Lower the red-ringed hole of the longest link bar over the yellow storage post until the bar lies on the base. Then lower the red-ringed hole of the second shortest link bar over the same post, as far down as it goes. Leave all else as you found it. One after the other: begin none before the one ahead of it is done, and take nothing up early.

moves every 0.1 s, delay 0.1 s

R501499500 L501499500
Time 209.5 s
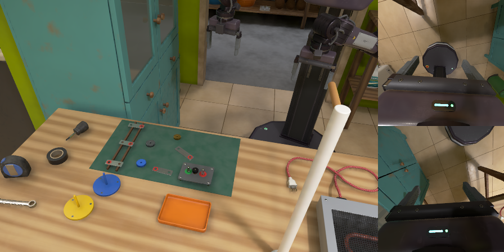C540 R533631530500600500586500449110e524538599 L612643488500600500414500551110e688621524

B503500503
B511501512
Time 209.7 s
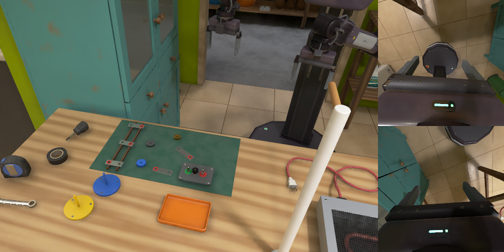C540 R533631530500600500586500449110e524538598 L612643488500600500414500551110e688621524

B522501523
B531502534
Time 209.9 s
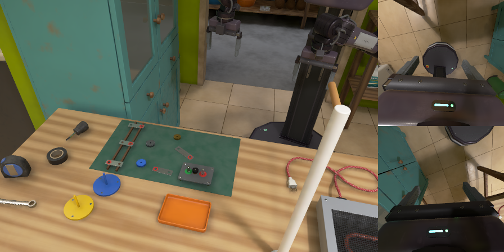C540 R533631522500600499588500452110e521538589 L613643483500600500412500548110e687621521

B539503542
R501500498 L501501498 B545504548
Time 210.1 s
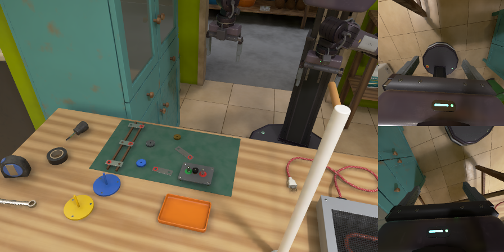C540 R532631506500600500591500458110e516538573 L614643472501600500409500542110e686621516

B548504551
B547504551
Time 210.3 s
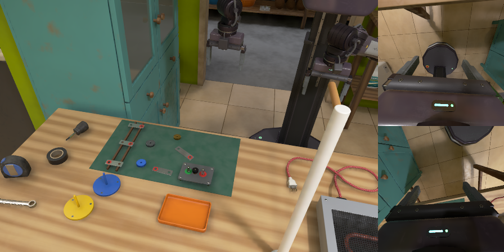C540 R533631487500600500594500465110e512538553 L618643459501600500406500535110e686621509

B544503548
B539503542
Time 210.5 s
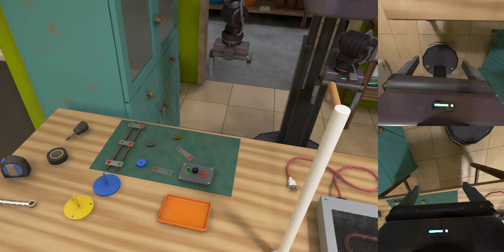C540 R535631469500600500596500472110e509538533 L622643448500600501404500527110e686621503

B531503534
B522502525
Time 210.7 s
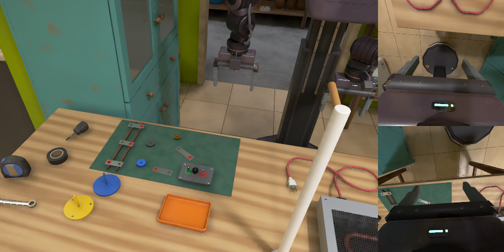C540 R537631458500600500597500477110e508538525 L625643441500600501403500523110e687621500

B512500514
B506498506
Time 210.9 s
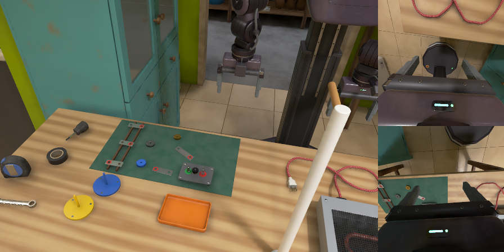C540 R539631450500600500598500480110e508538513 L627643436500600501402500520110e688621496

B509492509
B518484520
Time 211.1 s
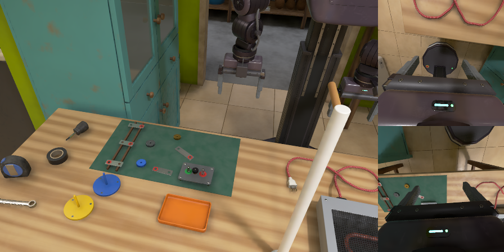C540 R539630449500600499598500481110e506539510 L627643436500600500402500519110e686621495

B528476531
B537470540
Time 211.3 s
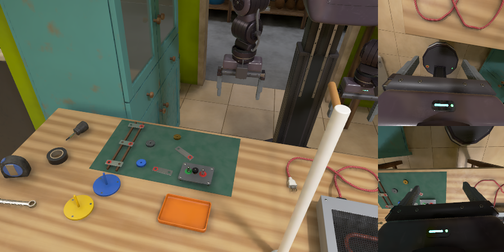C540 R538630443500600499599500484110e504538506 L626643433500600500401500515110e684621494

B544465546
B548462550
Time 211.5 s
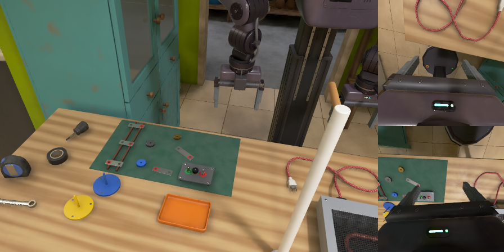C540 R534631428500600500600500491110e498538491 L623643424500600500400500509110e678621490

B549461551
B548462551
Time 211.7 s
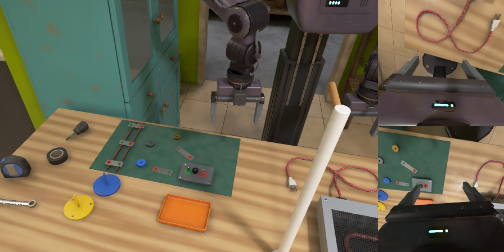C540 R531631407500600500600500501110e488538461 L620643411500600501400500499110e667621482

B544465548
B538470541
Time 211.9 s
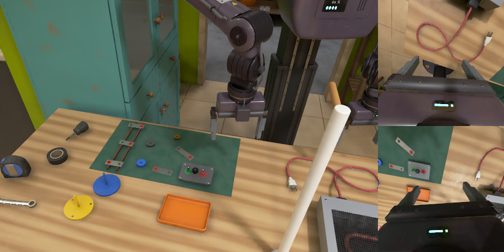C540 R531631391500600500600500508110e484538442 L619643402500600501400500492110e661621476

B531475533
B522482524
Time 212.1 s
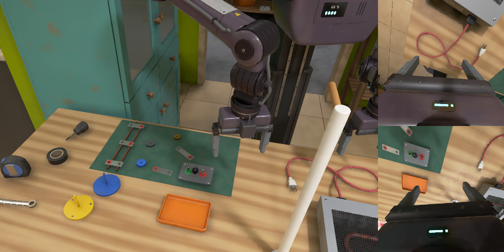C540 R531631379500600500599500514110e481538428 L619643395500600501401500486110e656621471

B512490514
R501498504
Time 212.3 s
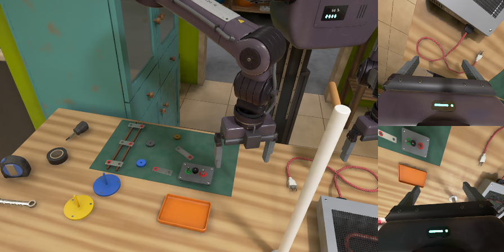C540 R532631374500600500599500516110e481538423 L619643392500600501401500484110e655621470

hold
hold
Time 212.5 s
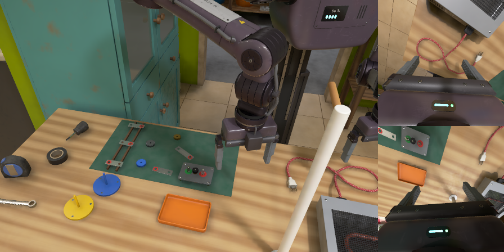C540 R532631374500600500599500516110e481538421 L619643392500600501401500484110e655621470

hold
hold
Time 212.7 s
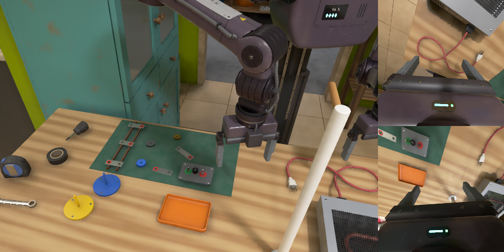C540 R532631375500600500599500516110e481538422 L620643393500600500401500484110e655621470

hold
hold
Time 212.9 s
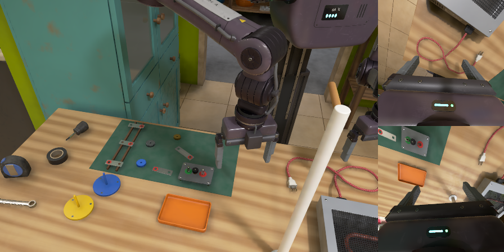C540 R532631374500600500599500516110e481538421 L619643392500600501401500484110e655621469

hold
hold
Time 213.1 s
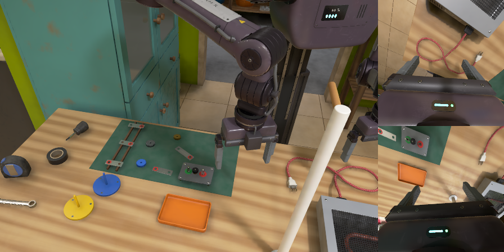C540 R532631375500600500599500516110e481538421 L619643392500600501401500484110e655621469

hold
hold
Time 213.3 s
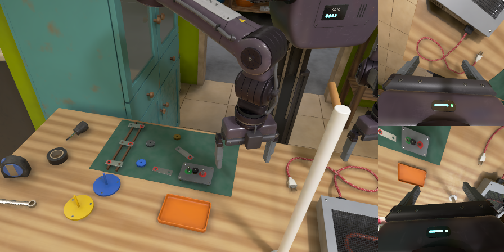C540 R532631375500600500599500516110e481538421 L619643393500600500401500484110e655621469

R501500501500499500500
R503501503500496499500
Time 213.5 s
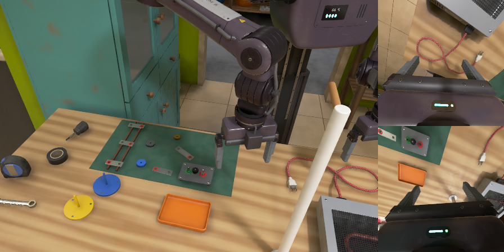C540 R532631375500600500599500517110e481538421 L619643392500600501401500484110e655621469

R504503504500494498500
R505504504501492498500e500506499
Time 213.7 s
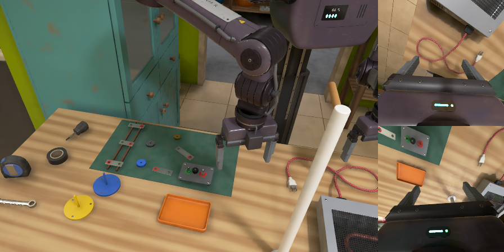C540 R533632375502600500598498521110e480539422 L619643392500600500401500484110e655621469

R506505505501489497500e498509501
R506506506500486496500e498509503
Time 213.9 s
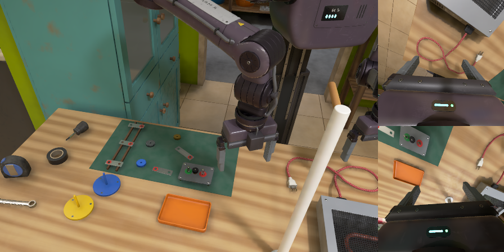C540 R534633376503600501596497527110e480540422 L619643393500600501401500484110e655621469

R506507506500484496500e497508503
R507507507499482495500e498510504
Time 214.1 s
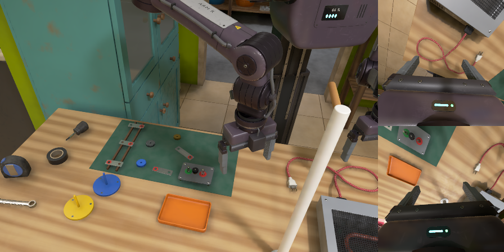C540 R535635377507600502591493541110e480543423 L619643392500600500401500484110e655621469

R506508508499481495500e497510507
R505508508498479495500e496510507
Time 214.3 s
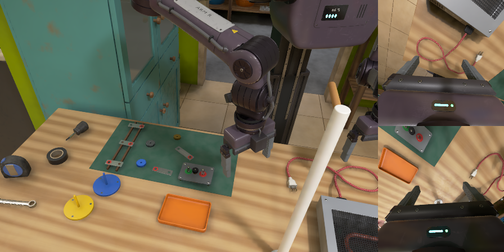C540 R536637379510599503584490554110e479545425 L619643392500600500401500484110e655621469

R503508508498478495500e496510509 Le499502497
R501508508497476495500e495510510 Le499500498
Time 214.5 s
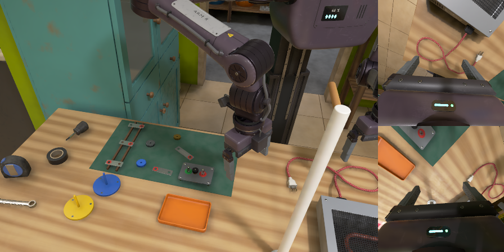C540 R537639380514599503573488567110e478547427 L619643393500600501401500484110e655622469

R499508508496475495500e496508512
R497508508495474495500e496506513
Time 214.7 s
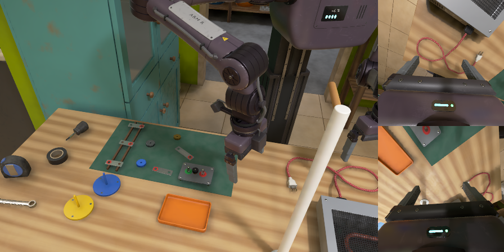C540 R537640381516599503562488577110e477548428 L619643392500600500401500484110e655622469

R494507508495474496500e496505514
R492507508494473497500e496503514
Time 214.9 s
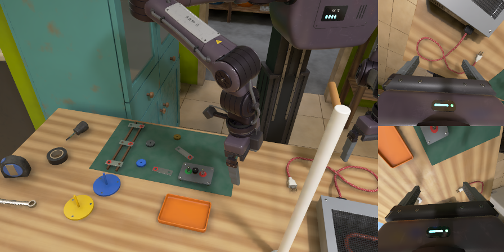C540 R535643383519598503541489591110e475550433 L619643393500600500401500484110e655622469

R490506508493472498500e496500514
R487505507492472499500e497498514
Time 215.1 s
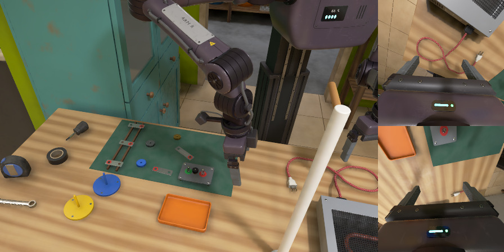C540 R533644385520598502520494598110e474550436 L619643393500600501401500484110e655622469

R485504506492472500500
R483503506493471501500
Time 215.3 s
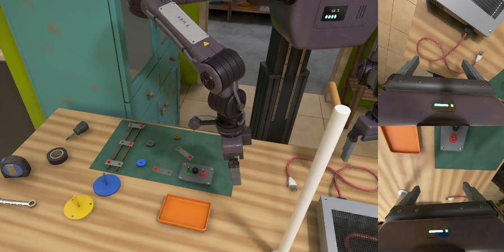C540 R530646386520598501499500600110e473549439 L619643392500600500401500484110e655622469

R482503506493471502500
R482502505493472503500e497493510
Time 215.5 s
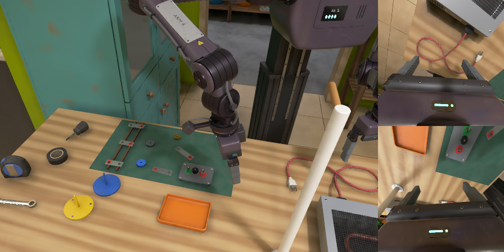C540 R525646387519598500477505597110e473548442 L619643393500600501401500484110e655622469

R482500505493471503500e498492509
R482499504494471504500e498494508
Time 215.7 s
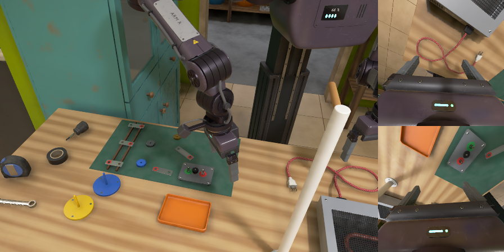C540 R521646388517599499456509589110e472546444 L619643392500600500401500484110e655620469

R483500504495473504500e500485502 Le500501499
R485499502495474504500e502482498
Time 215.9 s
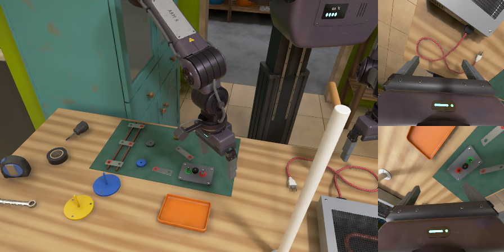C540 R518647388514599498442510581110e472545445 L619643393500600500401500484110e655621469

R483498503495469505500e501479499
R482496501494464506500e502478497
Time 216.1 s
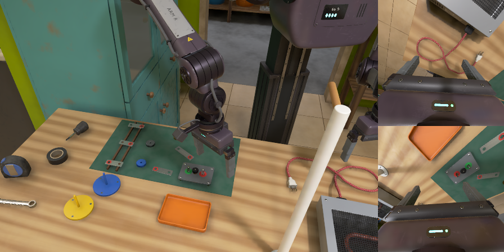C540 R516647389513599498432510573110e472543446 L619643392500600501401500484110e655621469

R483495501495464506500e502481497
R487496501496469506500e502487497
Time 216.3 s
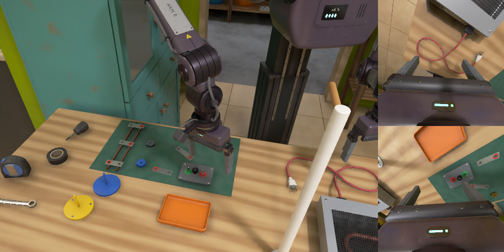C540 R513646389510599497419510558110e472541446 L619643392500600500401500484110e655621469

R492498501497479504500e502492497
R494498500498485503500e501494498
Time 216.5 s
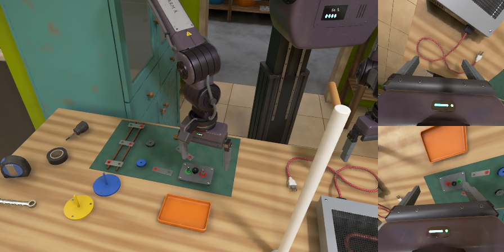C540 R510646389506600496407507536110e473536445 L619643393500600501401500484110e655621469

R495498501499488502500e501496498
R497498501500491501500e501498498
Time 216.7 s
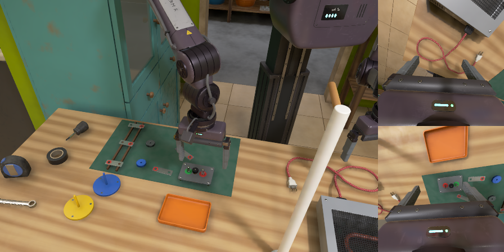C540 R509645389505600496404506528110e473535445 L619643392500600500401500484110e655621469

R499499501500494501500
R500499501500496501500
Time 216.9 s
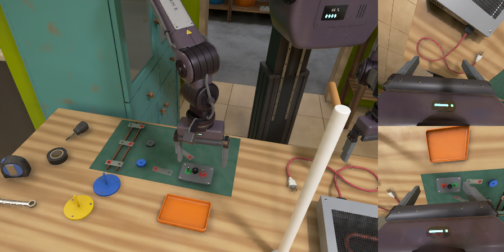C540 R508645389504600496403505522110e473534444 L619643393500600501401500484110e655621469

hold
hold
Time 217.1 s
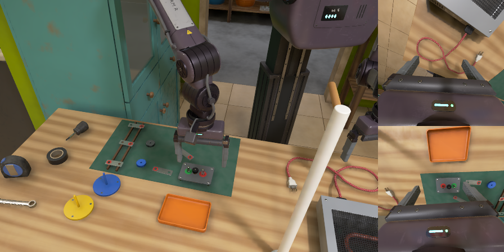C540 R508645389504600496402505520110e473535444 L619643392500600500401500484110e655621469

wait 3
R501498503
hold
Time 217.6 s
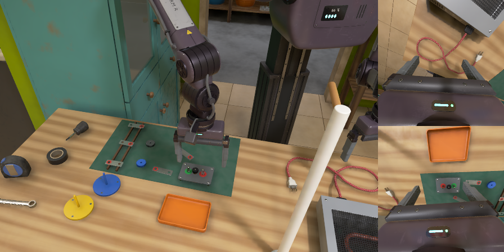C540 R508645389504600496402505520110e473534444 L619643392500600500401500484110e655621469

hold
R500500502499500500460
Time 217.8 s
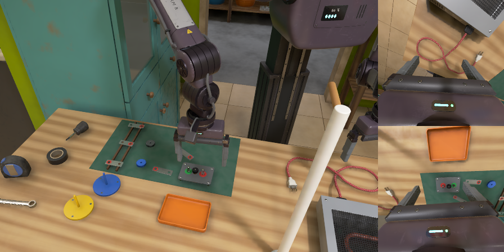C540 R508645389504600496402505520110e473534444 L619643392500600500401500484110e655621469

R499501506497497500460
R497503511496493499460
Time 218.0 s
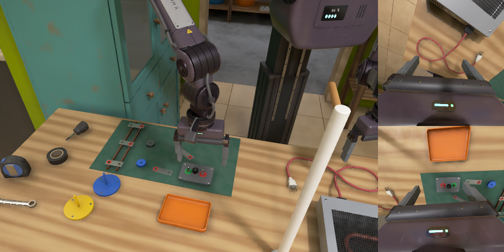C540 R508645389504600495402505519110e474532445 L619643392500600501401500484110e655621469

R494505517494488499500
R492507520492485498460
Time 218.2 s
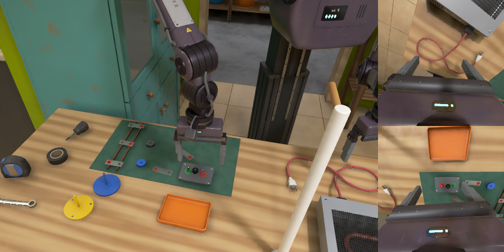C540 R507646392505600492401506512089e475526446 L619643392500600501401500484110e655621469

R492508522491484498463
R492508523491484498500
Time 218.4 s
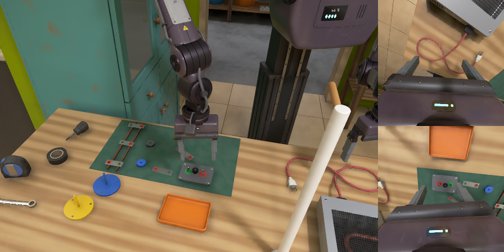C540 R505648395507599488400507503067e476523447 L619643393500600501401500484110e655621469

R492507522491484498500
R492507522491484498500
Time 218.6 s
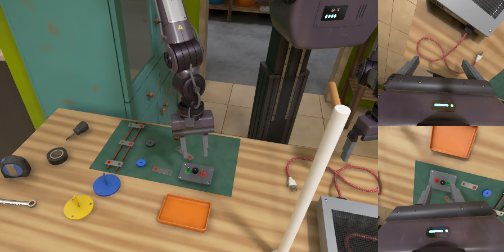C540 R503650401511598482401509487045e478517449 L619643393500600501401500484110e655621469

R493507522491484498500
R492507522491485498500
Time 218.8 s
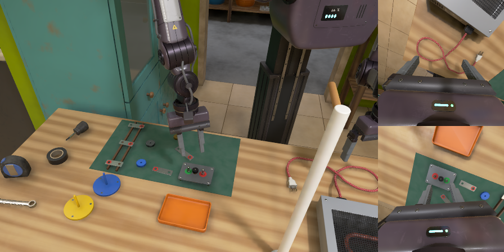C540 R502652405514597478403509478045e478516449 L619643393500600501401500484110e655621469

R492507522491485498500
R493508522492484499500
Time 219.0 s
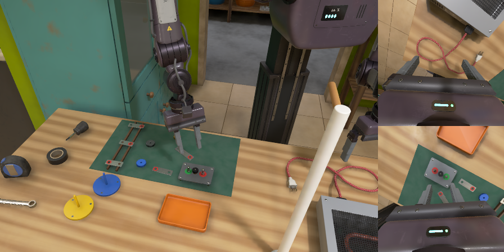C540 R499654411519594472407508463045e478515449 L619643392500600501401500484110e655621469

R493508522492484499500
R493507523491484498500
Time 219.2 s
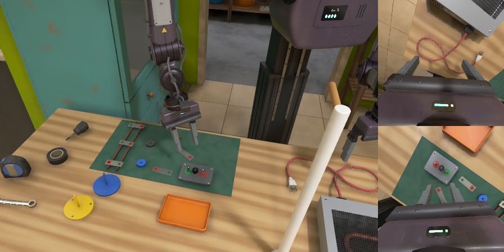C540 R498655414522593470411507454045e478516448 L619643393500600500401500484110e655621469

R492507523491484498500
R493507522492485498500
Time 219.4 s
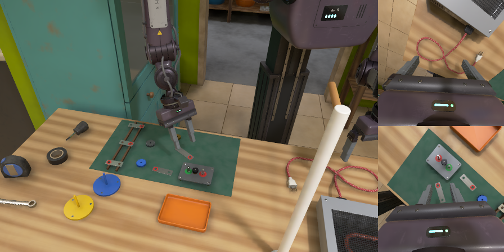C540 R496657421529590466420504441045e477520447 L619643392500600501401500484110e655621469

R495506519494489499500
R496504514496494499500
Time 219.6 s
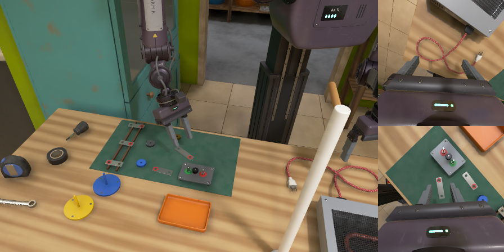C540 R495659424533588465425502434045e476521447 L619643393500600500401500484110e655621469

R498501508
R500500503
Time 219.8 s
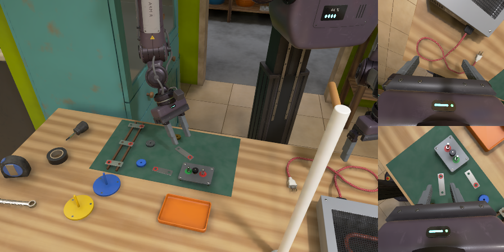C540 R494660427535587464429500430045e475524447 L619643393500600500401500484110e655621469

hold
hold
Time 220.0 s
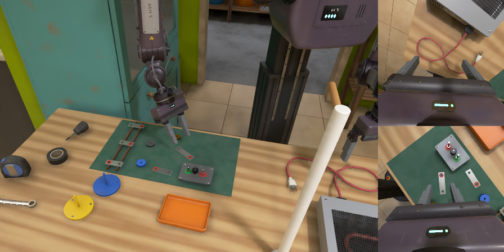C540 R494660428535586464429500430045e475524447 L619643392500600500401500484110e655621469

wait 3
R501499500
hold
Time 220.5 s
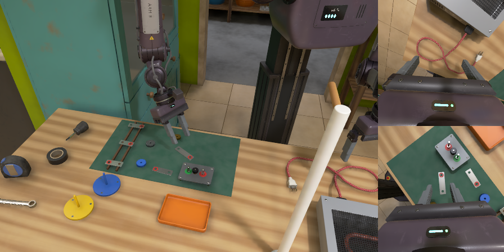C540 R494660428535586464429500430045e475524447 L619643393500600500401500484110e655621469

hold
R500500501
hold
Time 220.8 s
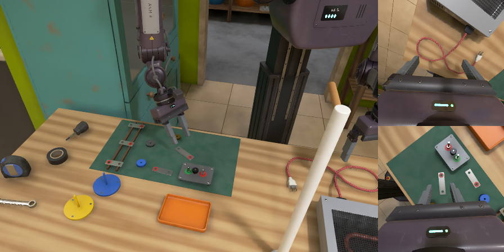C540 R494660427535586464429500430045e475524447 L619643392500600500401500484110e655621469

R501500501500499500489
R500504501
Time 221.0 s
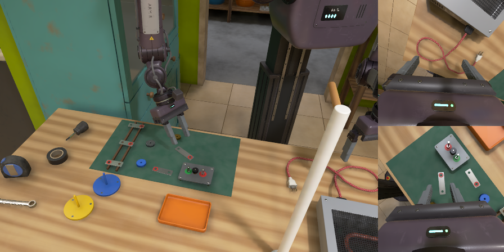C540 R493660427535586464429500430045e475524447 L619643392500600500401500484110e655621469

R500509501
R499515501500500501500
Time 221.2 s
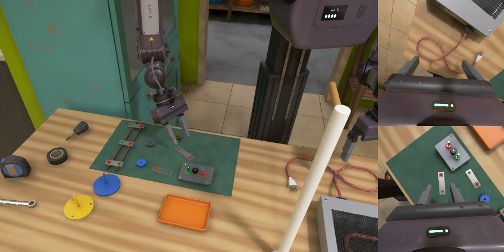C540 R493662427536586464429500429042e475526447 L619643392500600500401500484110e655621469

R498520501
R499519501
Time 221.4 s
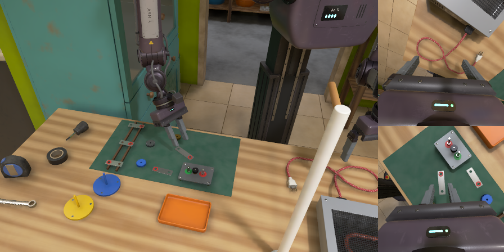C540 R493666427535587465429500429034e473531446 L619643392500600500401500484110e655621469

R500514501
R501509501
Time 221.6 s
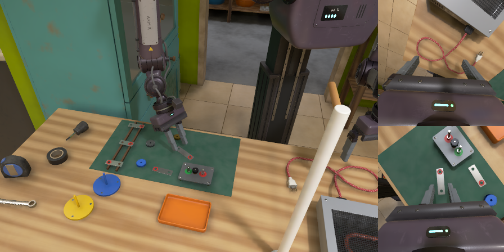C540 R493669427535587465429500429034e473533446 L619643392500600501401500484110e655621469

R501506501
hold
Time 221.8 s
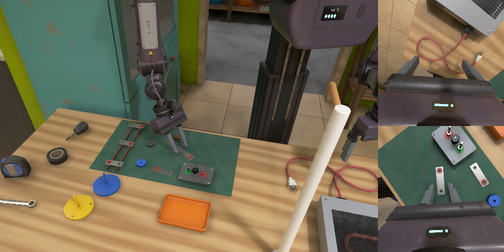C540 R493671427535587464429499429034e473535446 L619643393500600500401500484110e655621469

hold
hold
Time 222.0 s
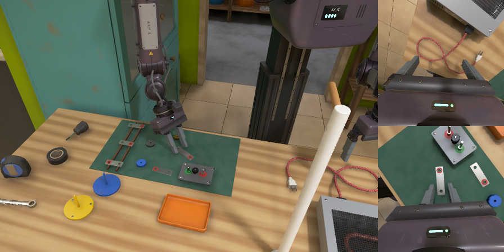C540 R493671427535587464429500429034e473536446 L619643393500600500401500484110e655621469

hold
R501501501500499500482
R501500501500499500466
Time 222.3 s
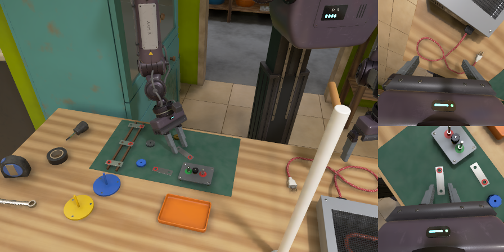C540 R493671427535587465429500429034e473535446 L619643393500600500401500484110e655621469

hold
hold
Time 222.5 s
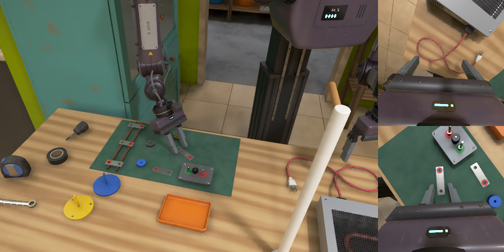C540 R492671427536587465430500429034e473535446 L619643393500600501401500484110e655621469

hold
hold
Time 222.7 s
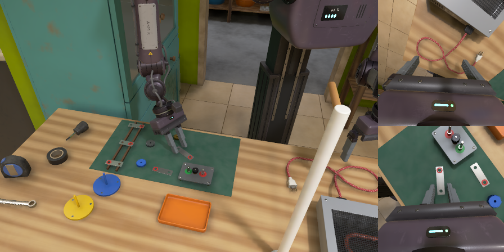C540 R492671427535587465430500429023e473535446 L619643392500600500401500484110e655621469

hold
hold
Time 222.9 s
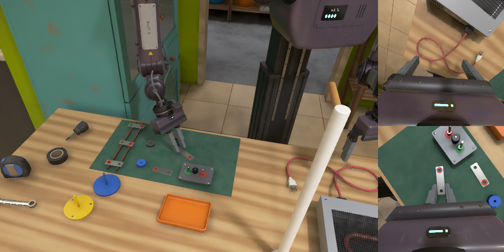C540 R492671427535587465430500429019e473535446 L619643392500600500401500484110e655621469

hold
R501494501
R501487500500502500500
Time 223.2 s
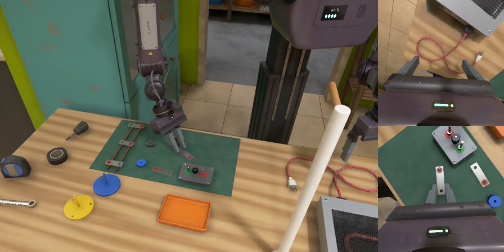C540 R493671428536587465430500429019e473535446 L619643392500600500401500484110e655621469

R498477498500510500500
R495469495500519500500
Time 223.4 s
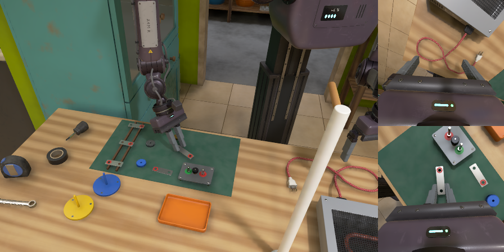C540 R492668427534587464428500431019e474530446 L619643392500600501401500484110e655621469

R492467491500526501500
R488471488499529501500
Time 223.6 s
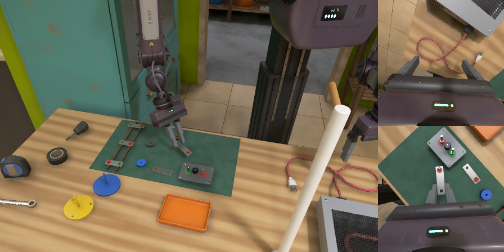C540 R491661426527587459417500444019e475523447 L619643392500600501401500484110e655621469

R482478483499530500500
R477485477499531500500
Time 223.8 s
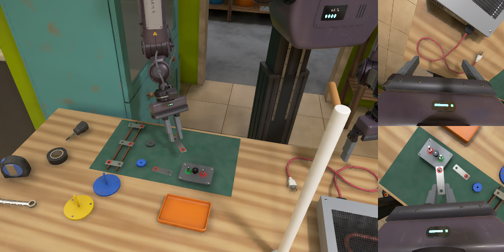C540 R488655423517587453406499465019e477519449 L620643393500600501401500484110e655621469

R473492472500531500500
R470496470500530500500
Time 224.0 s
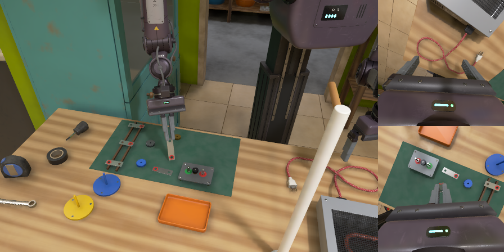C540 R482652417505587450401499488000e478516450 L619643393500600501401500484110e655621469

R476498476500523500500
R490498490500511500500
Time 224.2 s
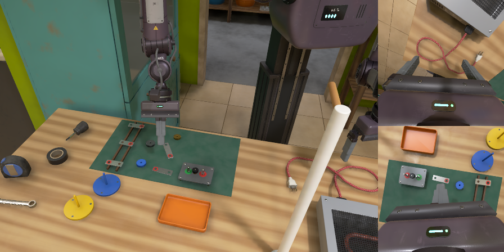C540 R475652410495587450400500509000e478516451 L619643392500600501401500484110e655621469

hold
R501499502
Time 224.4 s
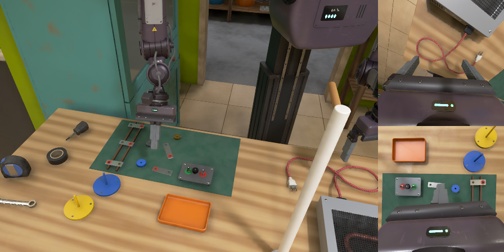C540 R474652409493587451401500515000e478516451 L619643392500600501401500484110e655621469

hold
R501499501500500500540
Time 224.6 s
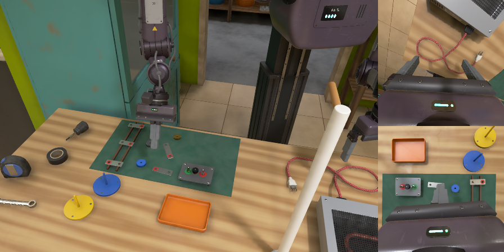C540 R474652409492587451401500515000e478516451 L619643393500600500401500484110e655621469

R503500505501497500540
R506501511503494500540
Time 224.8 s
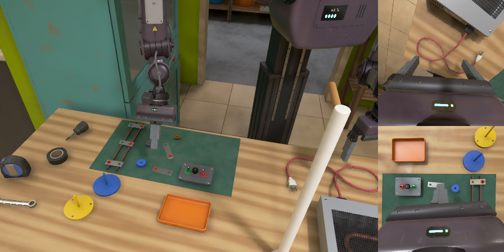C540 R474652409493587451401500514000e478516451 L619643393500600501401500484110e655621469

R509503519506490501540
R511505525508487501540
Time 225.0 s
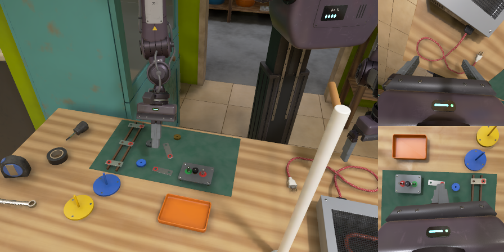C540 R475652412495588453400499509000e478515450 L619643392500600501401500484110e655621469

R513507526509485500540
R512509525509485501540
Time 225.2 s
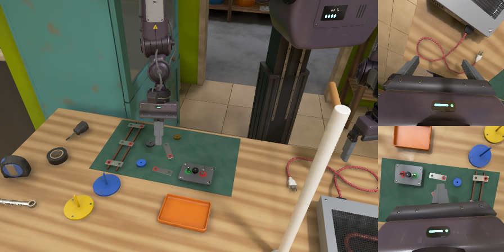C540 R478654417499591459400498498000e479515449 L619643393500600500401500484110e655621469

R510511522509485501539
R509512519508485500500
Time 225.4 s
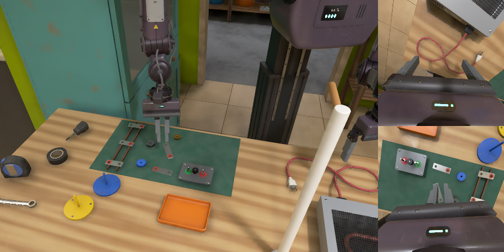C540 R480655421502593464401498489020e479515448 L619643393500600500401500484110e655621469

R507512516507488500500
R505510511504493501500
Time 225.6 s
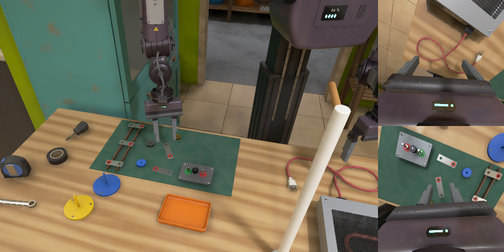C540 R482659426507596472403500475045e478517446 L619643392500600501401500484110e655621469

R503506507502497501500
hold
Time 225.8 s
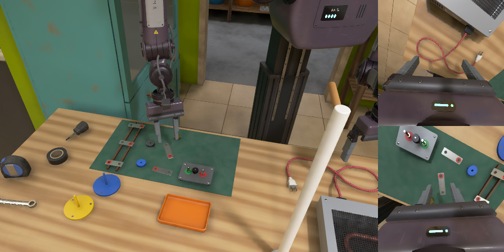C540 R483661428507596474404500472045e478518446 L619643392500600500401500484110e655621469

hold
hold
hold
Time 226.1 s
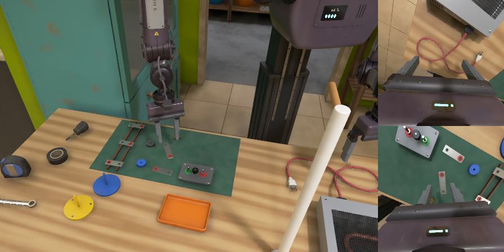C540 R483661428507597475404500471045e477518446 L619643393500600500401500484110e655621469

R500504501500500500493
R499509501
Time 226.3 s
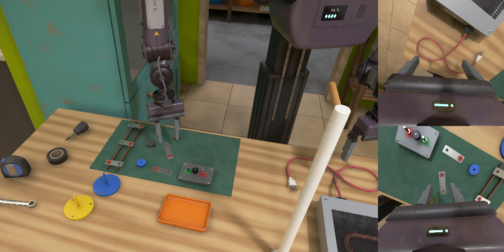C540 R483662428507597475404500471045e477519446 L619643393500600500401500484110e655621469

R498515501500499500500
R498518502
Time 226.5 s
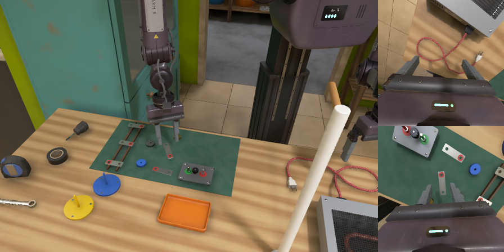C540 R482665428507597475405500470041e476522446 L619643393500600501401500484110e655621469

R499517502500500500493
R500513501500500500500
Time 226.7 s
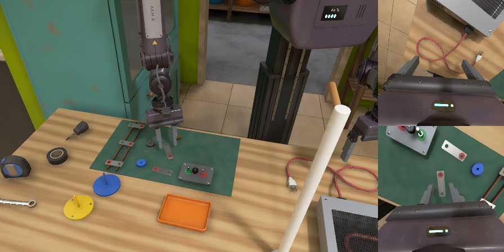C540 R482670428508597476405500470034e475527446 L619643392500600501401500484110e655621469

R501508501
R501505501
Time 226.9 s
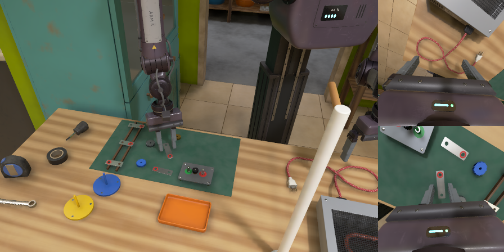C540 R482672428508597476405500470034e474529446 L619643392500600500401500484110e655621469

hold
hold
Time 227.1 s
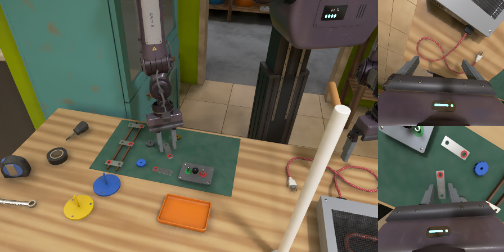C540 R482672428508597475405500470034e474529446 L619643393500600500401500484110e655621469

hold
hold
R500500501500500500493
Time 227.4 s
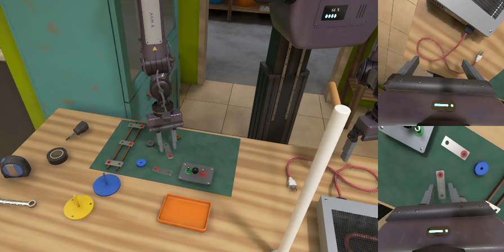C540 R482672428508597475405500470034e474529446 L619643393500600500401500484110e655621469

hold
R500499501
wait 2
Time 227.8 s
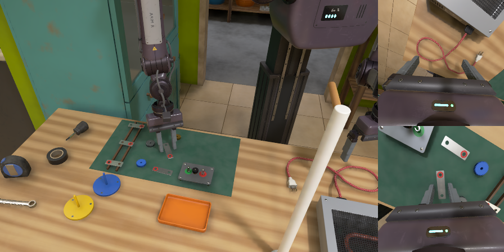C540 R482672428508597476405500470027e474529446 L619643392500600500401500484110e655621469

R501499501500500500493
hold
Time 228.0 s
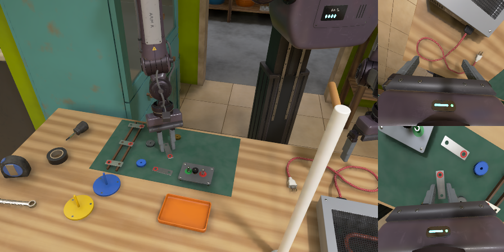C540 R482672428508597476405500470027e474529446 L619643392500600500401500484110e655621469

R501499501500500500493
hold
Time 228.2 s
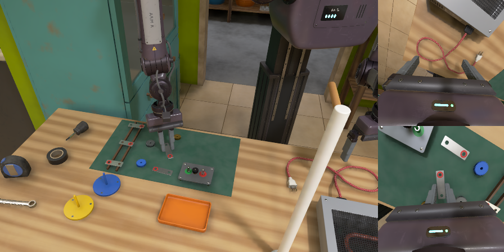C540 R482672428508597476405500470020e474529446 L619643392500600500401500484110e655621469

R500499501500500500493
hold
hold
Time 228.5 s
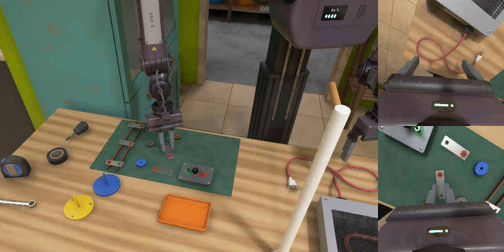C540 R482672428508597476405500470019e474529446 L619643392500600500401500484110e655621469

hold
R501494501
R501486500499501500500
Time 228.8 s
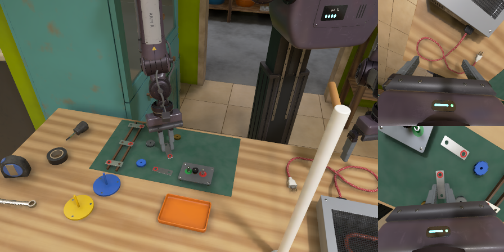C540 R482672428508597476405500470019e474529446 L619643392500600500401500484110e655621469

R499475498499509500500
R495467495500517500500
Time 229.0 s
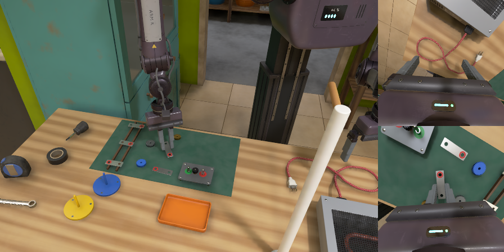C540 R482669428508597475404500471019e475526446 L619643392500600501401500484110e655621469

R490466490500524500500
R485469483500529500504
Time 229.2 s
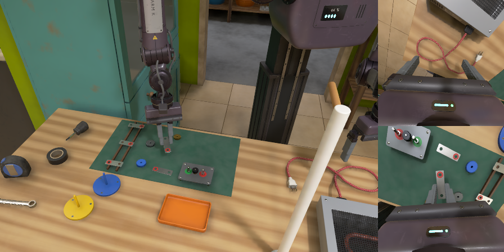C540 R480660427503597474401500488019e478516447 L619643393500600500401500484110e655621469

R477478474500530500500
R470488467500530500500
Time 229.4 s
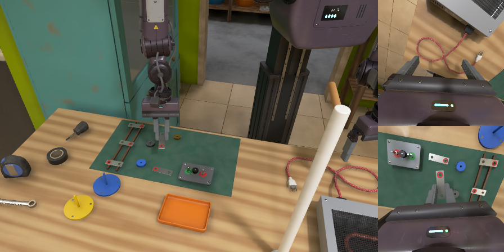C540 R477655423499597474400500505019e480513448 L619643393500600500401500484110e655621469

R466495462500531500500
R466498461500531500500
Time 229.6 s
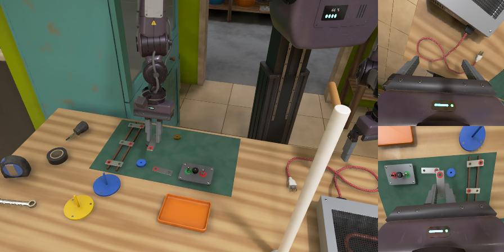C540 R468652414492597476406500533019e480512450 L619643393500600500401500484110e655621469

R466499461500531500500
R467499461500531500500
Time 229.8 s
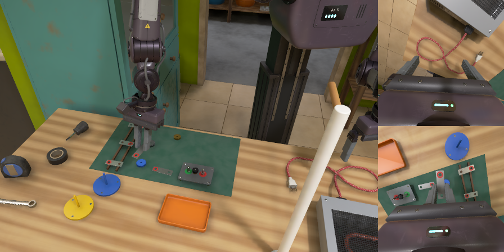C540 R462652407488597477413501549019e479514450 L619643392500600500401500484110e655621469

R467499462500531501500
R466499462500531501500
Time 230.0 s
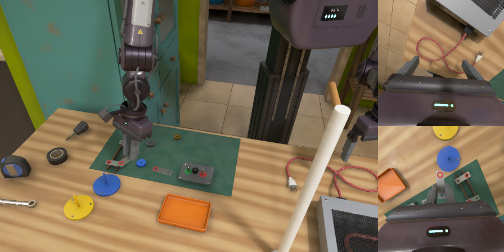C540 R455653399483597481427501568019e477519449 L619643392500600500401500484110e655621469

R466500462500530500500
R467501463500530501500
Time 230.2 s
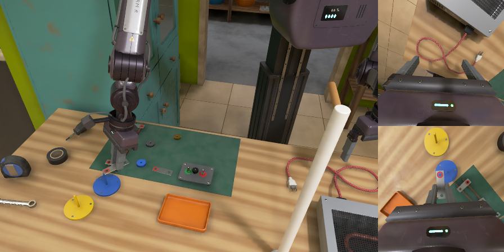C540 R445653388478597487450501587019e473532446 L619643392500600500401500484110e655621469

R472504468500527501500
R478506475500523501500
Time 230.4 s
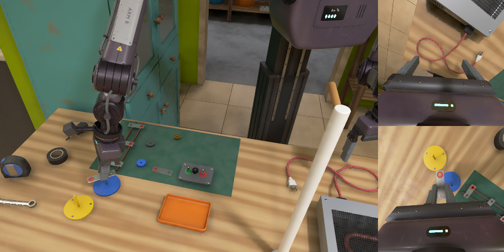C540 R439653381476597490466501594019e473538444 L619643392500600500401500484110e655621469

R485506483500515501500
R492505491501507500500
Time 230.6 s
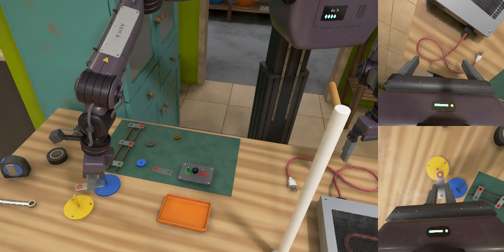C540 R434654375475597495484501599019e473551441 L619643392500600500401500484110e655621469

R497502497
hold
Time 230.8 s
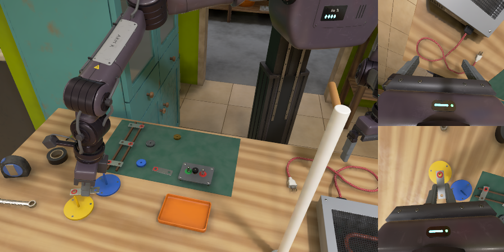C540 R431656372475597498490500600019e475559437 L619643392500600500401500484110e655621469

R500498501
hold
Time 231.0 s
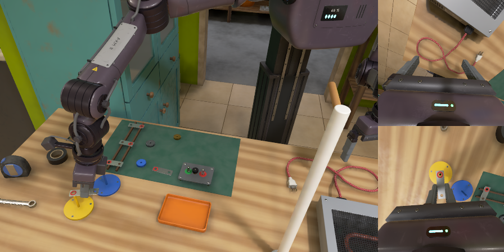C540 R431656372475597497490500600019e475559437 L619643393500600500401500484110e655621469

hold
hold
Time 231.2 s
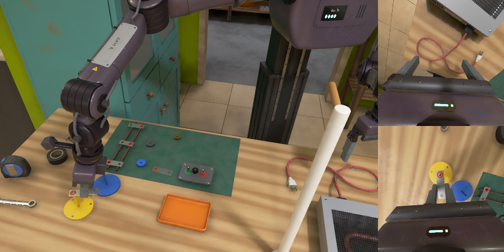C540 R431656372475597497490500599019e475559437 L619643392500600501401500484110e655621469

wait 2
R502498503
hold
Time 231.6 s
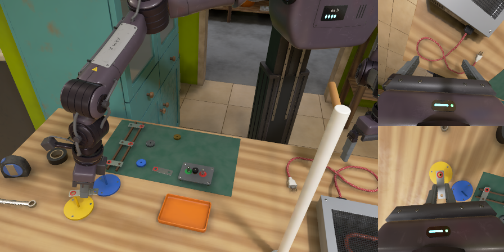C540 R431656372475597497490500599019e475559437 L619643392500600501401500484110e655621469

hold
R501498502
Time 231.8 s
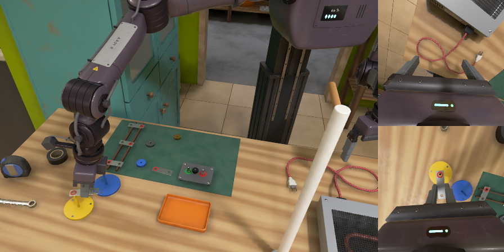C540 R431656372475597497490500599019e475559437 L619643392500600500401500484110e655621469

hold
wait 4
R501501501
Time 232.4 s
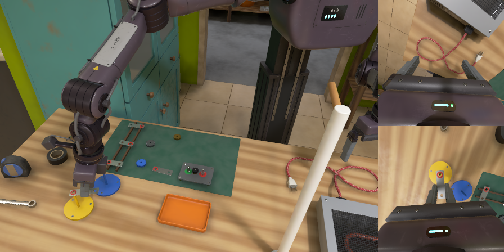C540 R431656373475597497490500599019e475559438 L619643392500600500401500484110e655621469

R501504500499501501500
R501505500
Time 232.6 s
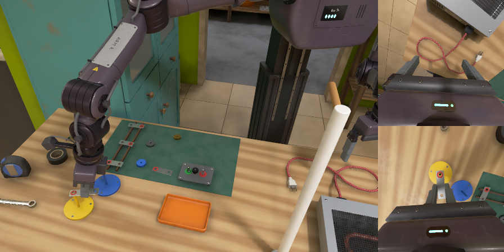C540 R431657372474597497490501600019e475559437 L619643392500600500401500484110e655621469

R501505501
R501505502
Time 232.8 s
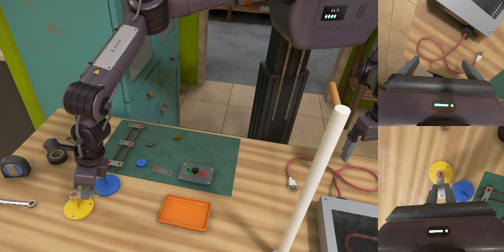C540 R431659372474597497491501600019e475560437 L619643392500600501401500484110e655621469

R501507502
R501513502
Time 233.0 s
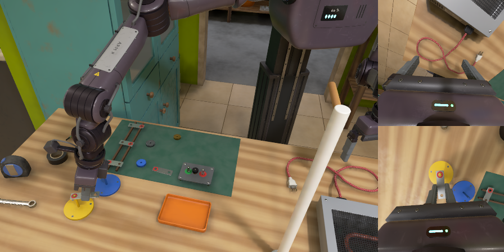C540 R431660372474597497491501600019e475561437 L619643392500600500401500484110e655621469

R501518501
R501519501
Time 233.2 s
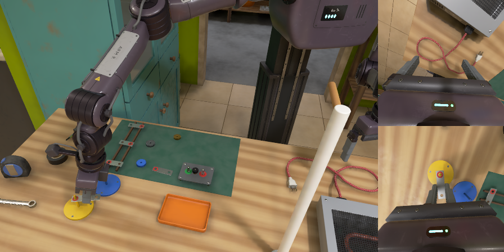C540 R431665372474597497491501600019e477565435 L619643393500600500401500484110e655621469

R501517501
R501511501
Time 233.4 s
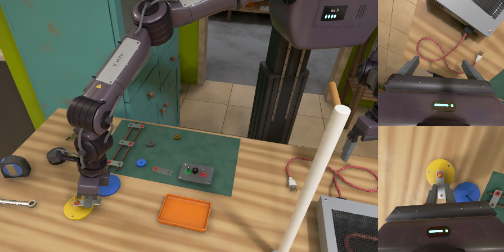C540 R431669372474597497491501600019e478568434 L619643392500600501401500484110e655621469

R501506502
hold
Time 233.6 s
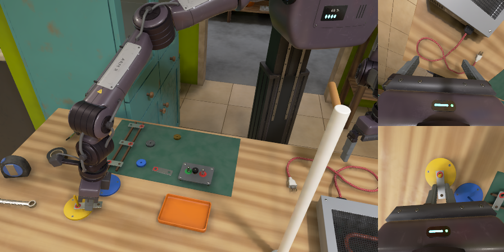C540 R431670372474597497491501600019e478568434 L619643392500600500401500484110e655621469

hold
hold
R501499501500500500513
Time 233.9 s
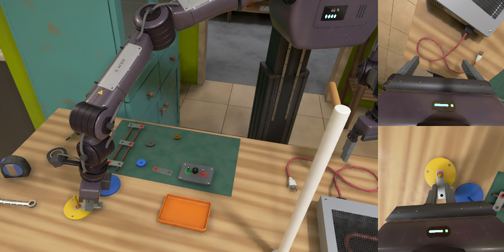C540 R431671372474597497491501600019e478569434 L619643393500600500401500484110e655621469

hold
hold
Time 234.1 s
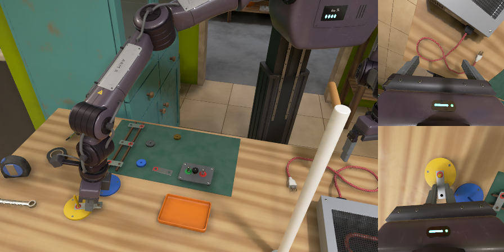C540 R431671372474597497491501600019e479569434 L619643393500600501401500484110e655621469

hold
hold
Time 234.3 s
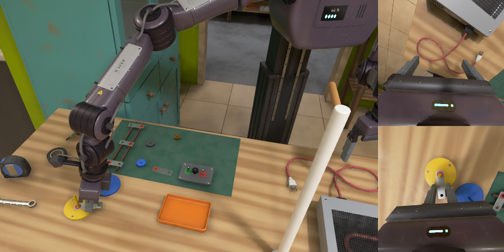C540 R431671372474597497491501600031e479569434 L619643392500600501401500484110e655621469

hold
R501497502
R501492502
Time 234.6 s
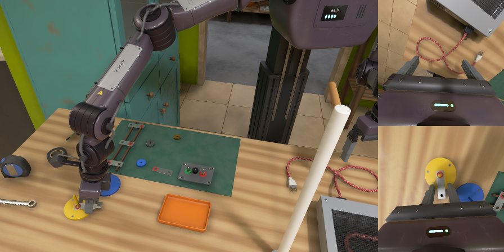C540 R431671372474597497491501600032e478569434 L619643392500600500401500484110e655621469

R501486502500500500513
R501477503
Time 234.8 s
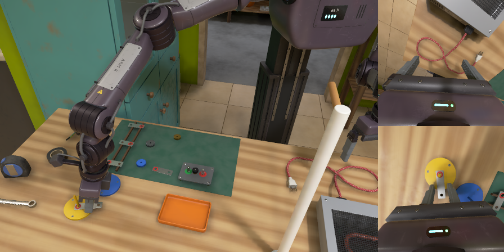C540 R431669372474597497491501600032e478567435 L619643392500600501401500484110e655621469

R502469505500502502500
R504465515500506505500
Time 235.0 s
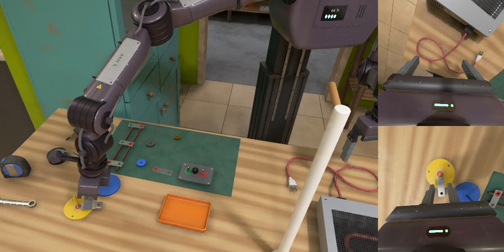C540 R431664372474596497491501600032e476562437 L619643392500600501401500484110e655621469

R507466527501509508500
R510476539501509509500
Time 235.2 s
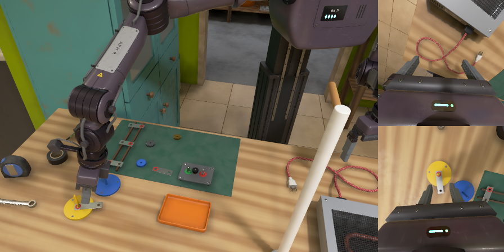C540 R432658375471596498495500600045e474557439 L619643392500600501401500484110e655621469

R513489548500509508500
R515498552500510507500e501463509
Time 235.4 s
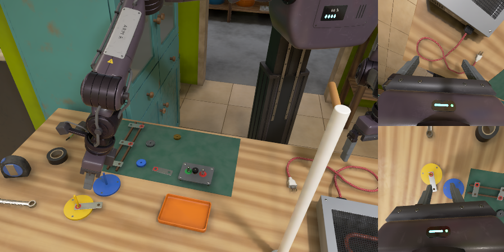C540 R434652385462593502503499600045e473540443 L619643393500600501401500484110e655621469

R515503551501510507500
R512507545501509507500
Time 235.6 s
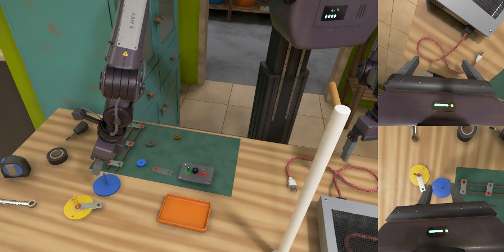C540 R438652396457590505511500599045e473534445 L619643393500600501401500484110e655621469

R510510537501507506500
R507509526500504504500
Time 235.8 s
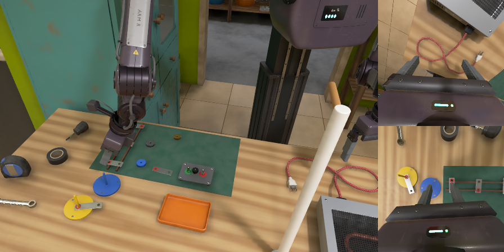C540 R440654406453588509517500598045e473533445 L619643393500600501401500484110e655621469

R505506516500502502500
R503502508
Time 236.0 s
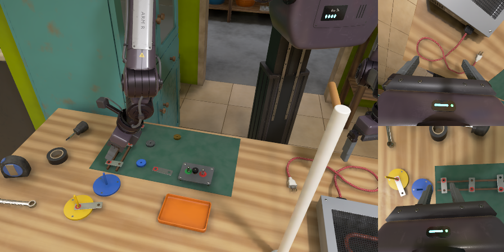C540 R442656410451587510520500598045e473533445 L619643392500600501401500484110e655621469

hold
hold
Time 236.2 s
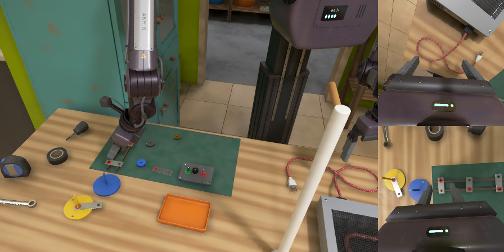C540 R442657411451587510520500598045e473533445 L619643392500600500401500484110e655621469

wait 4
R500499500
hold
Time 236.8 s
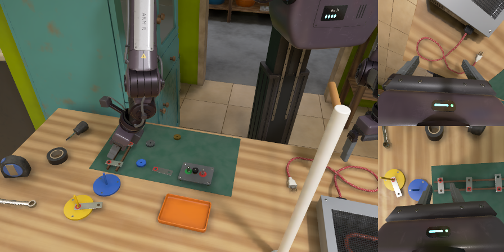C540 R442657411451587510520500598045e473533445 L619643392500600500401500484110e655621469

hold
hold
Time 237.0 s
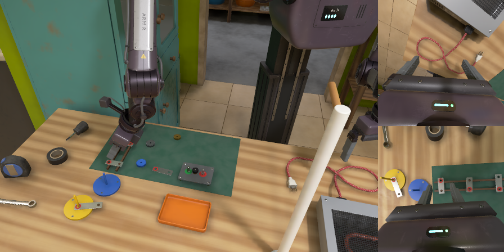C540 R442657411451587510520500598045e473533445 L619643392500600501401500484110e655621469

R500504501500500501493
R499510501
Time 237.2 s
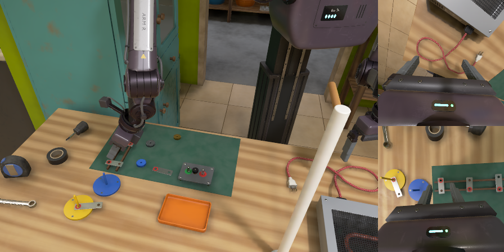C540 R442657411451587510520500598045e473533445 L619643393500600501401500484110e655621469

R498517501
R497521500
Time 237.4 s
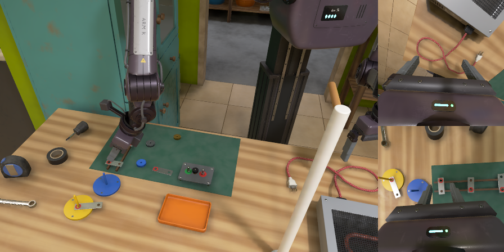C540 R441661411451586510520500598045e473537444 L619643393500600500401500484110e655621469

R498519500
R500515500500500500496
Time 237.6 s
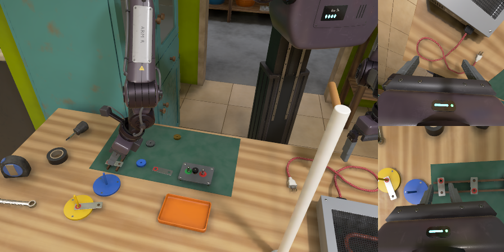C540 R440666411451586510520500598038e472542444 L619643392500600501401500484110e655621469

R501510501
R501506501
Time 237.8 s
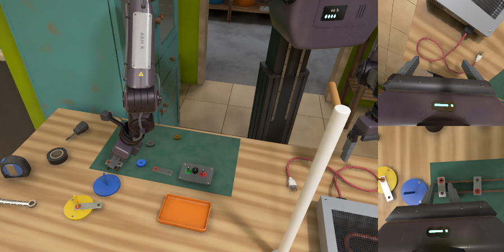C540 R441668411451586511520500598034e472543443 L619643392500600500401500484110e655621469

hold
R500500501
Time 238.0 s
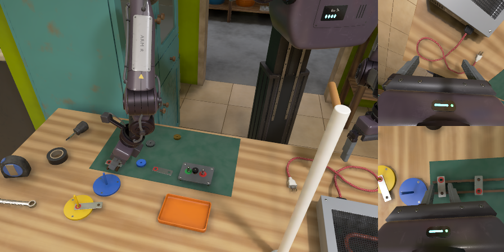C540 R441670411451586511520500598034e472545443 L619643392500600500401500484110e655621469

hold
hold
R501499501500500500493
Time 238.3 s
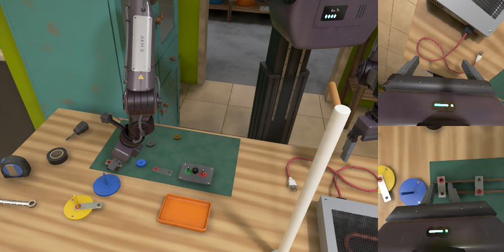C540 R440670411451586511520499598034e472545443 L619643393500600501401500484110e655621469

hold
hold
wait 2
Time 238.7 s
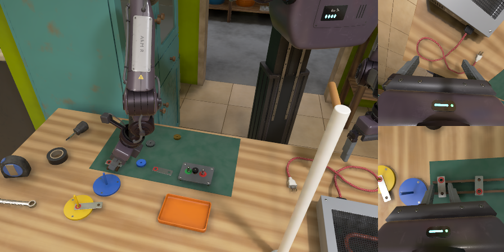C540 R440670411451586511520499598027e472545443 L619643392500600501401500484110e655621469

R501499501499500500493
hold
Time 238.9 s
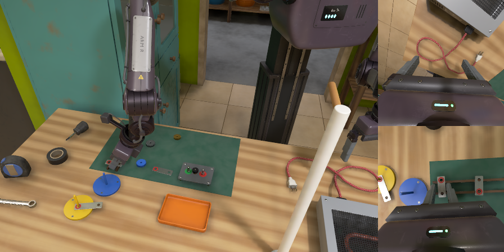C540 R440670411451586510520500598021e472545443 L619643392500600500401500484110e655621469

R501498502500500500496
hold
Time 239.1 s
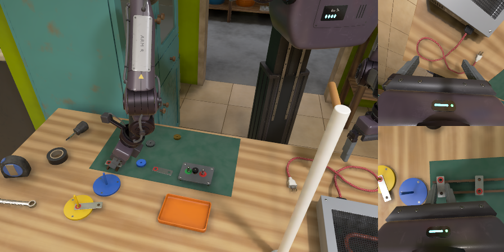C540 R441670411451586510520500598020e472545443 L619643392500600500401500484110e655621469

hold
R500499501500500500504
hold
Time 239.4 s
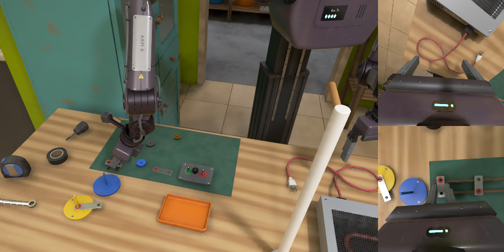C540 R441670411451587510520500598020e472545443 L619643392500600500401500484110e655621469

hold
hold
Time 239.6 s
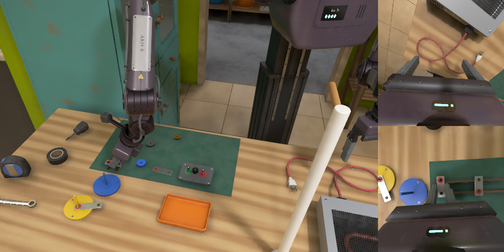C540 R440670411451587510520500598019e472545443 L619643392500600500401500484110e655621469

R501494501
R501487500
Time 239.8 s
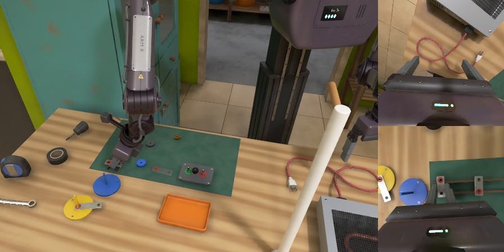C540 R440669411451587510520500598019e472544443 L619643392500600501401500484110e655621469

R500477497500499500500
R499470493500497500500
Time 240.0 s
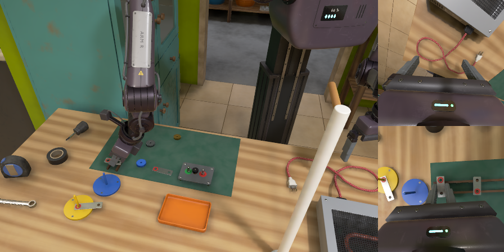C540 R440666410451587510520500598019e472543443 L619643392500600501401500484110e655621469

R495467483500495500500
R492469472500493500500
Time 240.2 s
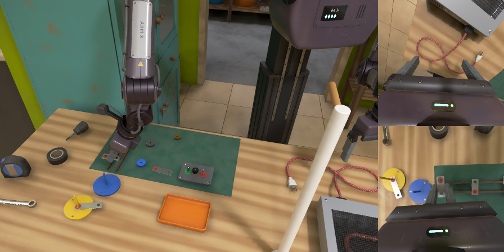C540 R439657406451587508516500599019e473535444 L619643393500600500401500484110e655621469

R489480462500493500500
R487491455500494500500
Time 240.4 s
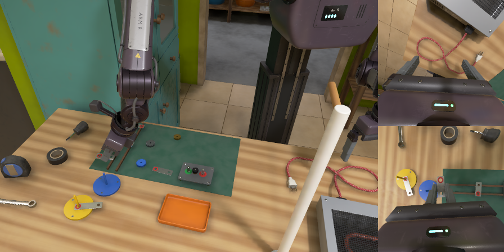C540 R437653401450586506511500599019e473534444 L619643393500600500401500484110e655621469

R486499453500494501500
R486502455499494501500
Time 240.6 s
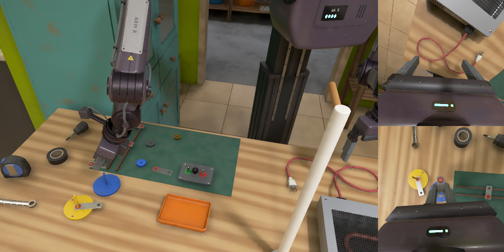C540 R434652390450587504507499600019e473540443 L619643392500600500401500484110e655621469

R488505462499495501500
R491506469500495501500
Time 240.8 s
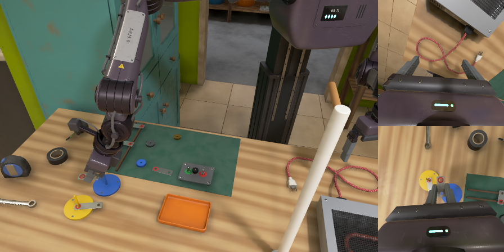C540 R430654379450587501502500600019e473553441 L619643392500600500401500484110e655621469

R495505478
R497503487499499500500
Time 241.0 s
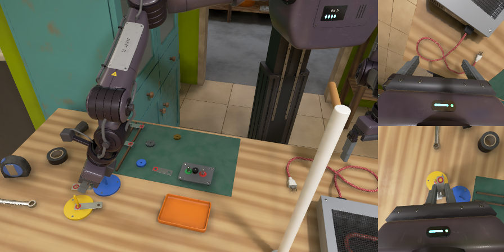C540 R428655373450586501500499600019e475559438 L619643392500600500401500484110e655621469

R499501495
hold
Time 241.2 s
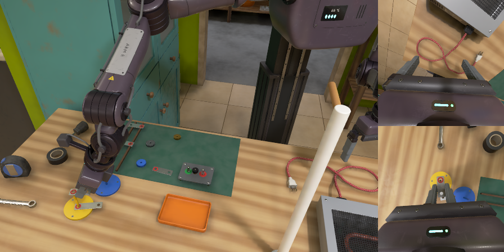C540 R428656371450587500499500600019e475561437 L619643392500600501401500484110e655621469

hold
hold
hold
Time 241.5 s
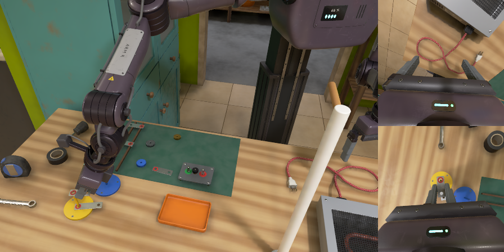C540 R428656372450587500499500600019e475561437 L619643393500600501401500484110e655621469

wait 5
R501498502
hold
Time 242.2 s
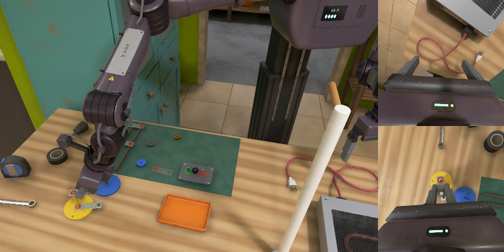C540 R428656372450587500499500600019e475560438 L619643392500600500401500484110e655621469

hold
hold
R501501501
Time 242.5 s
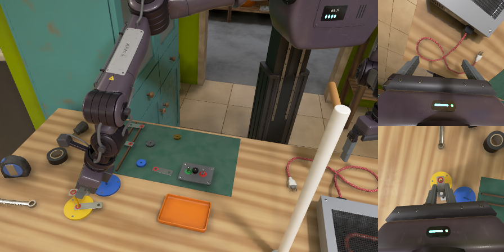C540 R428656372450587500499500600019e475560438 L619643392500600500401500484110e655621469

R501504501500499501500
R501505501
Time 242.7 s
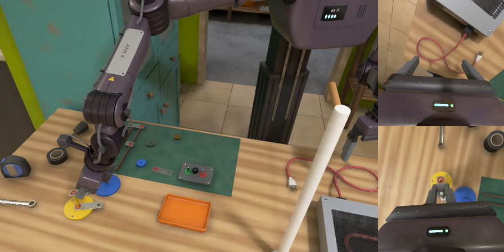C540 R428657372450587500499500600019e475561437 L619643392500600500401500484110e655621469

R501504502500500500500
R501505502
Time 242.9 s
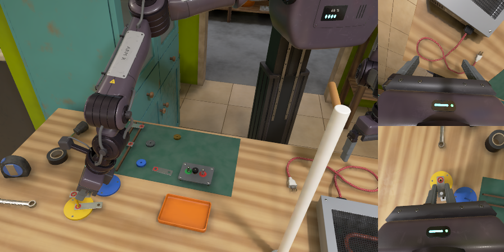C540 R428658372449586500499500600019e475562437 L619643392500600501401500484110e655621469

R501507501
R501512501
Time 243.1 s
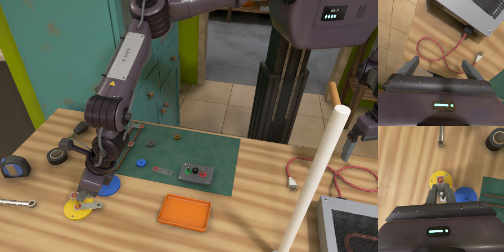C540 R428660372450586500499499600019e476562437 L619643392500600500401500484110e655621469

R501516501
R502517501
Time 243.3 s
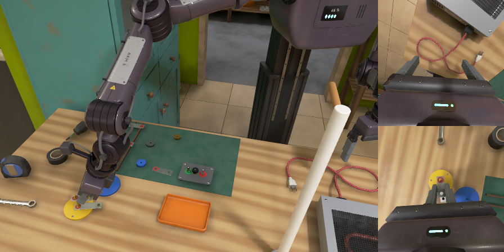C540 R428664372450586500499499600019e477566436 L619643392500600500401500484110e655621469

R500515501
R500511502
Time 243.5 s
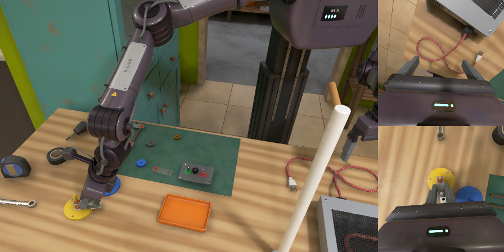C540 R428668372450586500499499600019e478568435 L619643392500600501401500484110e655621469

R501506502
R501502502
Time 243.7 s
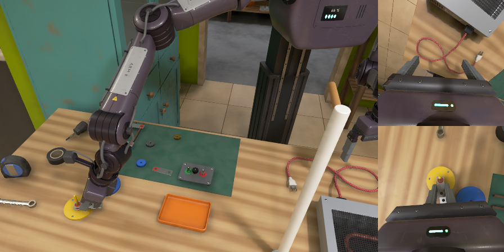C540 R428670372450586500499500600019e478569435 L619643392500600500401500484110e655621469

hold
hold
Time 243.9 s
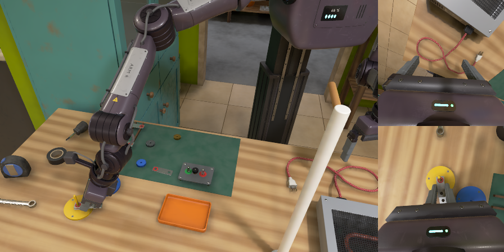C540 R428670372450586500499499600019e478570435 L619643393500600500401500484110e655621469

R501499501500500500513
hold
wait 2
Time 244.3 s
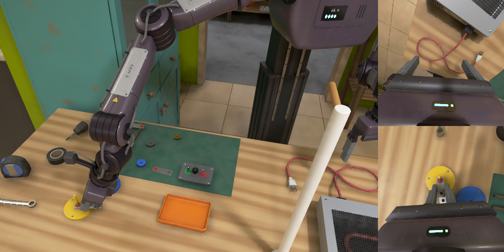C540 R428670372450586500499499600019e478570435 L619643393500600500401500484110e655621469

hold
hold
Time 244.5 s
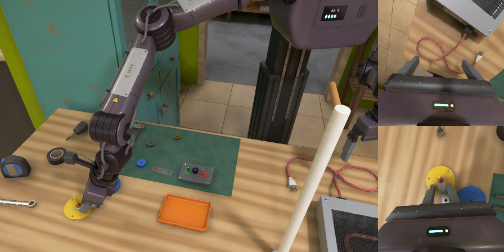C540 R428670372450586500499499600032e478570435 L619643392500600501401500484110e655621469

R501496501
R501491501
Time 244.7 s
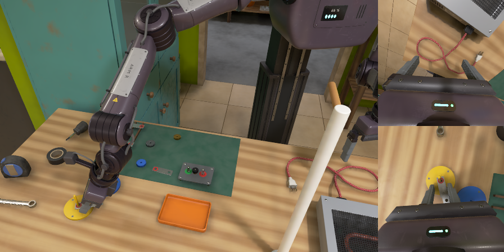C540 R428669372450586500499499600032e478570435 L619643392500600501401500484110e655621469

R501483502
R501474502
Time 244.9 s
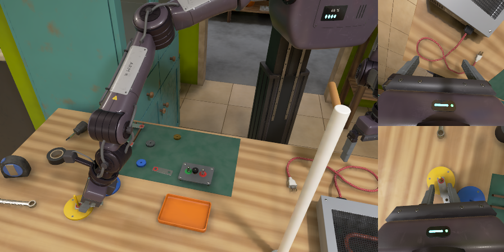C540 R428666372450586500499499600032e477567436 L619643392500600501401500484110e655621469

R503465503
R507459505
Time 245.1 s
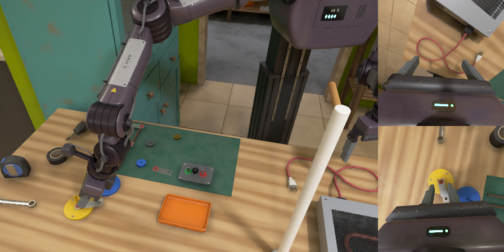C540 R428659372449586500499500600032e475562437 L619643392500600501401500484110e655621469

R512462509
R517471513
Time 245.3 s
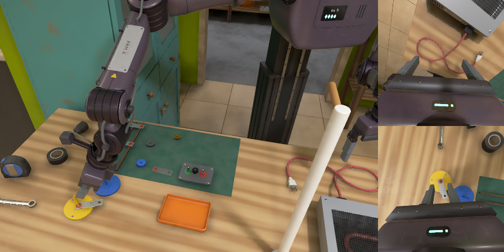C540 R430652373449586499499500600032e474559438 L619643392500600501401500484110e655621469

R517480513
R512488510
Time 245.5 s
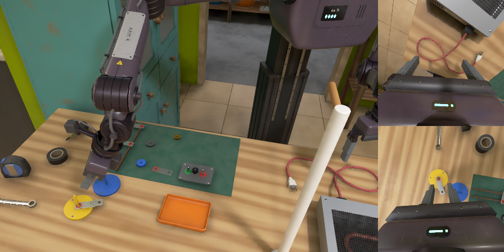C540 R435646376449586500499500600032e473549441 L619643393500600501401500484110e655621469

R507493506
hold
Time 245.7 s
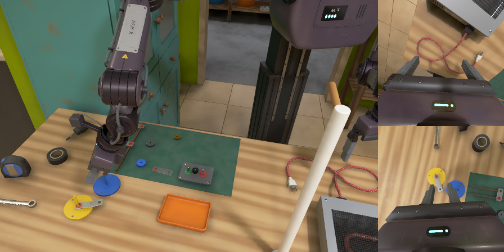C540 R436645377449586500499500600032e473547442 L619643393500600501401500484110e655621469

hold
R501499501
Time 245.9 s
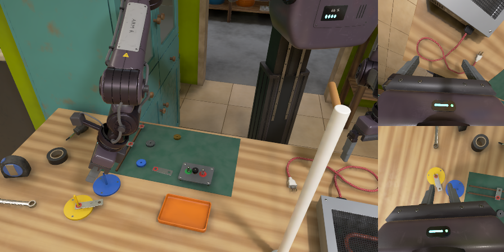C540 R436645377450586500499500600032e473546442 L619643392500600501401500484110e655621469

hold
hold
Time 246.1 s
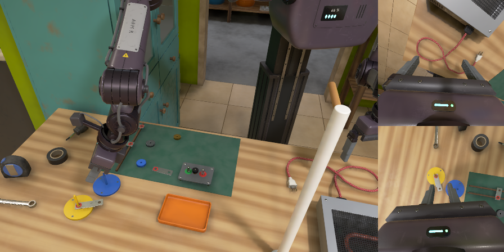C540 R436645377450586500499500600032e473547442 L619643392500600500401500484110e655621469

hold
hold
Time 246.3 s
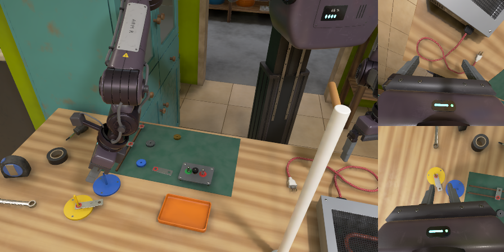C540 R436645377450586500499500600032e473547442 L619643392500600500401500484110e655621469

hold
hold
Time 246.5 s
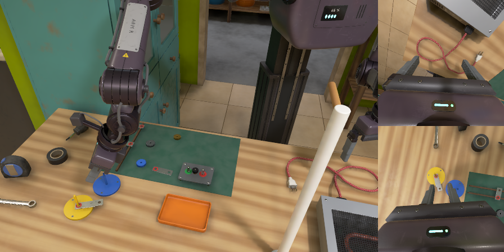C540 R436645377450586500499500600032e473547442 L619643392500600500401500484110e655621469

hold
hold
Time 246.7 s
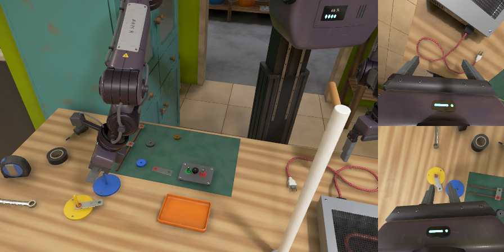C540 R436645377450586500499500600032e473547442 L619643392500600501401500484110e655621469

done
